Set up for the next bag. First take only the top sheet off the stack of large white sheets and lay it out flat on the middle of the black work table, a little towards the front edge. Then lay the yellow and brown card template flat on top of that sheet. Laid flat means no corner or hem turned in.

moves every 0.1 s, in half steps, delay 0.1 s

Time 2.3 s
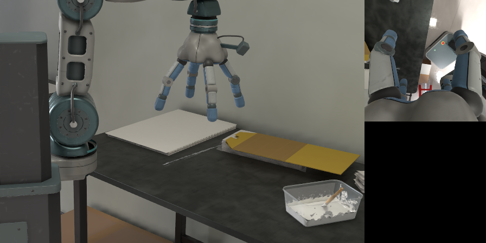C518 R519588575500600500403500474161t500407658i593500658m500593658r407500658e452532573

hold
Ri503500499r497500499
Ri511500495r489500495
Ri518500490r482500490
Ri523500486r477500486
Ri515500490r485500490
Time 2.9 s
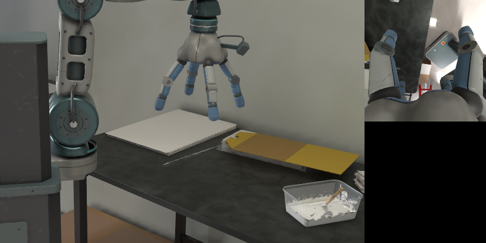C518 R519588575500600500403500474161t500407658i606500652m500593658r394500652e452532573

Ri514500490r486500490
Ri509500492r491500492
hold
Rt500501500m500499500
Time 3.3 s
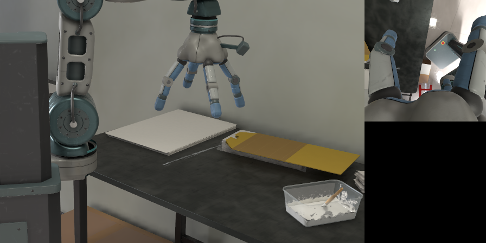C518 R519588575500600500403500474161t500407658i622500640m500593658r378500640e452532573

R499502507500492500500t500512500i501500499m500488500r499500499e512502527
R496506517500478500500e525506561
R494514535500460500500t500511499m500489499e529512586
R489520544498444501500t500511499m500490499e520516590
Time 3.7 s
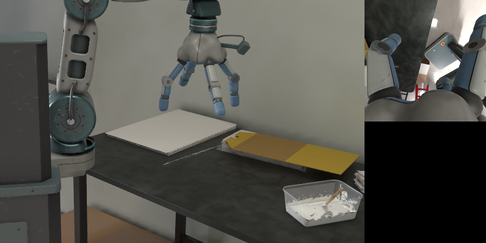C518 R519589577500600501407501464146t500418658i624500638m500583658r376500638e455533579

R486524554498430501500t500512500m500489500e501520587
R485526561498420501500t500512500m500488500e481522580
R484526564498416501500t500513500m500488500e472526565
R484526564497414499500t500512500m500488500
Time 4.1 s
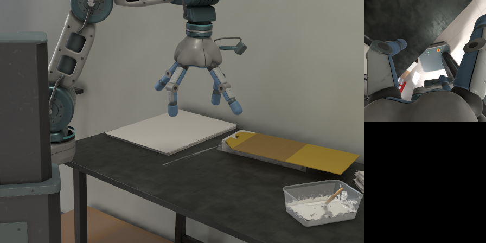C518 R516594589499600501437500422119t500432657i624500638m500570658r376500638e455537597

R487526565499414498500t500512500m500488500
R486526567500414500500t500512500m500488500
R484524568500412500500t500512500m500488500
R485524565500412500500t500506500m500488500
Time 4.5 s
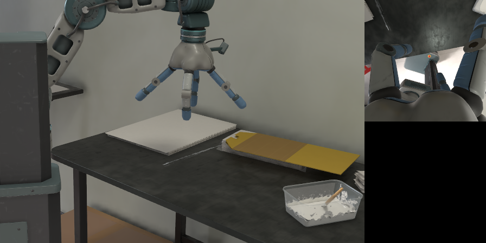C518 R513599602500600500496500400090t500448657i624500638m500556658r376500638e450542606

R486524567500414500500t500505500m500494500
R486524567500414500500t500503500m500495500
R486526567500414500500m500496499
R485526565502414499500t500509498i496500503m500485497r504500503
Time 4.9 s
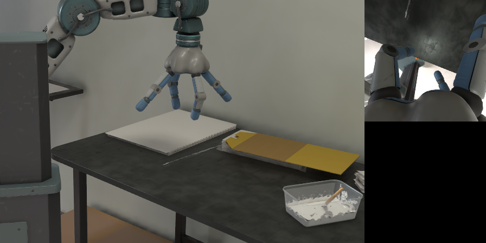C518 R510604616499600499556500417074t500454657i624500638m500548658r376500638e445547612

R487524565502414499500t500503499i499500500m500496499r501500500
R485524565500414500500t500499501i501500499m500501501r499500499
R486524567500416500500t500496501
R486526567502416499500
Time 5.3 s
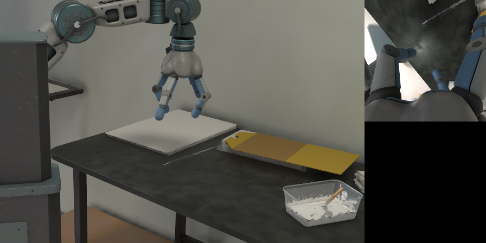C518 R507610630500600499594500467066t500457657i623500638m500542657r377500638e440552616

R487524565502414499500
R485524565500414500500
R488524567500414500500
R486524567502414499500
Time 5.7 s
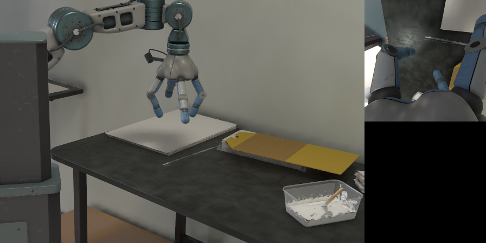C518 R504615644500600499596500529070t500456657i624500638m500544658r376500638e438557620

R487522565502414499500
R487524565500414500500
R487528569500414500500
R484532573503416501500
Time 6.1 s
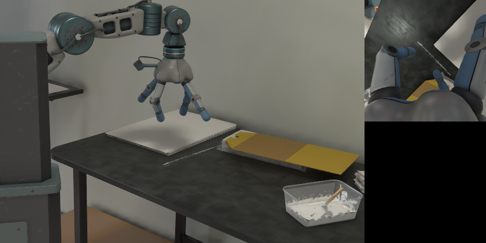C518 R501621658500600499560501580070t500456657i624500638m500544658r376500638e437561624

R483540577503420501500
R484552579500430500500
R486564578500442500500
R485564570502458499500e506548534
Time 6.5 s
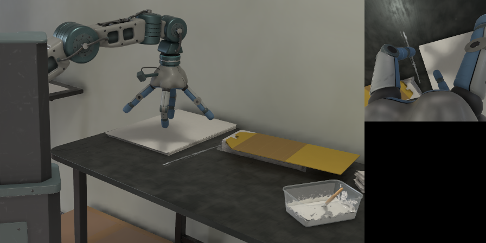C518 R498630674500600499508501600070t500456657i624500638m500544658r376500638e439568631

R488558558502472499500e504540529
R490546546502480499500e506520524
R494530531502488499500
R499516512
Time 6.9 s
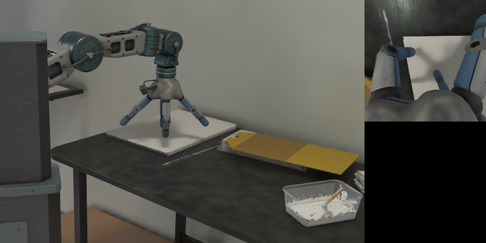C518 R495641686500600500487500599070t500456657i624500638m500544658r376500638e440575638

hold
R499498498500500500500
hold
R500500500
hold
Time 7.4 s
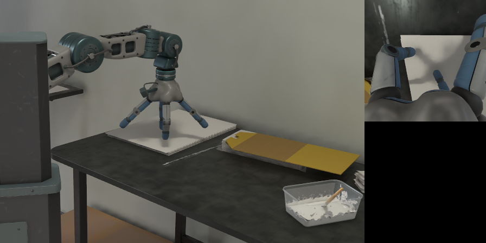C518 R495642686500600500486500599070t500456657i624500638m500544658r376500638e441576639

R501504497
R500506496
R499508494
R499508494
R499510494
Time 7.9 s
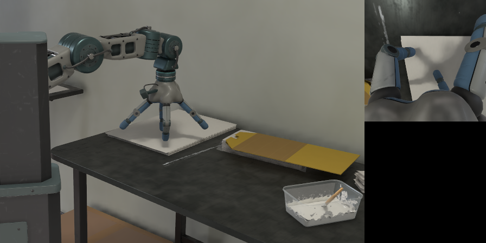C518 R495643686500600500487500599070t500456657i624500638m500544658r376500638e440576639

R499510494
R499510494
R499508494
R500508496
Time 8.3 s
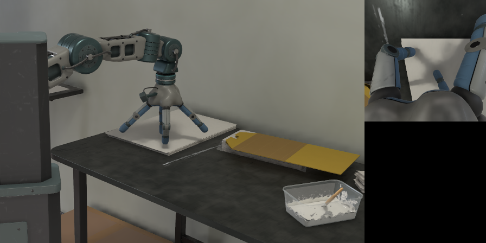C518 R495646684500600500487500599070t500456657i624500638m500544658r376500638e440576638

R500508496
R500510496
R500508496
R499508498
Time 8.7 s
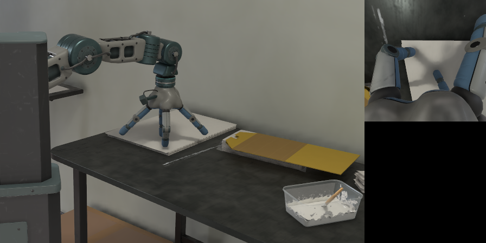C518 R495647683500600500487500599070t500456657i624500638m500544658r376500638e440577638

R500506500
R501506502
R501504502
R500506500
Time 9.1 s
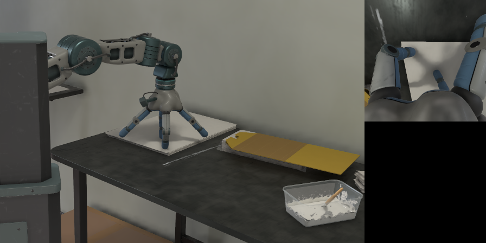C518 R495649683500600500487500599070t500456657i624500638m500544658r376500638e440577637

Rm500501500
R500500500
hold
hold
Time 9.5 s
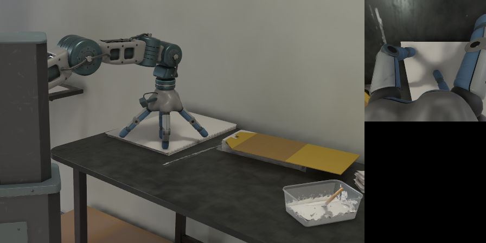C518 R495649683500600500487500599069t500456657i624500638m500544657r376500638e440577637

hold
Rm500501500
hold
Rm500502500
hold
R500502500
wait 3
Rt500504500m500496500
R498502501
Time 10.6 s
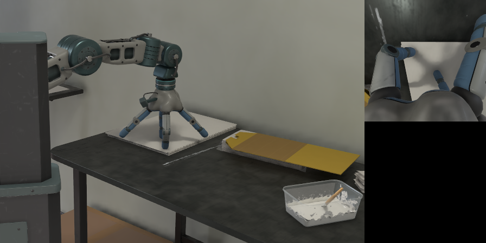C518 R495649683500600500487500599070t500456657i624500638m500545657r376500638e440577637

R496502502t500505500
R496502502t500505500m500496500
R496502502t500505500m500496500
R496502502499500498500m500496500
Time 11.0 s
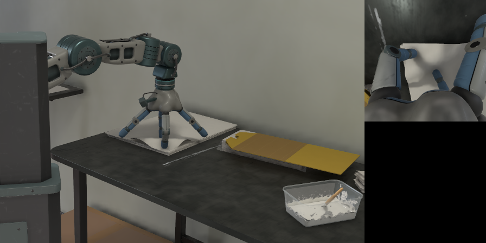C518 R495649684500600500487500599061t500461657i624500638m500541657r376500638e440577638

R495502504m500496500
Rm500499500
R496502502t500503499i496500504m500496499r504500504
Ri494500506r506500506
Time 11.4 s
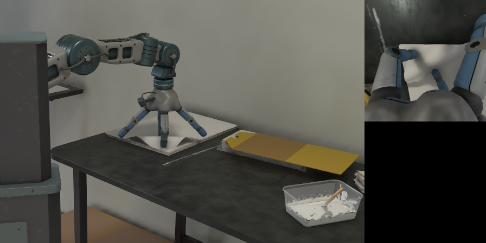C518 R494649684501600500487500599055t500464657i624500638m500538657r376500638e439577638

R498502501t500503499i493500506r507500506
Ri496500503r504500503
Ri498500502r502500502
Rt500501500i496500503r504500503
hold
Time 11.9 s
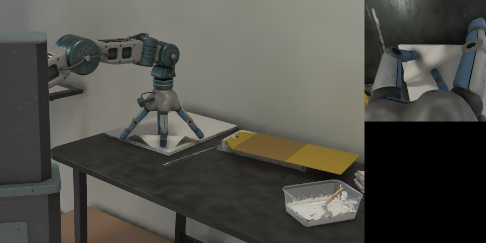C518 R494649684501600500487500599050t500467656i617500644m500536656r383500644e438577638

Ri498500502m500498500r502500502
R500500500t500501500i498500501r502500501
R500498500
Ri499500500r501500500
R500498500t500501500i498500501r502500501
Ri499500501m500500501r501500501
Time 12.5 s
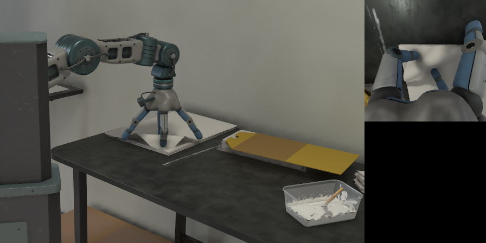C518 R494649684501600500487500599048t500468656i613500647m500534656r387500647e438577638

Ri501500499r499500499
Ri503500498m500501500r497500498
Rt500500501i504500497r496500497
Ri505500497r495500497
Ri504500497r496500497
Ri504500497m500500501r496500497
hold
Ri503500497r497500497
R500498500m500499500
hold
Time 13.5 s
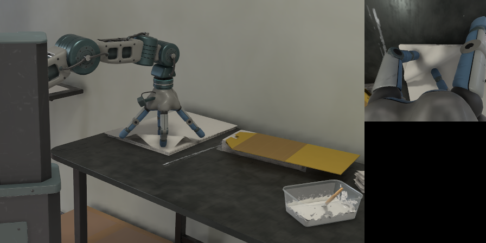C518 R494649684501600500487500599049t500468657i620500642m500536658r380500642e438577638

Rt500501500
Ri501500499r499500499
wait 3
R500498500
hold
hold
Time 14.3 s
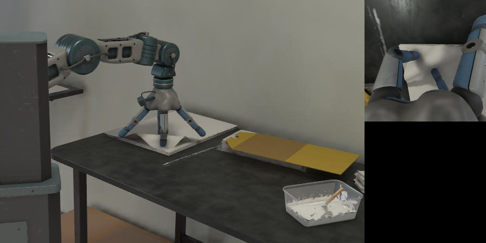C518 R494648684501600500487500599049t500468658i622500640m500536657r378500640e438577638

hold
hold
R500498500t500499500
R500496500t500494500i501500499m500504500r499500499
R500496500t500488500i502500498m500509500
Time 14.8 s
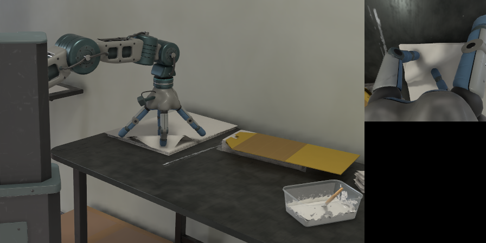C518 R494648684501600500487500599049t500468658i622500640m500536657r378500640e438577638

R500496500t500487500m500510500r498500498
R500494500r499500499
R500494500
hold
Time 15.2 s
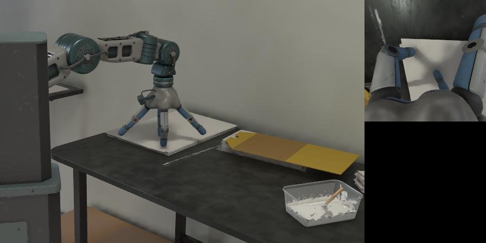C518 R494647684501600500487500599071t500455658i624500638m500545658r376500638e438576638

hold
hold
R502500499
R503500497501502502500
R505502496
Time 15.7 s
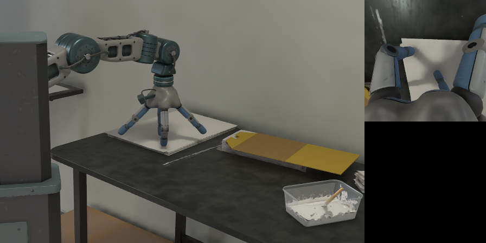C518 R494647684500600500487500599074t500454658i624500638m500546658r376500638e438576638

R507502495
R503502497
R501504497
R500506500
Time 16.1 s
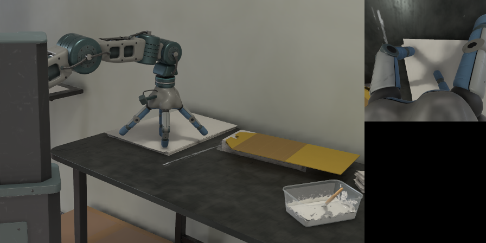C518 R495647683500600500488500599074t500454658i624500638m500546658r376500638e440576637

R501508502
R500506500
R500506500
R500506500
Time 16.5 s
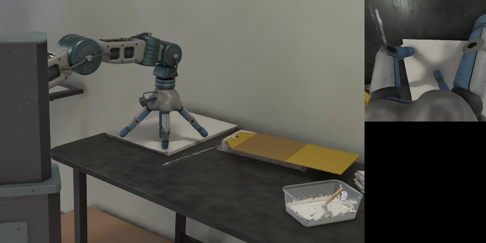C518 R495649683500600500488500599074t500454658i624500638m500546658r376500638e440577637

R500506500
R500500500
hold
hold
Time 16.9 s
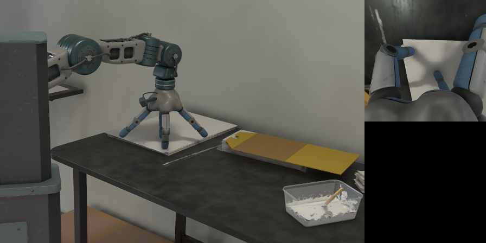C518 R495649683500600500487500599074t500453658i624500638m500546657r376500638e440577638

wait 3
Rt500505500m500495500
hold
Rt500505500m500495500
Rt500501500m500499500
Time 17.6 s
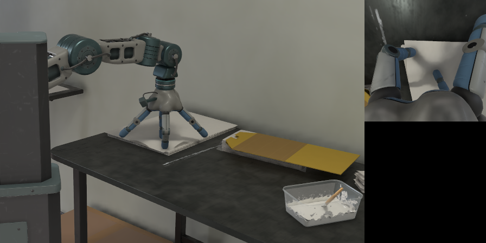C518 R495649683500600500488500599066t500457658i624500638m500542657r376500638e440577637

Rt500504499i498500501m500495499r503500503
Ri496500503m500495499r506500505
Ri494500505r506500505
Rt500502500i495500505m500496499r505500504
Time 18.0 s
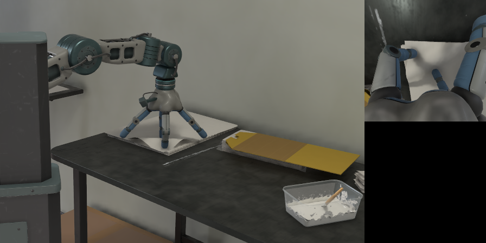C518 R495649683500600500487500599058t500461657i621500640m500538657r380500641e440577637

Rt500502500i495500504r506500504
Ri493500505r506500504
Rt500502500i496500503m500498500
Ri496500503r503500502
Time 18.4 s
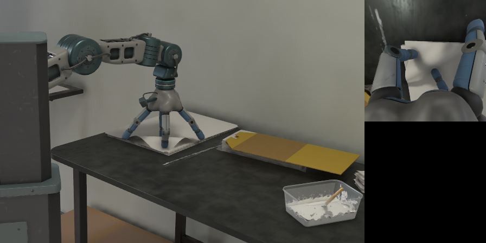C518 R495649683500600500488500599053t500463657i614500646m500535656r387500647e440577637

Rr501500501
Ri499500500
Ri502500499r498500499
Ri504500497m500501500r496500498
Ri504500497m500501501r496500497
Ri504500497r496500497
Rt500502500i501500500m500496500
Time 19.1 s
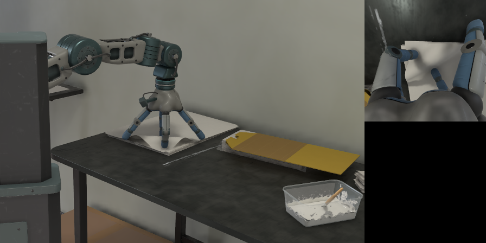C518 R495649683500600500487500599053t500464657i616500645m500536657r383500645e440577637

R500502500t500503500i496500503m500495499r499500499
Ri497500502m500495499r501500501
Rt500503500m500496499r502500502
Rt500503499i497500502m500496499r504500503
Ri495500503r502500502
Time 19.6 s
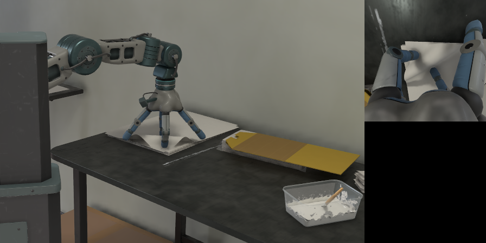C518 R495649683500600500488500599045t500467657i614500646m500531656r383500645e440577637

Rt500502500
Rt500502500i495500503m500498500r501500501
hold
Rt500502500m500498500r500500499
Rm500498500
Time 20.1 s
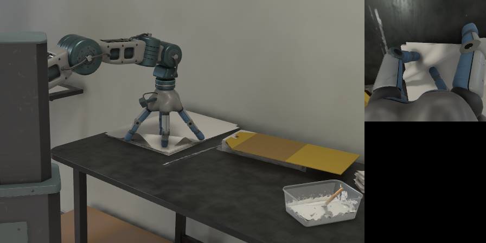C518 R495649683500600500488500599037t500471656i607500650m500527656r386500646e440577637

Rt500502500
Rm500498500
Rt500504499i499500501m500495498r501500500
R498500501t500506498i495500503m500492497r502500502
Ri494500504m500492497r504500503
R498498501t500504499r507500505
Ri496500502m500496499r504500503
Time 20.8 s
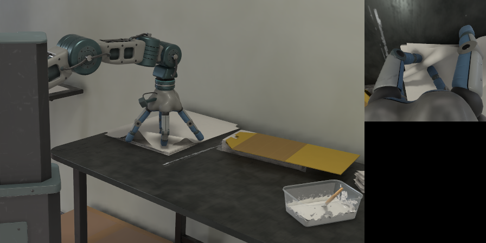C518 R495649683500600500487500599023t500477654i603500653m500519653r388500648e440577637

Rt500502500i499500500
R498498501t500502500i499500500m500498500
Rt500502500i498500501m500498500
Rt500502500i497500501m500498500
Rt500502500m500498500
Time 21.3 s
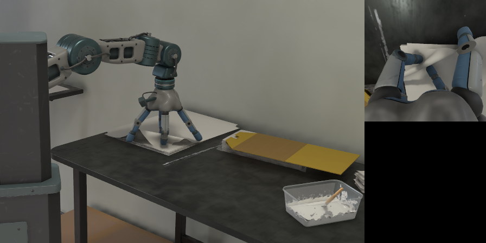C518 R494649684500600500487500599017t500480654i600500655m500516653r391500650e439577637

R498500501t500502500i498500501m500498500
Rt500502500m500498500
Rt500502500m500497500
hold
R499500503t500502499m500497499
Rt500503499
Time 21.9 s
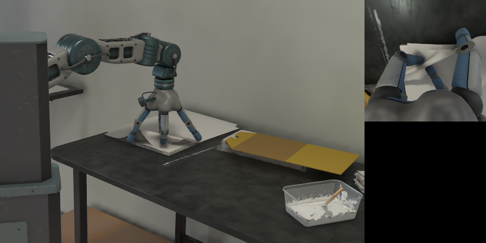C518 R494649684500600500487500599010t500483654i597500656m500513653r391500650e439577637

Rm500498499
hold
hold
R499492498m500498500
R498484496
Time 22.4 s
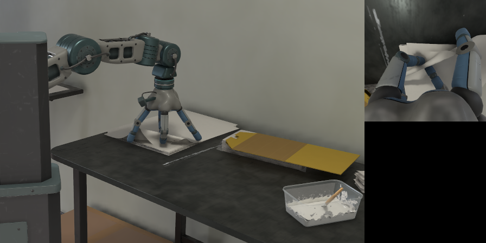C518 R494649684500600500487500599006t500486654i597500656m500511652r391500650e439577638

R498480496
R497480497t500501501
R496472495
R497462493t500502500m500499500
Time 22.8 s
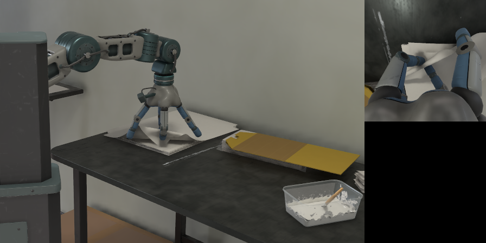C518 R494645683500600500488500599004t500486654i597500656m500509652r391500650e439575637

R496456491m500498499
R494456487500498500500t500502499
R490460478500492500500
R486468467500486500500
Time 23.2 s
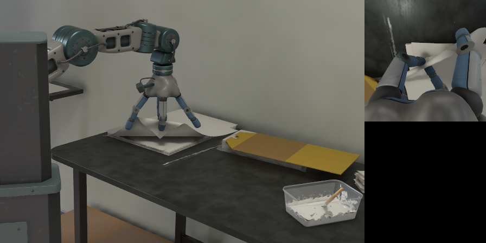C518 R493637682500600500487500599001t500488654i597500656m500508652r391500650e437570635

R481480456498480501500m500499500
R478488451498476501500
R484494448500474500500e472488466
R488496448500472500500e478490466
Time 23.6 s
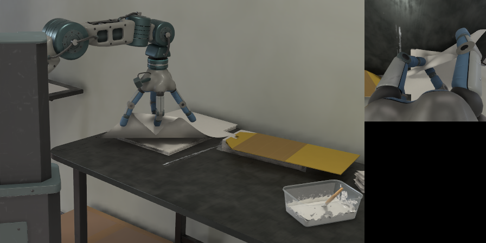C518 R489632673500600500474500596000t500489654i597500656m500508652r391500650e432565629

R493498444498468501500m500499500e481490467
R500500441498464501500t500501500
R510504439500464500500
R520508441500464500500m500498499
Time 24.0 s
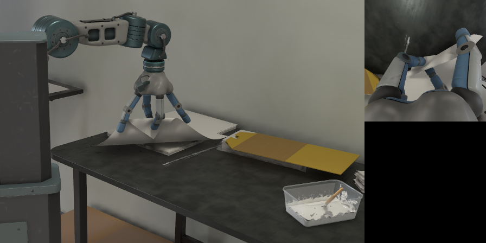C518 R488631661500600500452500588000t500489654i597500656m500508652r391500650e428563622

R529512446498464501500t500501500
R536514447498462501500
R546516450500462500500
R553518451500464500500t500502499
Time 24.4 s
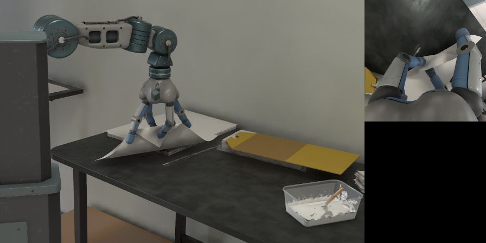C518 R493633650499600500430500572000t500489654i597500656m500508653r391500650e430562616

R562520453500464500500e544522492
R568520457500462500500e550528494
R576516458499462498500e556530499
R581514460499464498500
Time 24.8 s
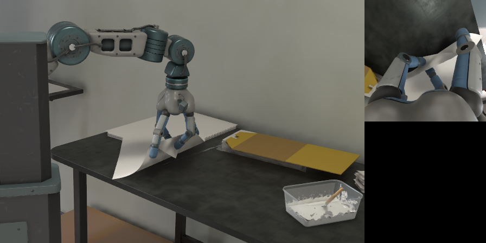C518 R506637640499600500414499550000t500489654i597500656m500508653r391500650e439566614

R583514461500466500500
R587512464500466500500
R589510468501466497500
R589506470501468497500
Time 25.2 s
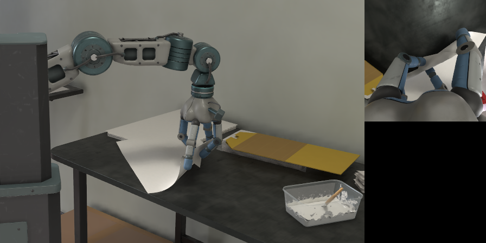C518 R523640631499600499404499527000t500489654i597500656m500508653r391500650e454572614

R589502470502470499500
R588502472500472500500
R569502478500478500500
R548502485501484497500e545500489
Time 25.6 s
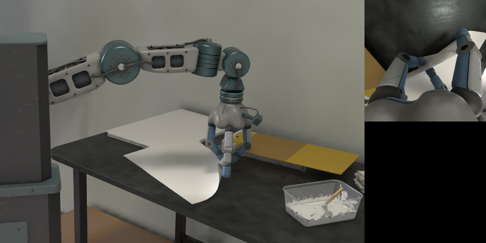C518 R542641625499600500400499504000t500489654i597500656m500508653r391500650e471576613

R538500492501488497500e536460487
R536500493501490497500e541422480
R537500490500490500500e548418470
R542498486500488500500e556438458
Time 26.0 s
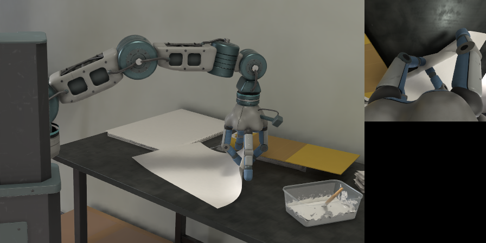C518 R551642623500600499400500494000t500489654i597500656m500508653r391500650e481569610

R546500486502486499500e560468452
R545502487502486499500e553490453
R537500490502488499500e543502459
R524500494e527504473
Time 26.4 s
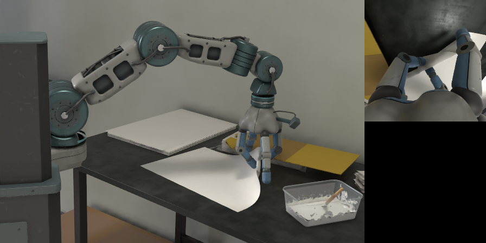C518 R560642620499600499401499485000t500489654i597500656m500508653r391500650e493561601

R510500498
hold
hold
hold
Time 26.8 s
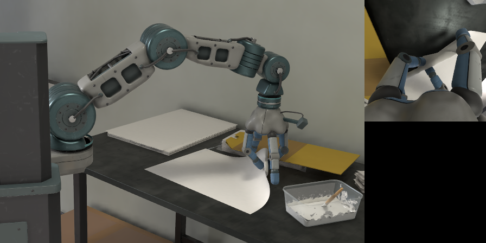C518 R563642620500600500402500482000t500489654i597500656m500508653r391500650e496562598

hold
Rt500501500i501500499m500499500r499500499
Rt500492502i509500495m500508502r495500496
Rt500480503i515500491m500522504r494500496
Rt500475503i520500487m500528504r488500491
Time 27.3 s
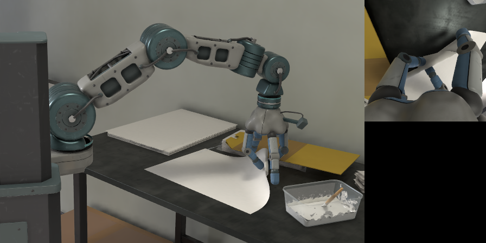C518 R563642620500600500402500482002t500488655i599500655m500509653r390500650e496562598

Ri518500488m500522503
Ri513500490r491500492
Rt500497500i508500494
hold
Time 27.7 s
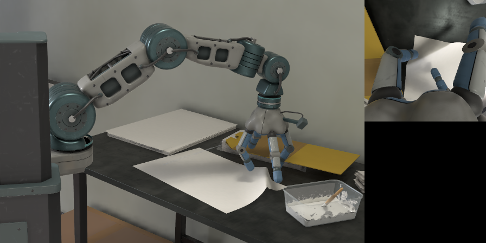C518 R563642620500600500402500482053t500464658i621500641m500535657r379500641e496562598

hold
R500498500
R500496500
R498492501
R496486502
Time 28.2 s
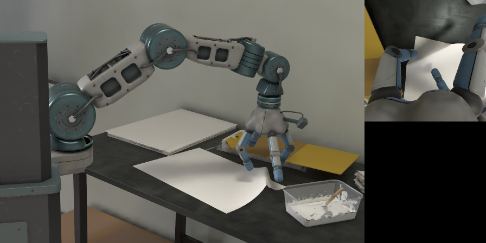C518 R563641620500600500402500482055t500463658i624500638m500537657r376500638e496562598

R495480502
R493474503
R491468504
R491466504
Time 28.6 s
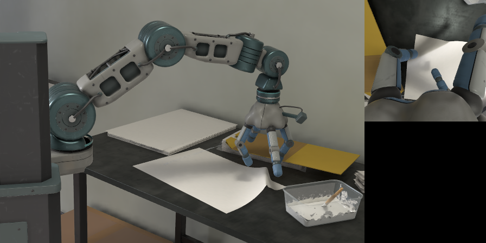C518 R562638620500600500402500482055t500463658i624500638m500537657r376500638e495560598

R493468503
R495474502
R496482502
R498490501
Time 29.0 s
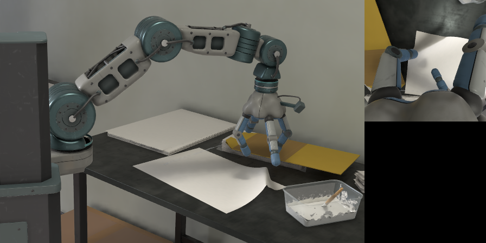C518 R561631621500600500402500482055t500463658i624500638m500537657r376500638e493558598

R500496500
hold
hold
hold
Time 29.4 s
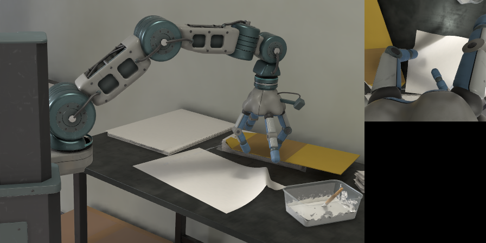C518 R561630621500600500402500482055t500463658i624500638m500537657r376500638e493557598

Rt500495502i498500502m500505502r502500502
Rt500480504i490500508m500521504r510500508
Rt500465504i479500515m500540504r521500515
Rt500456499i474500516m500544500r526500516
Rt500464496i478500512m500538496r522500512
Rt500478495r513500506
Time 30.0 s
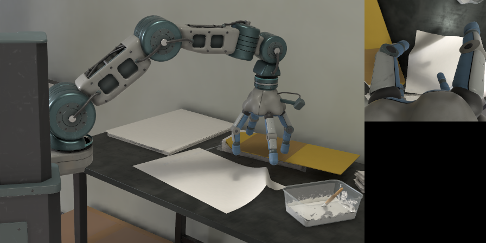C518 R561630621500600500402500482124t500428662i607500651m500571663r394500651e493557598

hold
Ri498500501m500504498
Rt500501500i497500500m500499499r503500500
R500500500503500497500t500512500i488500500m500489499r513500500
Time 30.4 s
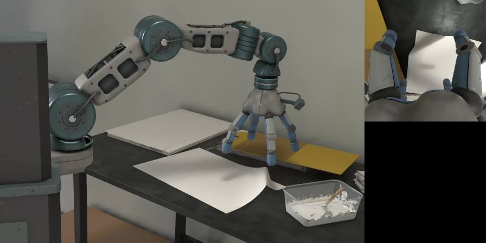C518 R561630621500600500402500482161t500407657i594500657m500593658r406500657e493557598

R501500502508502492500t500512500i488500500m500488500
R501498506514504487500t500511500i488500500m500489500r512500500
R501498508519506483500t500511500i489500500m500489500r512500500
R501498508523506479500t500512500i489500500m500489500r512500500
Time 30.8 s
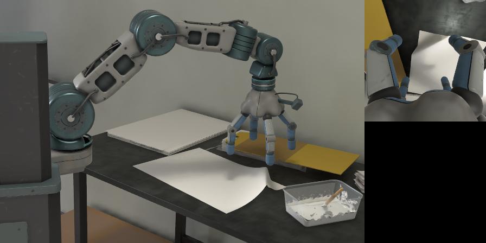C518 R561630622507600507402507484141t500420658i580500658m500580658r420500657e490554596

R502498510526508475500t500511500i489500500m500489500r512500500
R502498510528508475500t500511500i489500500m500489500r512500500
R502500510528508475500t500511500i489500500m500489500r512500500
R504500509526508475500t500511500i489500500m500489500r512500500
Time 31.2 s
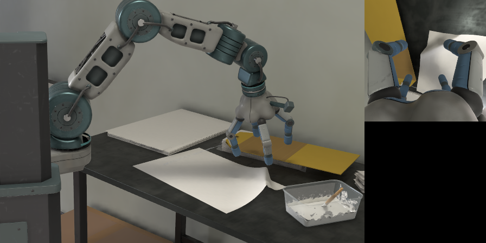C518 R562630625524594524404527493113t500435658i567500658m500567658r435500658e482546591

R503500512526508475500t500511500i489500500m500489500r512500500
R503500512528508475500t500512500i489500500m500489500r512500500
R504500509528508475500t500512500i488500500m500488500r512500500
R505506511528508475500t500512500i488500500m500488500r512500500
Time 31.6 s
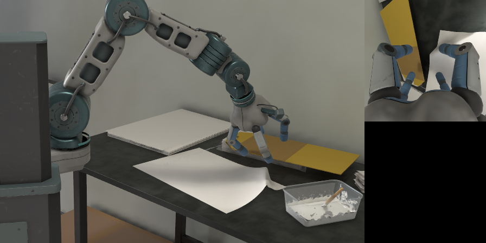C518 R563629627542582539410544505086t500449658i554500658m500554658r449500658e476542588

R506512513526508475500t500513500i488500500m500488500r512500500
R507524516526508475500t500511500i487500500m500487500r512500500
R511536519527508473500t500506500i488500500m500488500r506500500
R511544519526508475500t500504500i494500500m500494500r506500500
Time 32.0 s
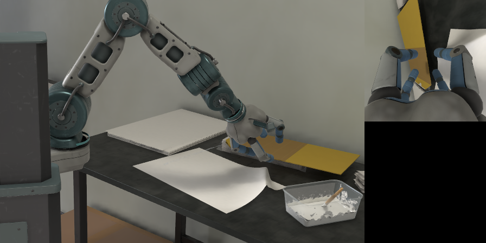C518 R565633631558564551420557520056t500464658i540500658m500539658r462500658e476542586

R512542519525508476500t500503499i497500499m500497499r503500499
R511534515520508480500t500501500i498500500m500498500r502500500e564538487
R507526510516506486500i498500500r501500500e558528483
R503514503509502492500m500499500e537518486
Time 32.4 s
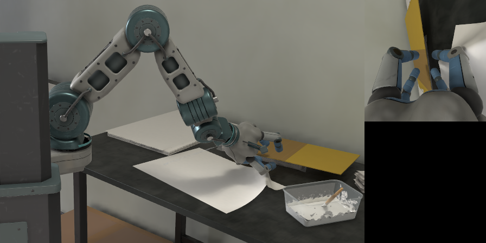C518 R568640635569546556431564534049t500467658i534500658m500534658r466500657e488550585

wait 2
R500500500
hold
R503502503
R512508508
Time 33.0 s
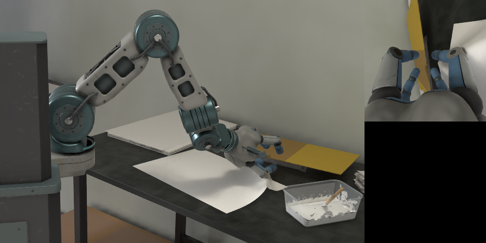C518 R568641635571542557432564536048t500466658i533500658m500534658r466500657e493552583

R520514515
R525514522
R527512527
R526508530
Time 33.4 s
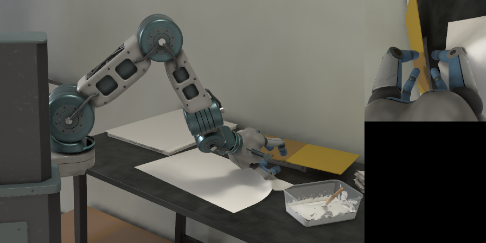C518 R572644638570542557432564536048t500466658i533500658m500534658r466500657e495555586

R523504533
R519502533
R516500528
R507500516
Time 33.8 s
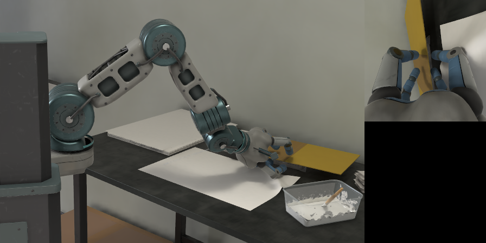C518 R577645645570542557432564536048t500466658i533500658m500534658r466500657e496559591

R502500505500500500500
hold
hold
Rt500503500i497500500m500497500r502500500
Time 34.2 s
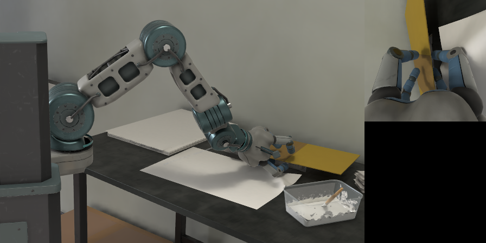C518 R578645647570542557432564536048t500466658i533500658m500534658r466500657e496559592

Rt500506500i494500500m500495500r505500500
Rt500506500m500495500r505500500
Rt500506500i494500500m500495500r505500500
Rt500506500i494500500m500495500r505500500
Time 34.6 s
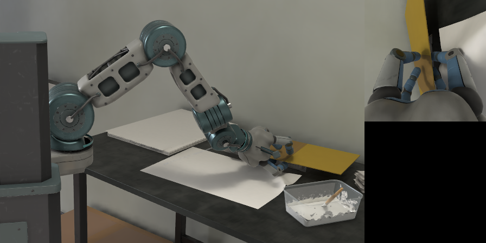C518 R578645647570542557432564536038t500472658i528500658m500529658r471500657e496559592

Rt500506500i494500500m500495500r505500500
Rt500506500i494500500m500495500r505500500
Rt500506500i494500500m500495500r505500500
Rt500506500i494500500m500495500r505500500
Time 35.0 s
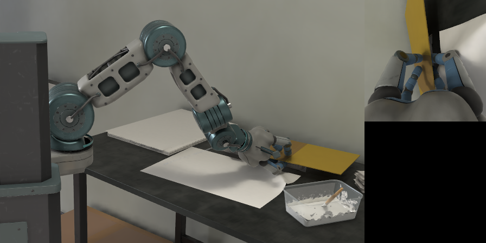C518 R578645647570542557432564536025t500479658i521500658m500523658r476500657e496559592

Rt500506500i494500500m500495500r505500500
Rt500506500i494500500m500495500r505500500
Rt500506500i494500500m500495500r505500500
Rt500501499i499500499m500495500r505500500
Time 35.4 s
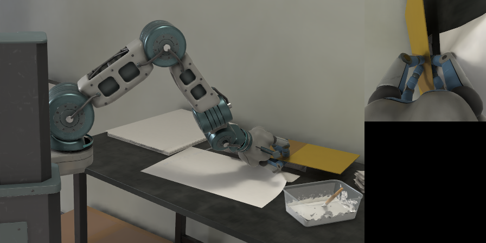C518 R578645647570542557432564536013t500486658i516500658m500518658r482500658e496559592

Rm500494500r505500500
Rm500499500r505500500
Rt500503499i497500499m500497499r502500499
Rt500511495i485500493m500486492r513500493
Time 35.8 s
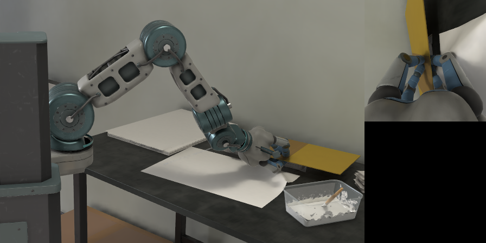C518 R578645647570542557432564536011t500486658i516500658m500515659r486500658e496559592

Rt500517490i475500485m500475484r523500485
Rt500521487i470500480m500470479r528500480
R497500497501500497500t500520488m500471481
R496498495504500494500
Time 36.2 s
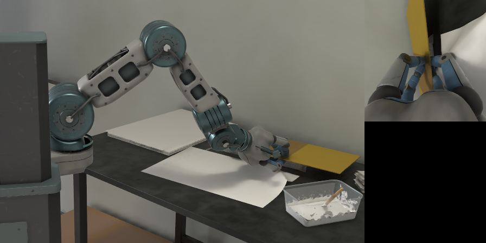C518 R578644647571541557433565536006t500488657i513500657m500513657r488500656e496559592

R496494495503498492500r526500482
R496492495504498489500
R494490496504498489500
R496490495504498489500
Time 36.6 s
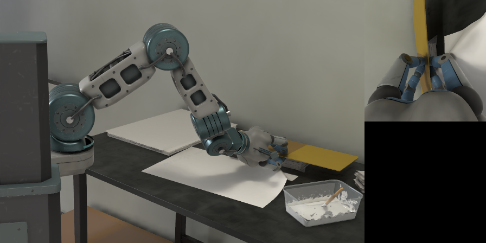C518 R577643646573533559438568538003t500489656i512500656m500511656r489500656e498561590

R498488495505500487500
R498490495505500487500
R498490495506498489500
R496488495506498489500
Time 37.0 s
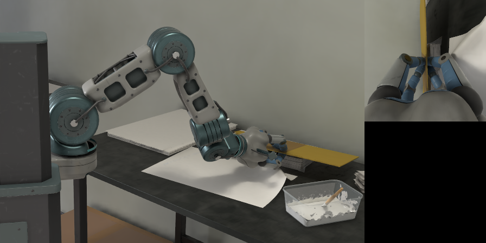C518 R577640645576525561444572540003t500489656i511500656m500511656r489500656e501562587

R493482488501498493500
R487476480496500500500
R477468473491500504500e464450477
R469466470490502507500e450442476
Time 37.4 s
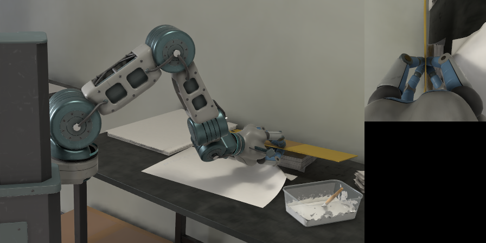C518 R575636642576523561446574540003t500489656i511500656m500511656r489500656e501560583

R455468467490504507500e441438484
R438478473491508508500e432440499
R427486477489510509500
R424488476490512507500
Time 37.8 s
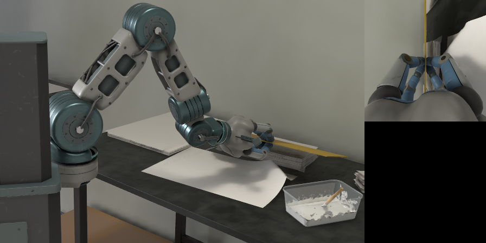C518 R564631635577531556443574536003t500489656i511500656m500511656r489500656e489548580

R437492482492510506500
R456496489493508505500
R470496491
R473498494497504503500
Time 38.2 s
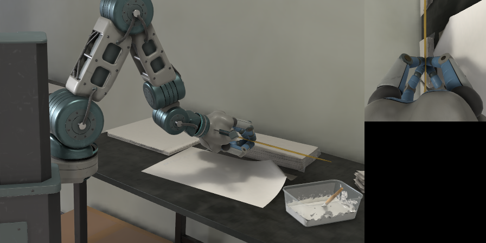C518 R552629631579537549443574536003t500489656i511500656m500511656r489500656e476540583

R473504494495504504500
R473502494495504504500e471494499
R468494492495504502500e464498492
R459486485496506502500e458498483
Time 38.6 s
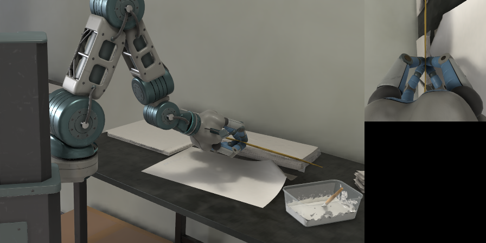C518 R547630630578541547441573535003t500489656i511500656m500511656r489500656e471538584

R452486484495508502500e455498482
R445490485493510505500e453498477
R435490481492512506500e447496469
R425488478492512506500e445496465
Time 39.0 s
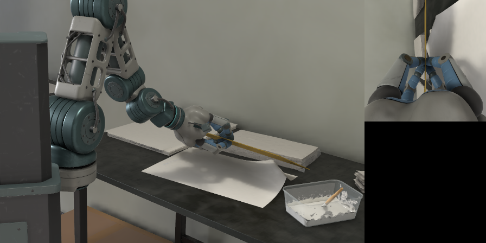C518 R536628626580545540441573535002t500489656i511500656m500511656r489500656e462537580

R425492478490512507500e448492466
R441502484491510508500e465496474
R462516493491506508500e482500488
R482528499491504508500i474500483m500474482e495506502
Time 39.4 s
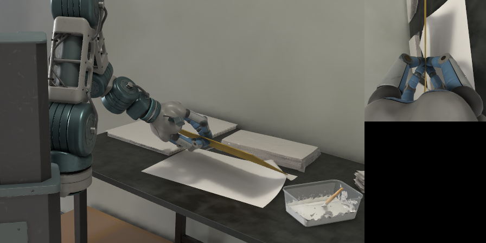C518 R522627622580551531440572535002t500489656i511500656m500511656r489500656e452536573

R495534504492502508500e501510508
R502528504494500507500e505510507
hold
R501504502
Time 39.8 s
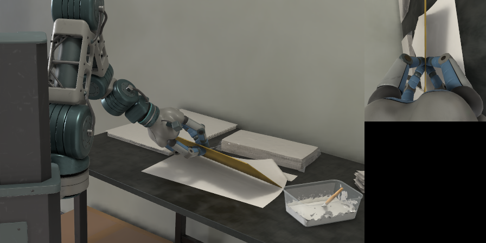C518 R521633622578556528437571532002t500489656i511500656m500511656r489500656e452539574

hold
hold
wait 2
Re498506495
hold
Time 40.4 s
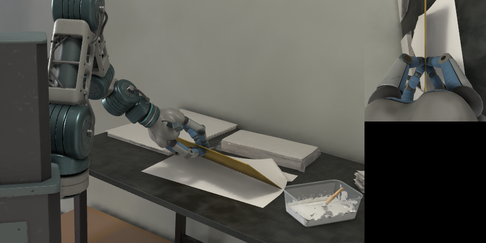C518 R522633623578557528437571532002t500489656i511500656m500511656r489500656e452539574

R500492500e494504481
R503476501500496500500
R508464499500494500500
R519466503500488500500
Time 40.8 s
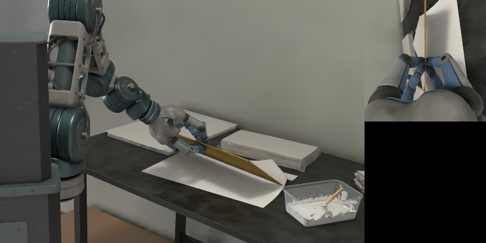C518 R522630623577557529437571531002t500489656i511500656m500511656r489500656e451539570

R528474505500484500500
R535484504500480500500
R500500500500500500500
hold
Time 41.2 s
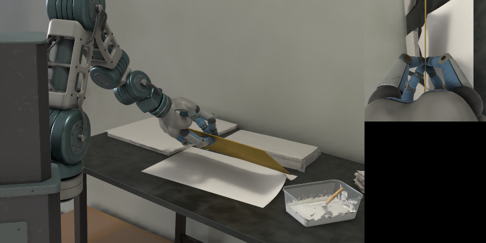C518 R528625623574557536434571524002t500489656i511500656m500511656r489500656e453536562

hold
hold
hold
hold
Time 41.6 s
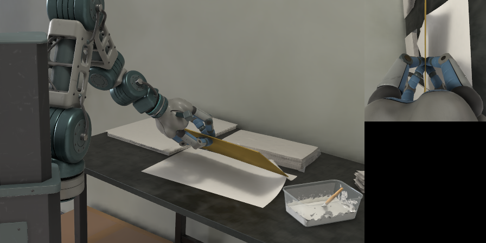C518 R525626623575557533435571527002t500489656i511500656m500511656r489500656e452536564

hold
hold
hold
Re505494511
hold
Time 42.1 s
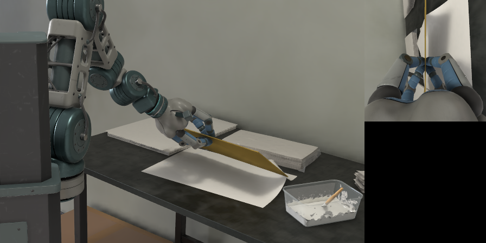C518 R525626623575557533435571527002t500489656i511500656m500511656r489500656e452536564

hold
hold
hold
hold
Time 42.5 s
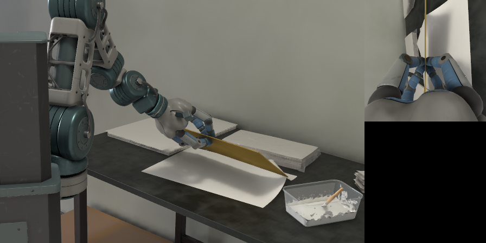C518 R525626623575557533435571527002t500489656i511500656m500511656r489500656e453535565

R500498500
Re501498497
R500498500e499504492
Re495512485
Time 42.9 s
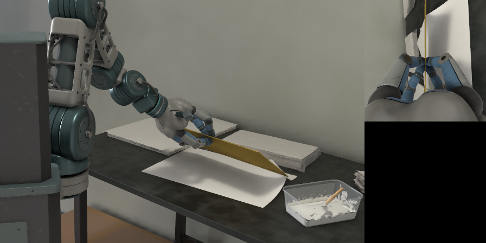C518 R525626623575557533435571527002t500489656i511500656m500511656r489500656e453535565

Re495518478
Re492524473
Re491528469
Re490532467
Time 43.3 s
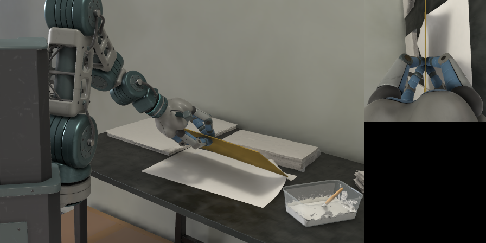C518 R525626623575557533435571527002t500489656i511500656m500511656r489500656e452539561

Re490534467
Re491536469
Re492538471
Rm499475483r526500482e492540471
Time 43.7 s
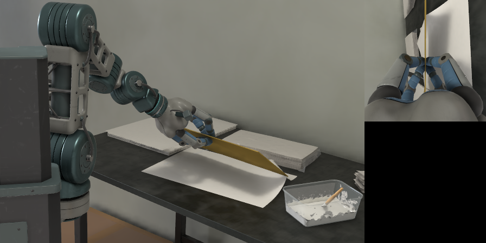C518 R525626623575557533435571527002t500489656i511500656m500511656r489500656e450546554

Re492542473
Re493542475
Re494538481
Re495530485
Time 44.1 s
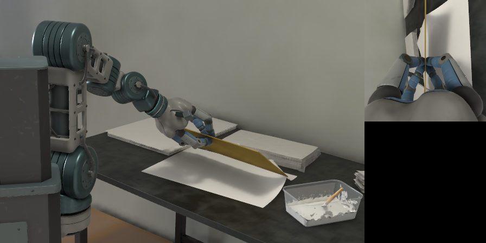C518 R525626623575557533435571527002t500489656i511500656m500511656r489500656e448554549

R500500500e497524488
Re497518493
hold
hold
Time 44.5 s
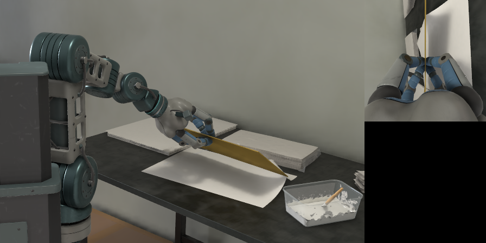C518 R525626623575557533435571527002t500489656i511500656m500511656r489500656e447560546

hold
hold
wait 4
R507502501500496500500
R516502502500490500500
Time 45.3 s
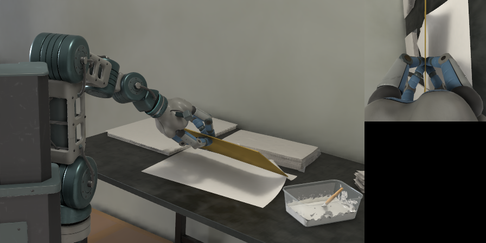C518 R525626623575557533435571527002t500489656i511500656m500511656r489500656e447560546

R523504503500488500500
R525502502500486500500
R500500500500500500500
hold
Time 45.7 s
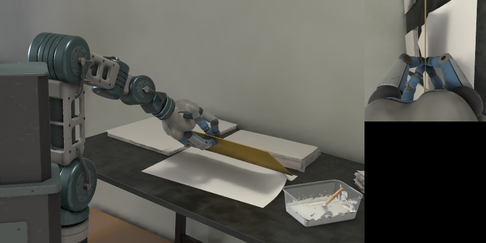C518 R529627624572557539433571521002t500489656i511500656m500511656r489500656e447560545

hold
hold
hold
R499498503
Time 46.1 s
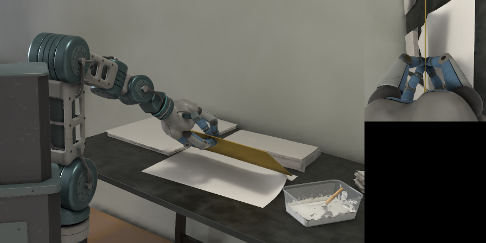C518 R528627624573557537433571523002t500489656i511500656m500511656r489500656e447560545

R502494504497500503500
R506490508492500506500
R511486510488498507500
R516486512489496509500
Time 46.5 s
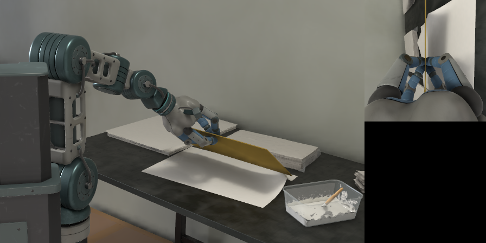C518 R529625625572560535431570520002t500489656i511500656m500511656r489500656e447560546

R523488512491492508500
R528492514492488506500
R527500512491488504500
R522510510493488503500
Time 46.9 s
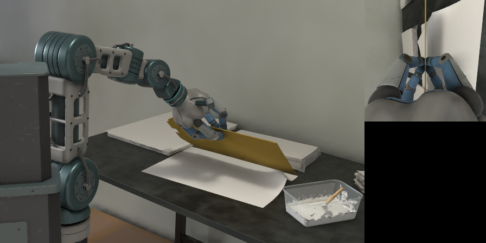C518 R534623627566567535427567511002t500489656i511500656m500511656r489500656e449560550

R514520507
R507526501
R500520500
hold
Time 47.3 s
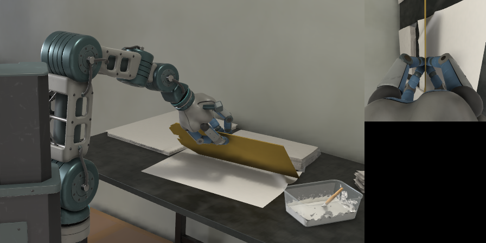C518 R536628629564568536425566506002t500489656i511500656m500511656r489500656e452561553

hold
R500498500501500502500
hold
hold
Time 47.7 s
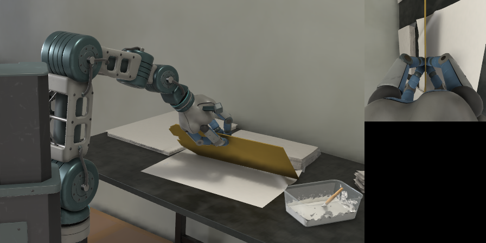C518 R536628629563569536425566506002t500489656i511500656m500511656r489500656e452561553

R498504496502502504500t500510495i487500493m500487493r514500492
R498506495505504507500t500501500i499500500m500501500r499500500
R497508493507506510500t500498500i502500500m500502500r498500500
R497508493508506509500t500496500i504500500m500504500r496500500
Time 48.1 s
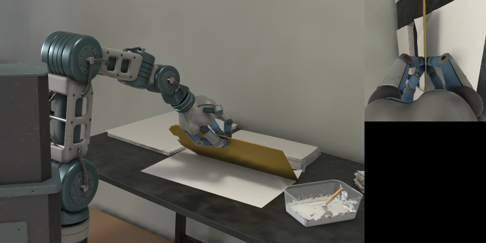C518 R536629628562570536423563509006t500488657i512500657m500513657r488500656e452561553

R500500500500500500500t500489500i511500500m500510500r490500500
Rt500479499i526500500m500525500r474500500
Rt500473500i527500501m500528500r474500501
Rt500481500i519500500m500519500
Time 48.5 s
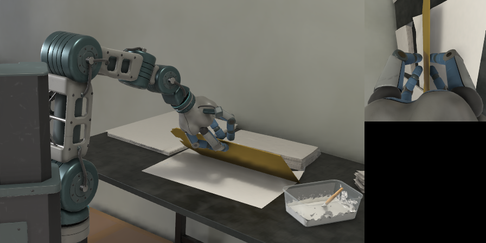C518 R535629628561570536422562510037t500472657i529500657m500528657r472500657e452561552

hold
Ri503500500
Rr499500500
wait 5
R500502500497504503500
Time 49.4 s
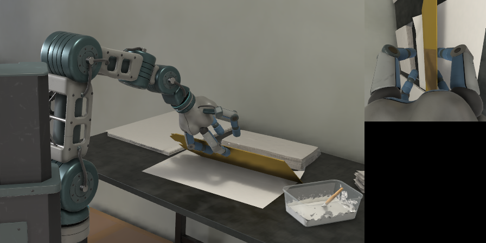C518 R535629628561570536422562510065t500458657i542500657m500542657r458500657e452561552

R497504499496506506500
R497506499494508507500
R498506496494510507500
R499506498494510507500
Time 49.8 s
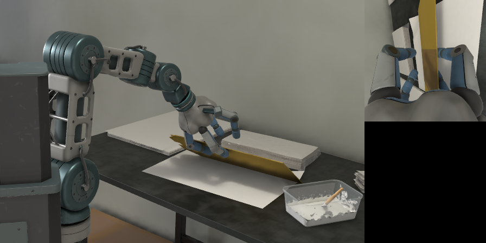C518 R535630627560574531421560512065t500458657i542500657m500542657r459500657e453561554

R498506496494510507500i499500500
R495510493495510509500
R495514493496510511500
R496514491499512512500
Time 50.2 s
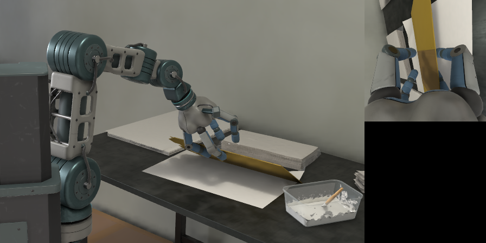C518 R534632626557578524418555515065t500458657i542500657m500542657r458500657e454561557

R494514492499512512500
R494516492501512513500
R494520492501512513500
R496520491503514512500
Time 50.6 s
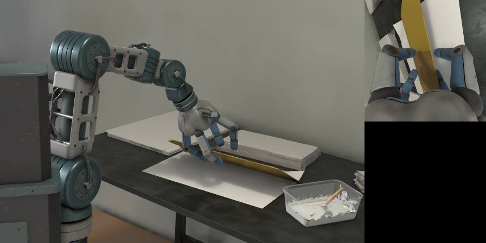C518 R533636624552583520415548523065t500458657i542500657m500542657r458500657e455561559

R494520492503514512500
R494520492503514512500
R494520492503512512500
R497520493503512512500
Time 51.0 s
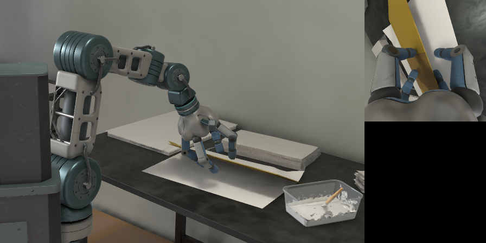C518 R532640622547587516414540532065t500458657i542500657m500542657r458500657e456562561

R497520493504510509500
R497520493504510509500i499500500r501500500
R494520492502510510500t500503500i494500499m500494499r507500499
R493518488501508513500t500507498i489500497m500489497r512500497
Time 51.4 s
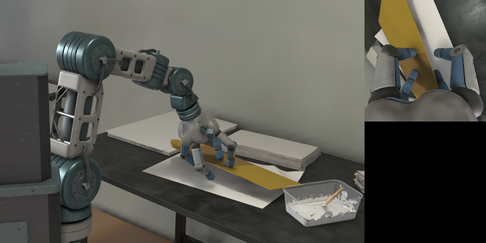C518 R531644621542589515415533540066t500458657i541500657m500543657r458500657e458562562

R488518483498506516500t500509498i486500496m500484496r516500496
R484518474496506521500i490500497m500485496
R481516471494504527500i496500499r515500496
R479518468492504532500m500486496
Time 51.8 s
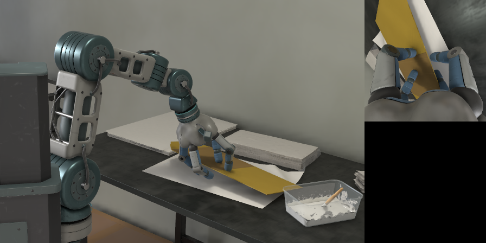C518 R530645618541590514415532542066t500458657i528500654m500543657r458500657e457562560

R479518468492504536500t500508499i502500501m500487497r514500497
R478516470493504538500
R481508476492504543500t500509498i499500499m500482495r517500497
R489490490491506545500i497500499m500480495r518500497
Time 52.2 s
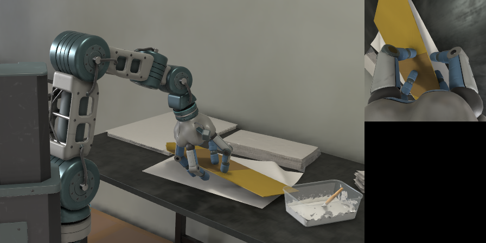C518 R527643612537592511413530540069t500459656i529500654m500546658r457500656e456561557

R495472504491506545500
R504458518495506539500t500511498i496500499m500478494r521500496
R511446530
R517438534m500483495r517500496
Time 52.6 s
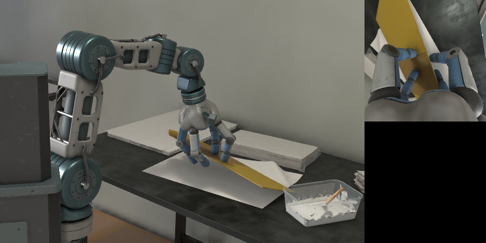C518 R527634614525596507411521540061t500460656i526500653m500540657r461500656e458562561

R520436535t500506499i504500501m500491497r508500498
R517444530t500503501i503500502m500497500r502500500
R512456523t500491503i517500504m500514504r485500504
R507476512i515500504
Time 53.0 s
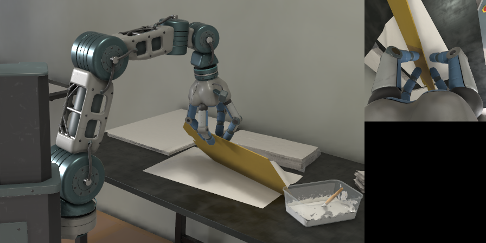C518 R531622620518598506410514541042t500468655i528500654m500529654r473500654e463563570

hold
R500498500i505500501
Rt500499500
hold
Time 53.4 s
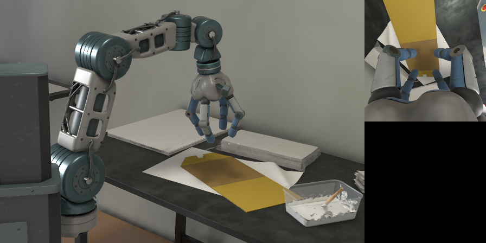C518 R531620621517598506410513541063t500459657i541500657m500541657r459500657e465564573

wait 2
R511514504497496503500t500488500i512500500m500512500r488500500
R522530510497492508500t500476500i524500500m500524500r476500500
R537548521495486513500t500470500i530500500m500530500r470500500e560534526
R547560523494484516500r477500500e575548537
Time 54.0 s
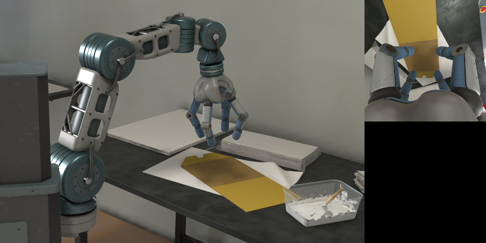C518 R533623622514599505408511539085t500447658i551500658m500551658r449500658e468565575

R548570525492482517500e577554541
R543570523493484514500e566554537
R528564514497490508500
R515560509500494504500
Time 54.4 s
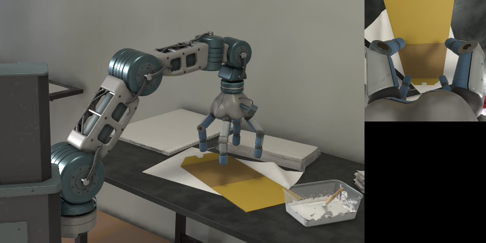C518 R542636627502600500404501527127t500427657i573500658m500573658r427500658e483576584

R505550502
R502544499500500500500
R500526500
hold
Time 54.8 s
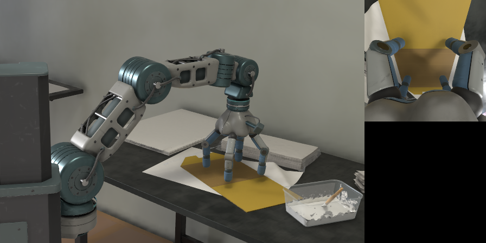C518 R544648628499600500403499525128t500426657i573500658m500573658r427500658e487580585

R500500500
hold
hold
R499500498
R499504498
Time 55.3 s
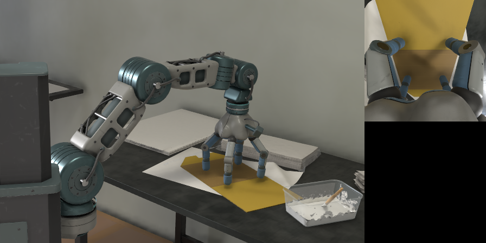C518 R544649628500600500403500525128t500426657i573500658m500573658r427500658e487580585

R502508499
R500508500
R500506500
R500504500
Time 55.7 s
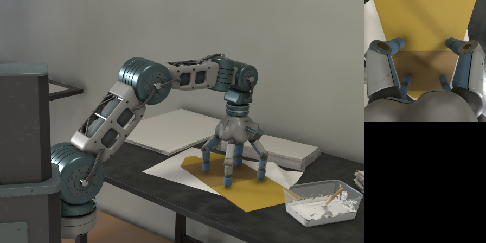C518 R544650628500600500403500525128t500426657i573500658m500573657r427500658e487580585

R500504500
R500504500
R500504500
R500506500
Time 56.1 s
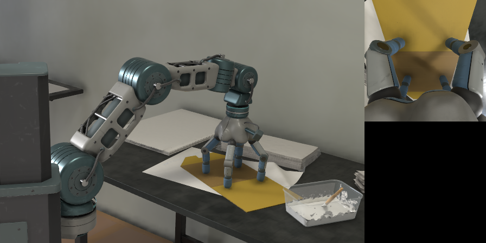C518 R544651628500600500403500525128t500426657i573500658m500573657r427500658e487580585

hold
R500506500
R500508500500500500500
R500500500
hold
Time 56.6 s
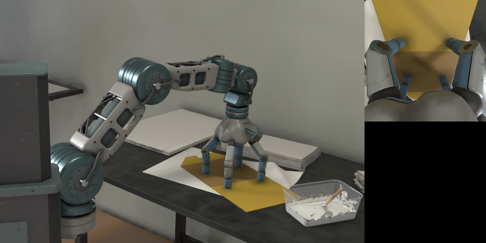C518 R544651627500600500403500525128t500426657i573500657m500573657r427500658e487580584

hold
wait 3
R499500503500496500500
R495502504500492500500
R494502507500488500500
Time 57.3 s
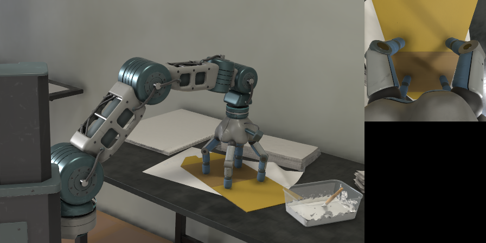C518 R544651628500600500403500524128t500426657i573500657m500573657r426500658e487580584

R493502510500484500500
R493502510500482500500
R493502510500484500500
R496502506500490500500
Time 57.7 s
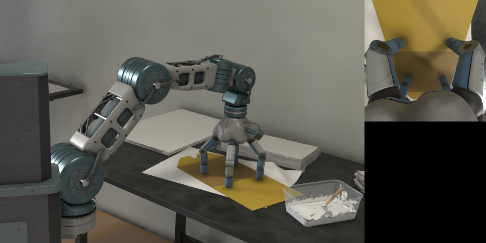C518 R543651629500600500401500514128t500426657i573500657m500573657r426500658e486580585

hold
hold
hold
R498502501500496500500
R496502506500490500500
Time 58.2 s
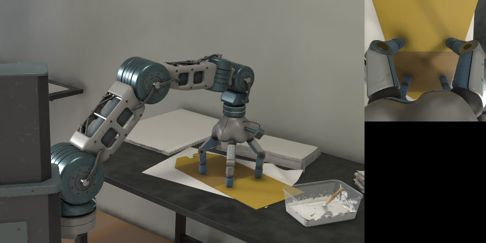C518 R543651630500600500400500509128t500426657i573500657m500573657r426500658e486580586

R493502510500482500500
R490502513500478500500
R489502516500474500500
R489502516500472500500
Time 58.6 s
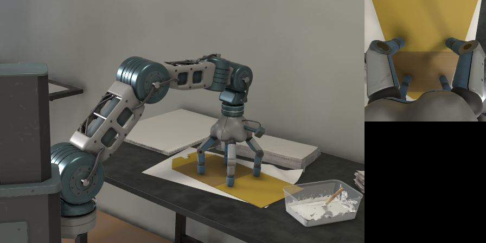C518 R541651632500600500400500498128t500426657i573500657m500573657r426500658e486580586

R491502515500474500500
R492502512500480500500m500501500
R493502510500486500500
hold
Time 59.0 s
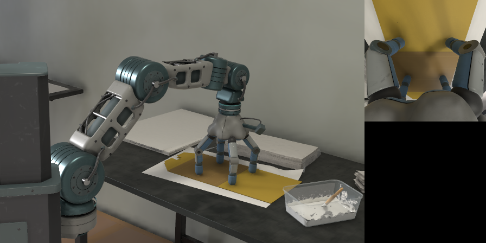C518 R540651635500600500402500481128t500426657i573500657m500573657r426500658e485580588

hold
hold
R500488500
R500472500
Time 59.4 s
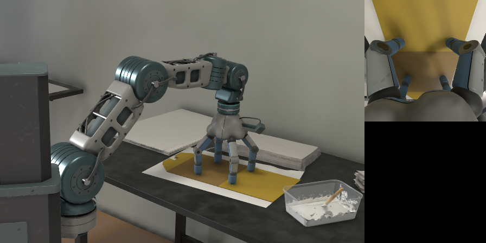C518 R539651635500600500402500478128t500426657i573500657m500574657r426500658e485580588

R500450500
R500436500m500499500
R498424501
R500416500
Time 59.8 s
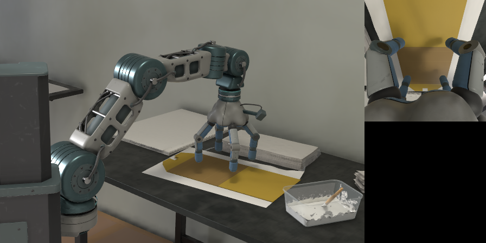C518 R539640635500600500402500478128t500426657i573500657m500574657r426500658e484578588

R500418500
R501430502
R499446503
R500462500
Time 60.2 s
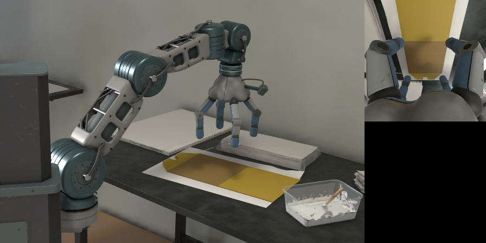C518 R539624635500600501402500478128t500426657i573500657m500573657r426500658e484577592

R500480500
R500494500
hold
hold
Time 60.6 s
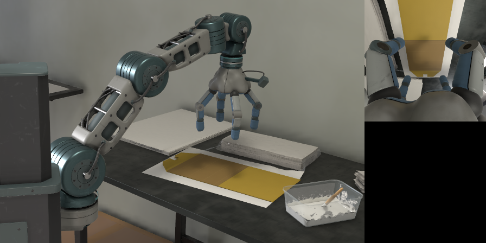C518 R539620635500600500402500478128t500426657i573500657m500573657r426500658e485578594

hold
hold
hold
hold
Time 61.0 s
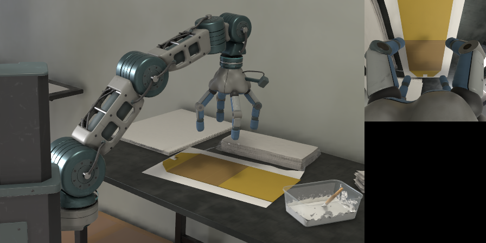C518 R539620635500600500402500478128t500426657i573500657m500573657r426500658e485578594

hold
hold
hold
hold
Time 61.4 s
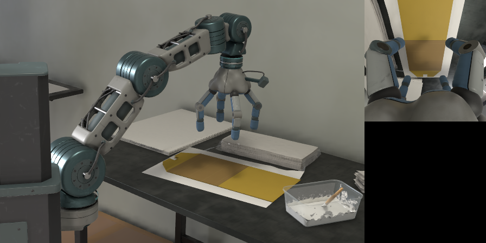C518 R539620635500600500402500478128t500426657i573500657m500573657r426500658e485578594

done
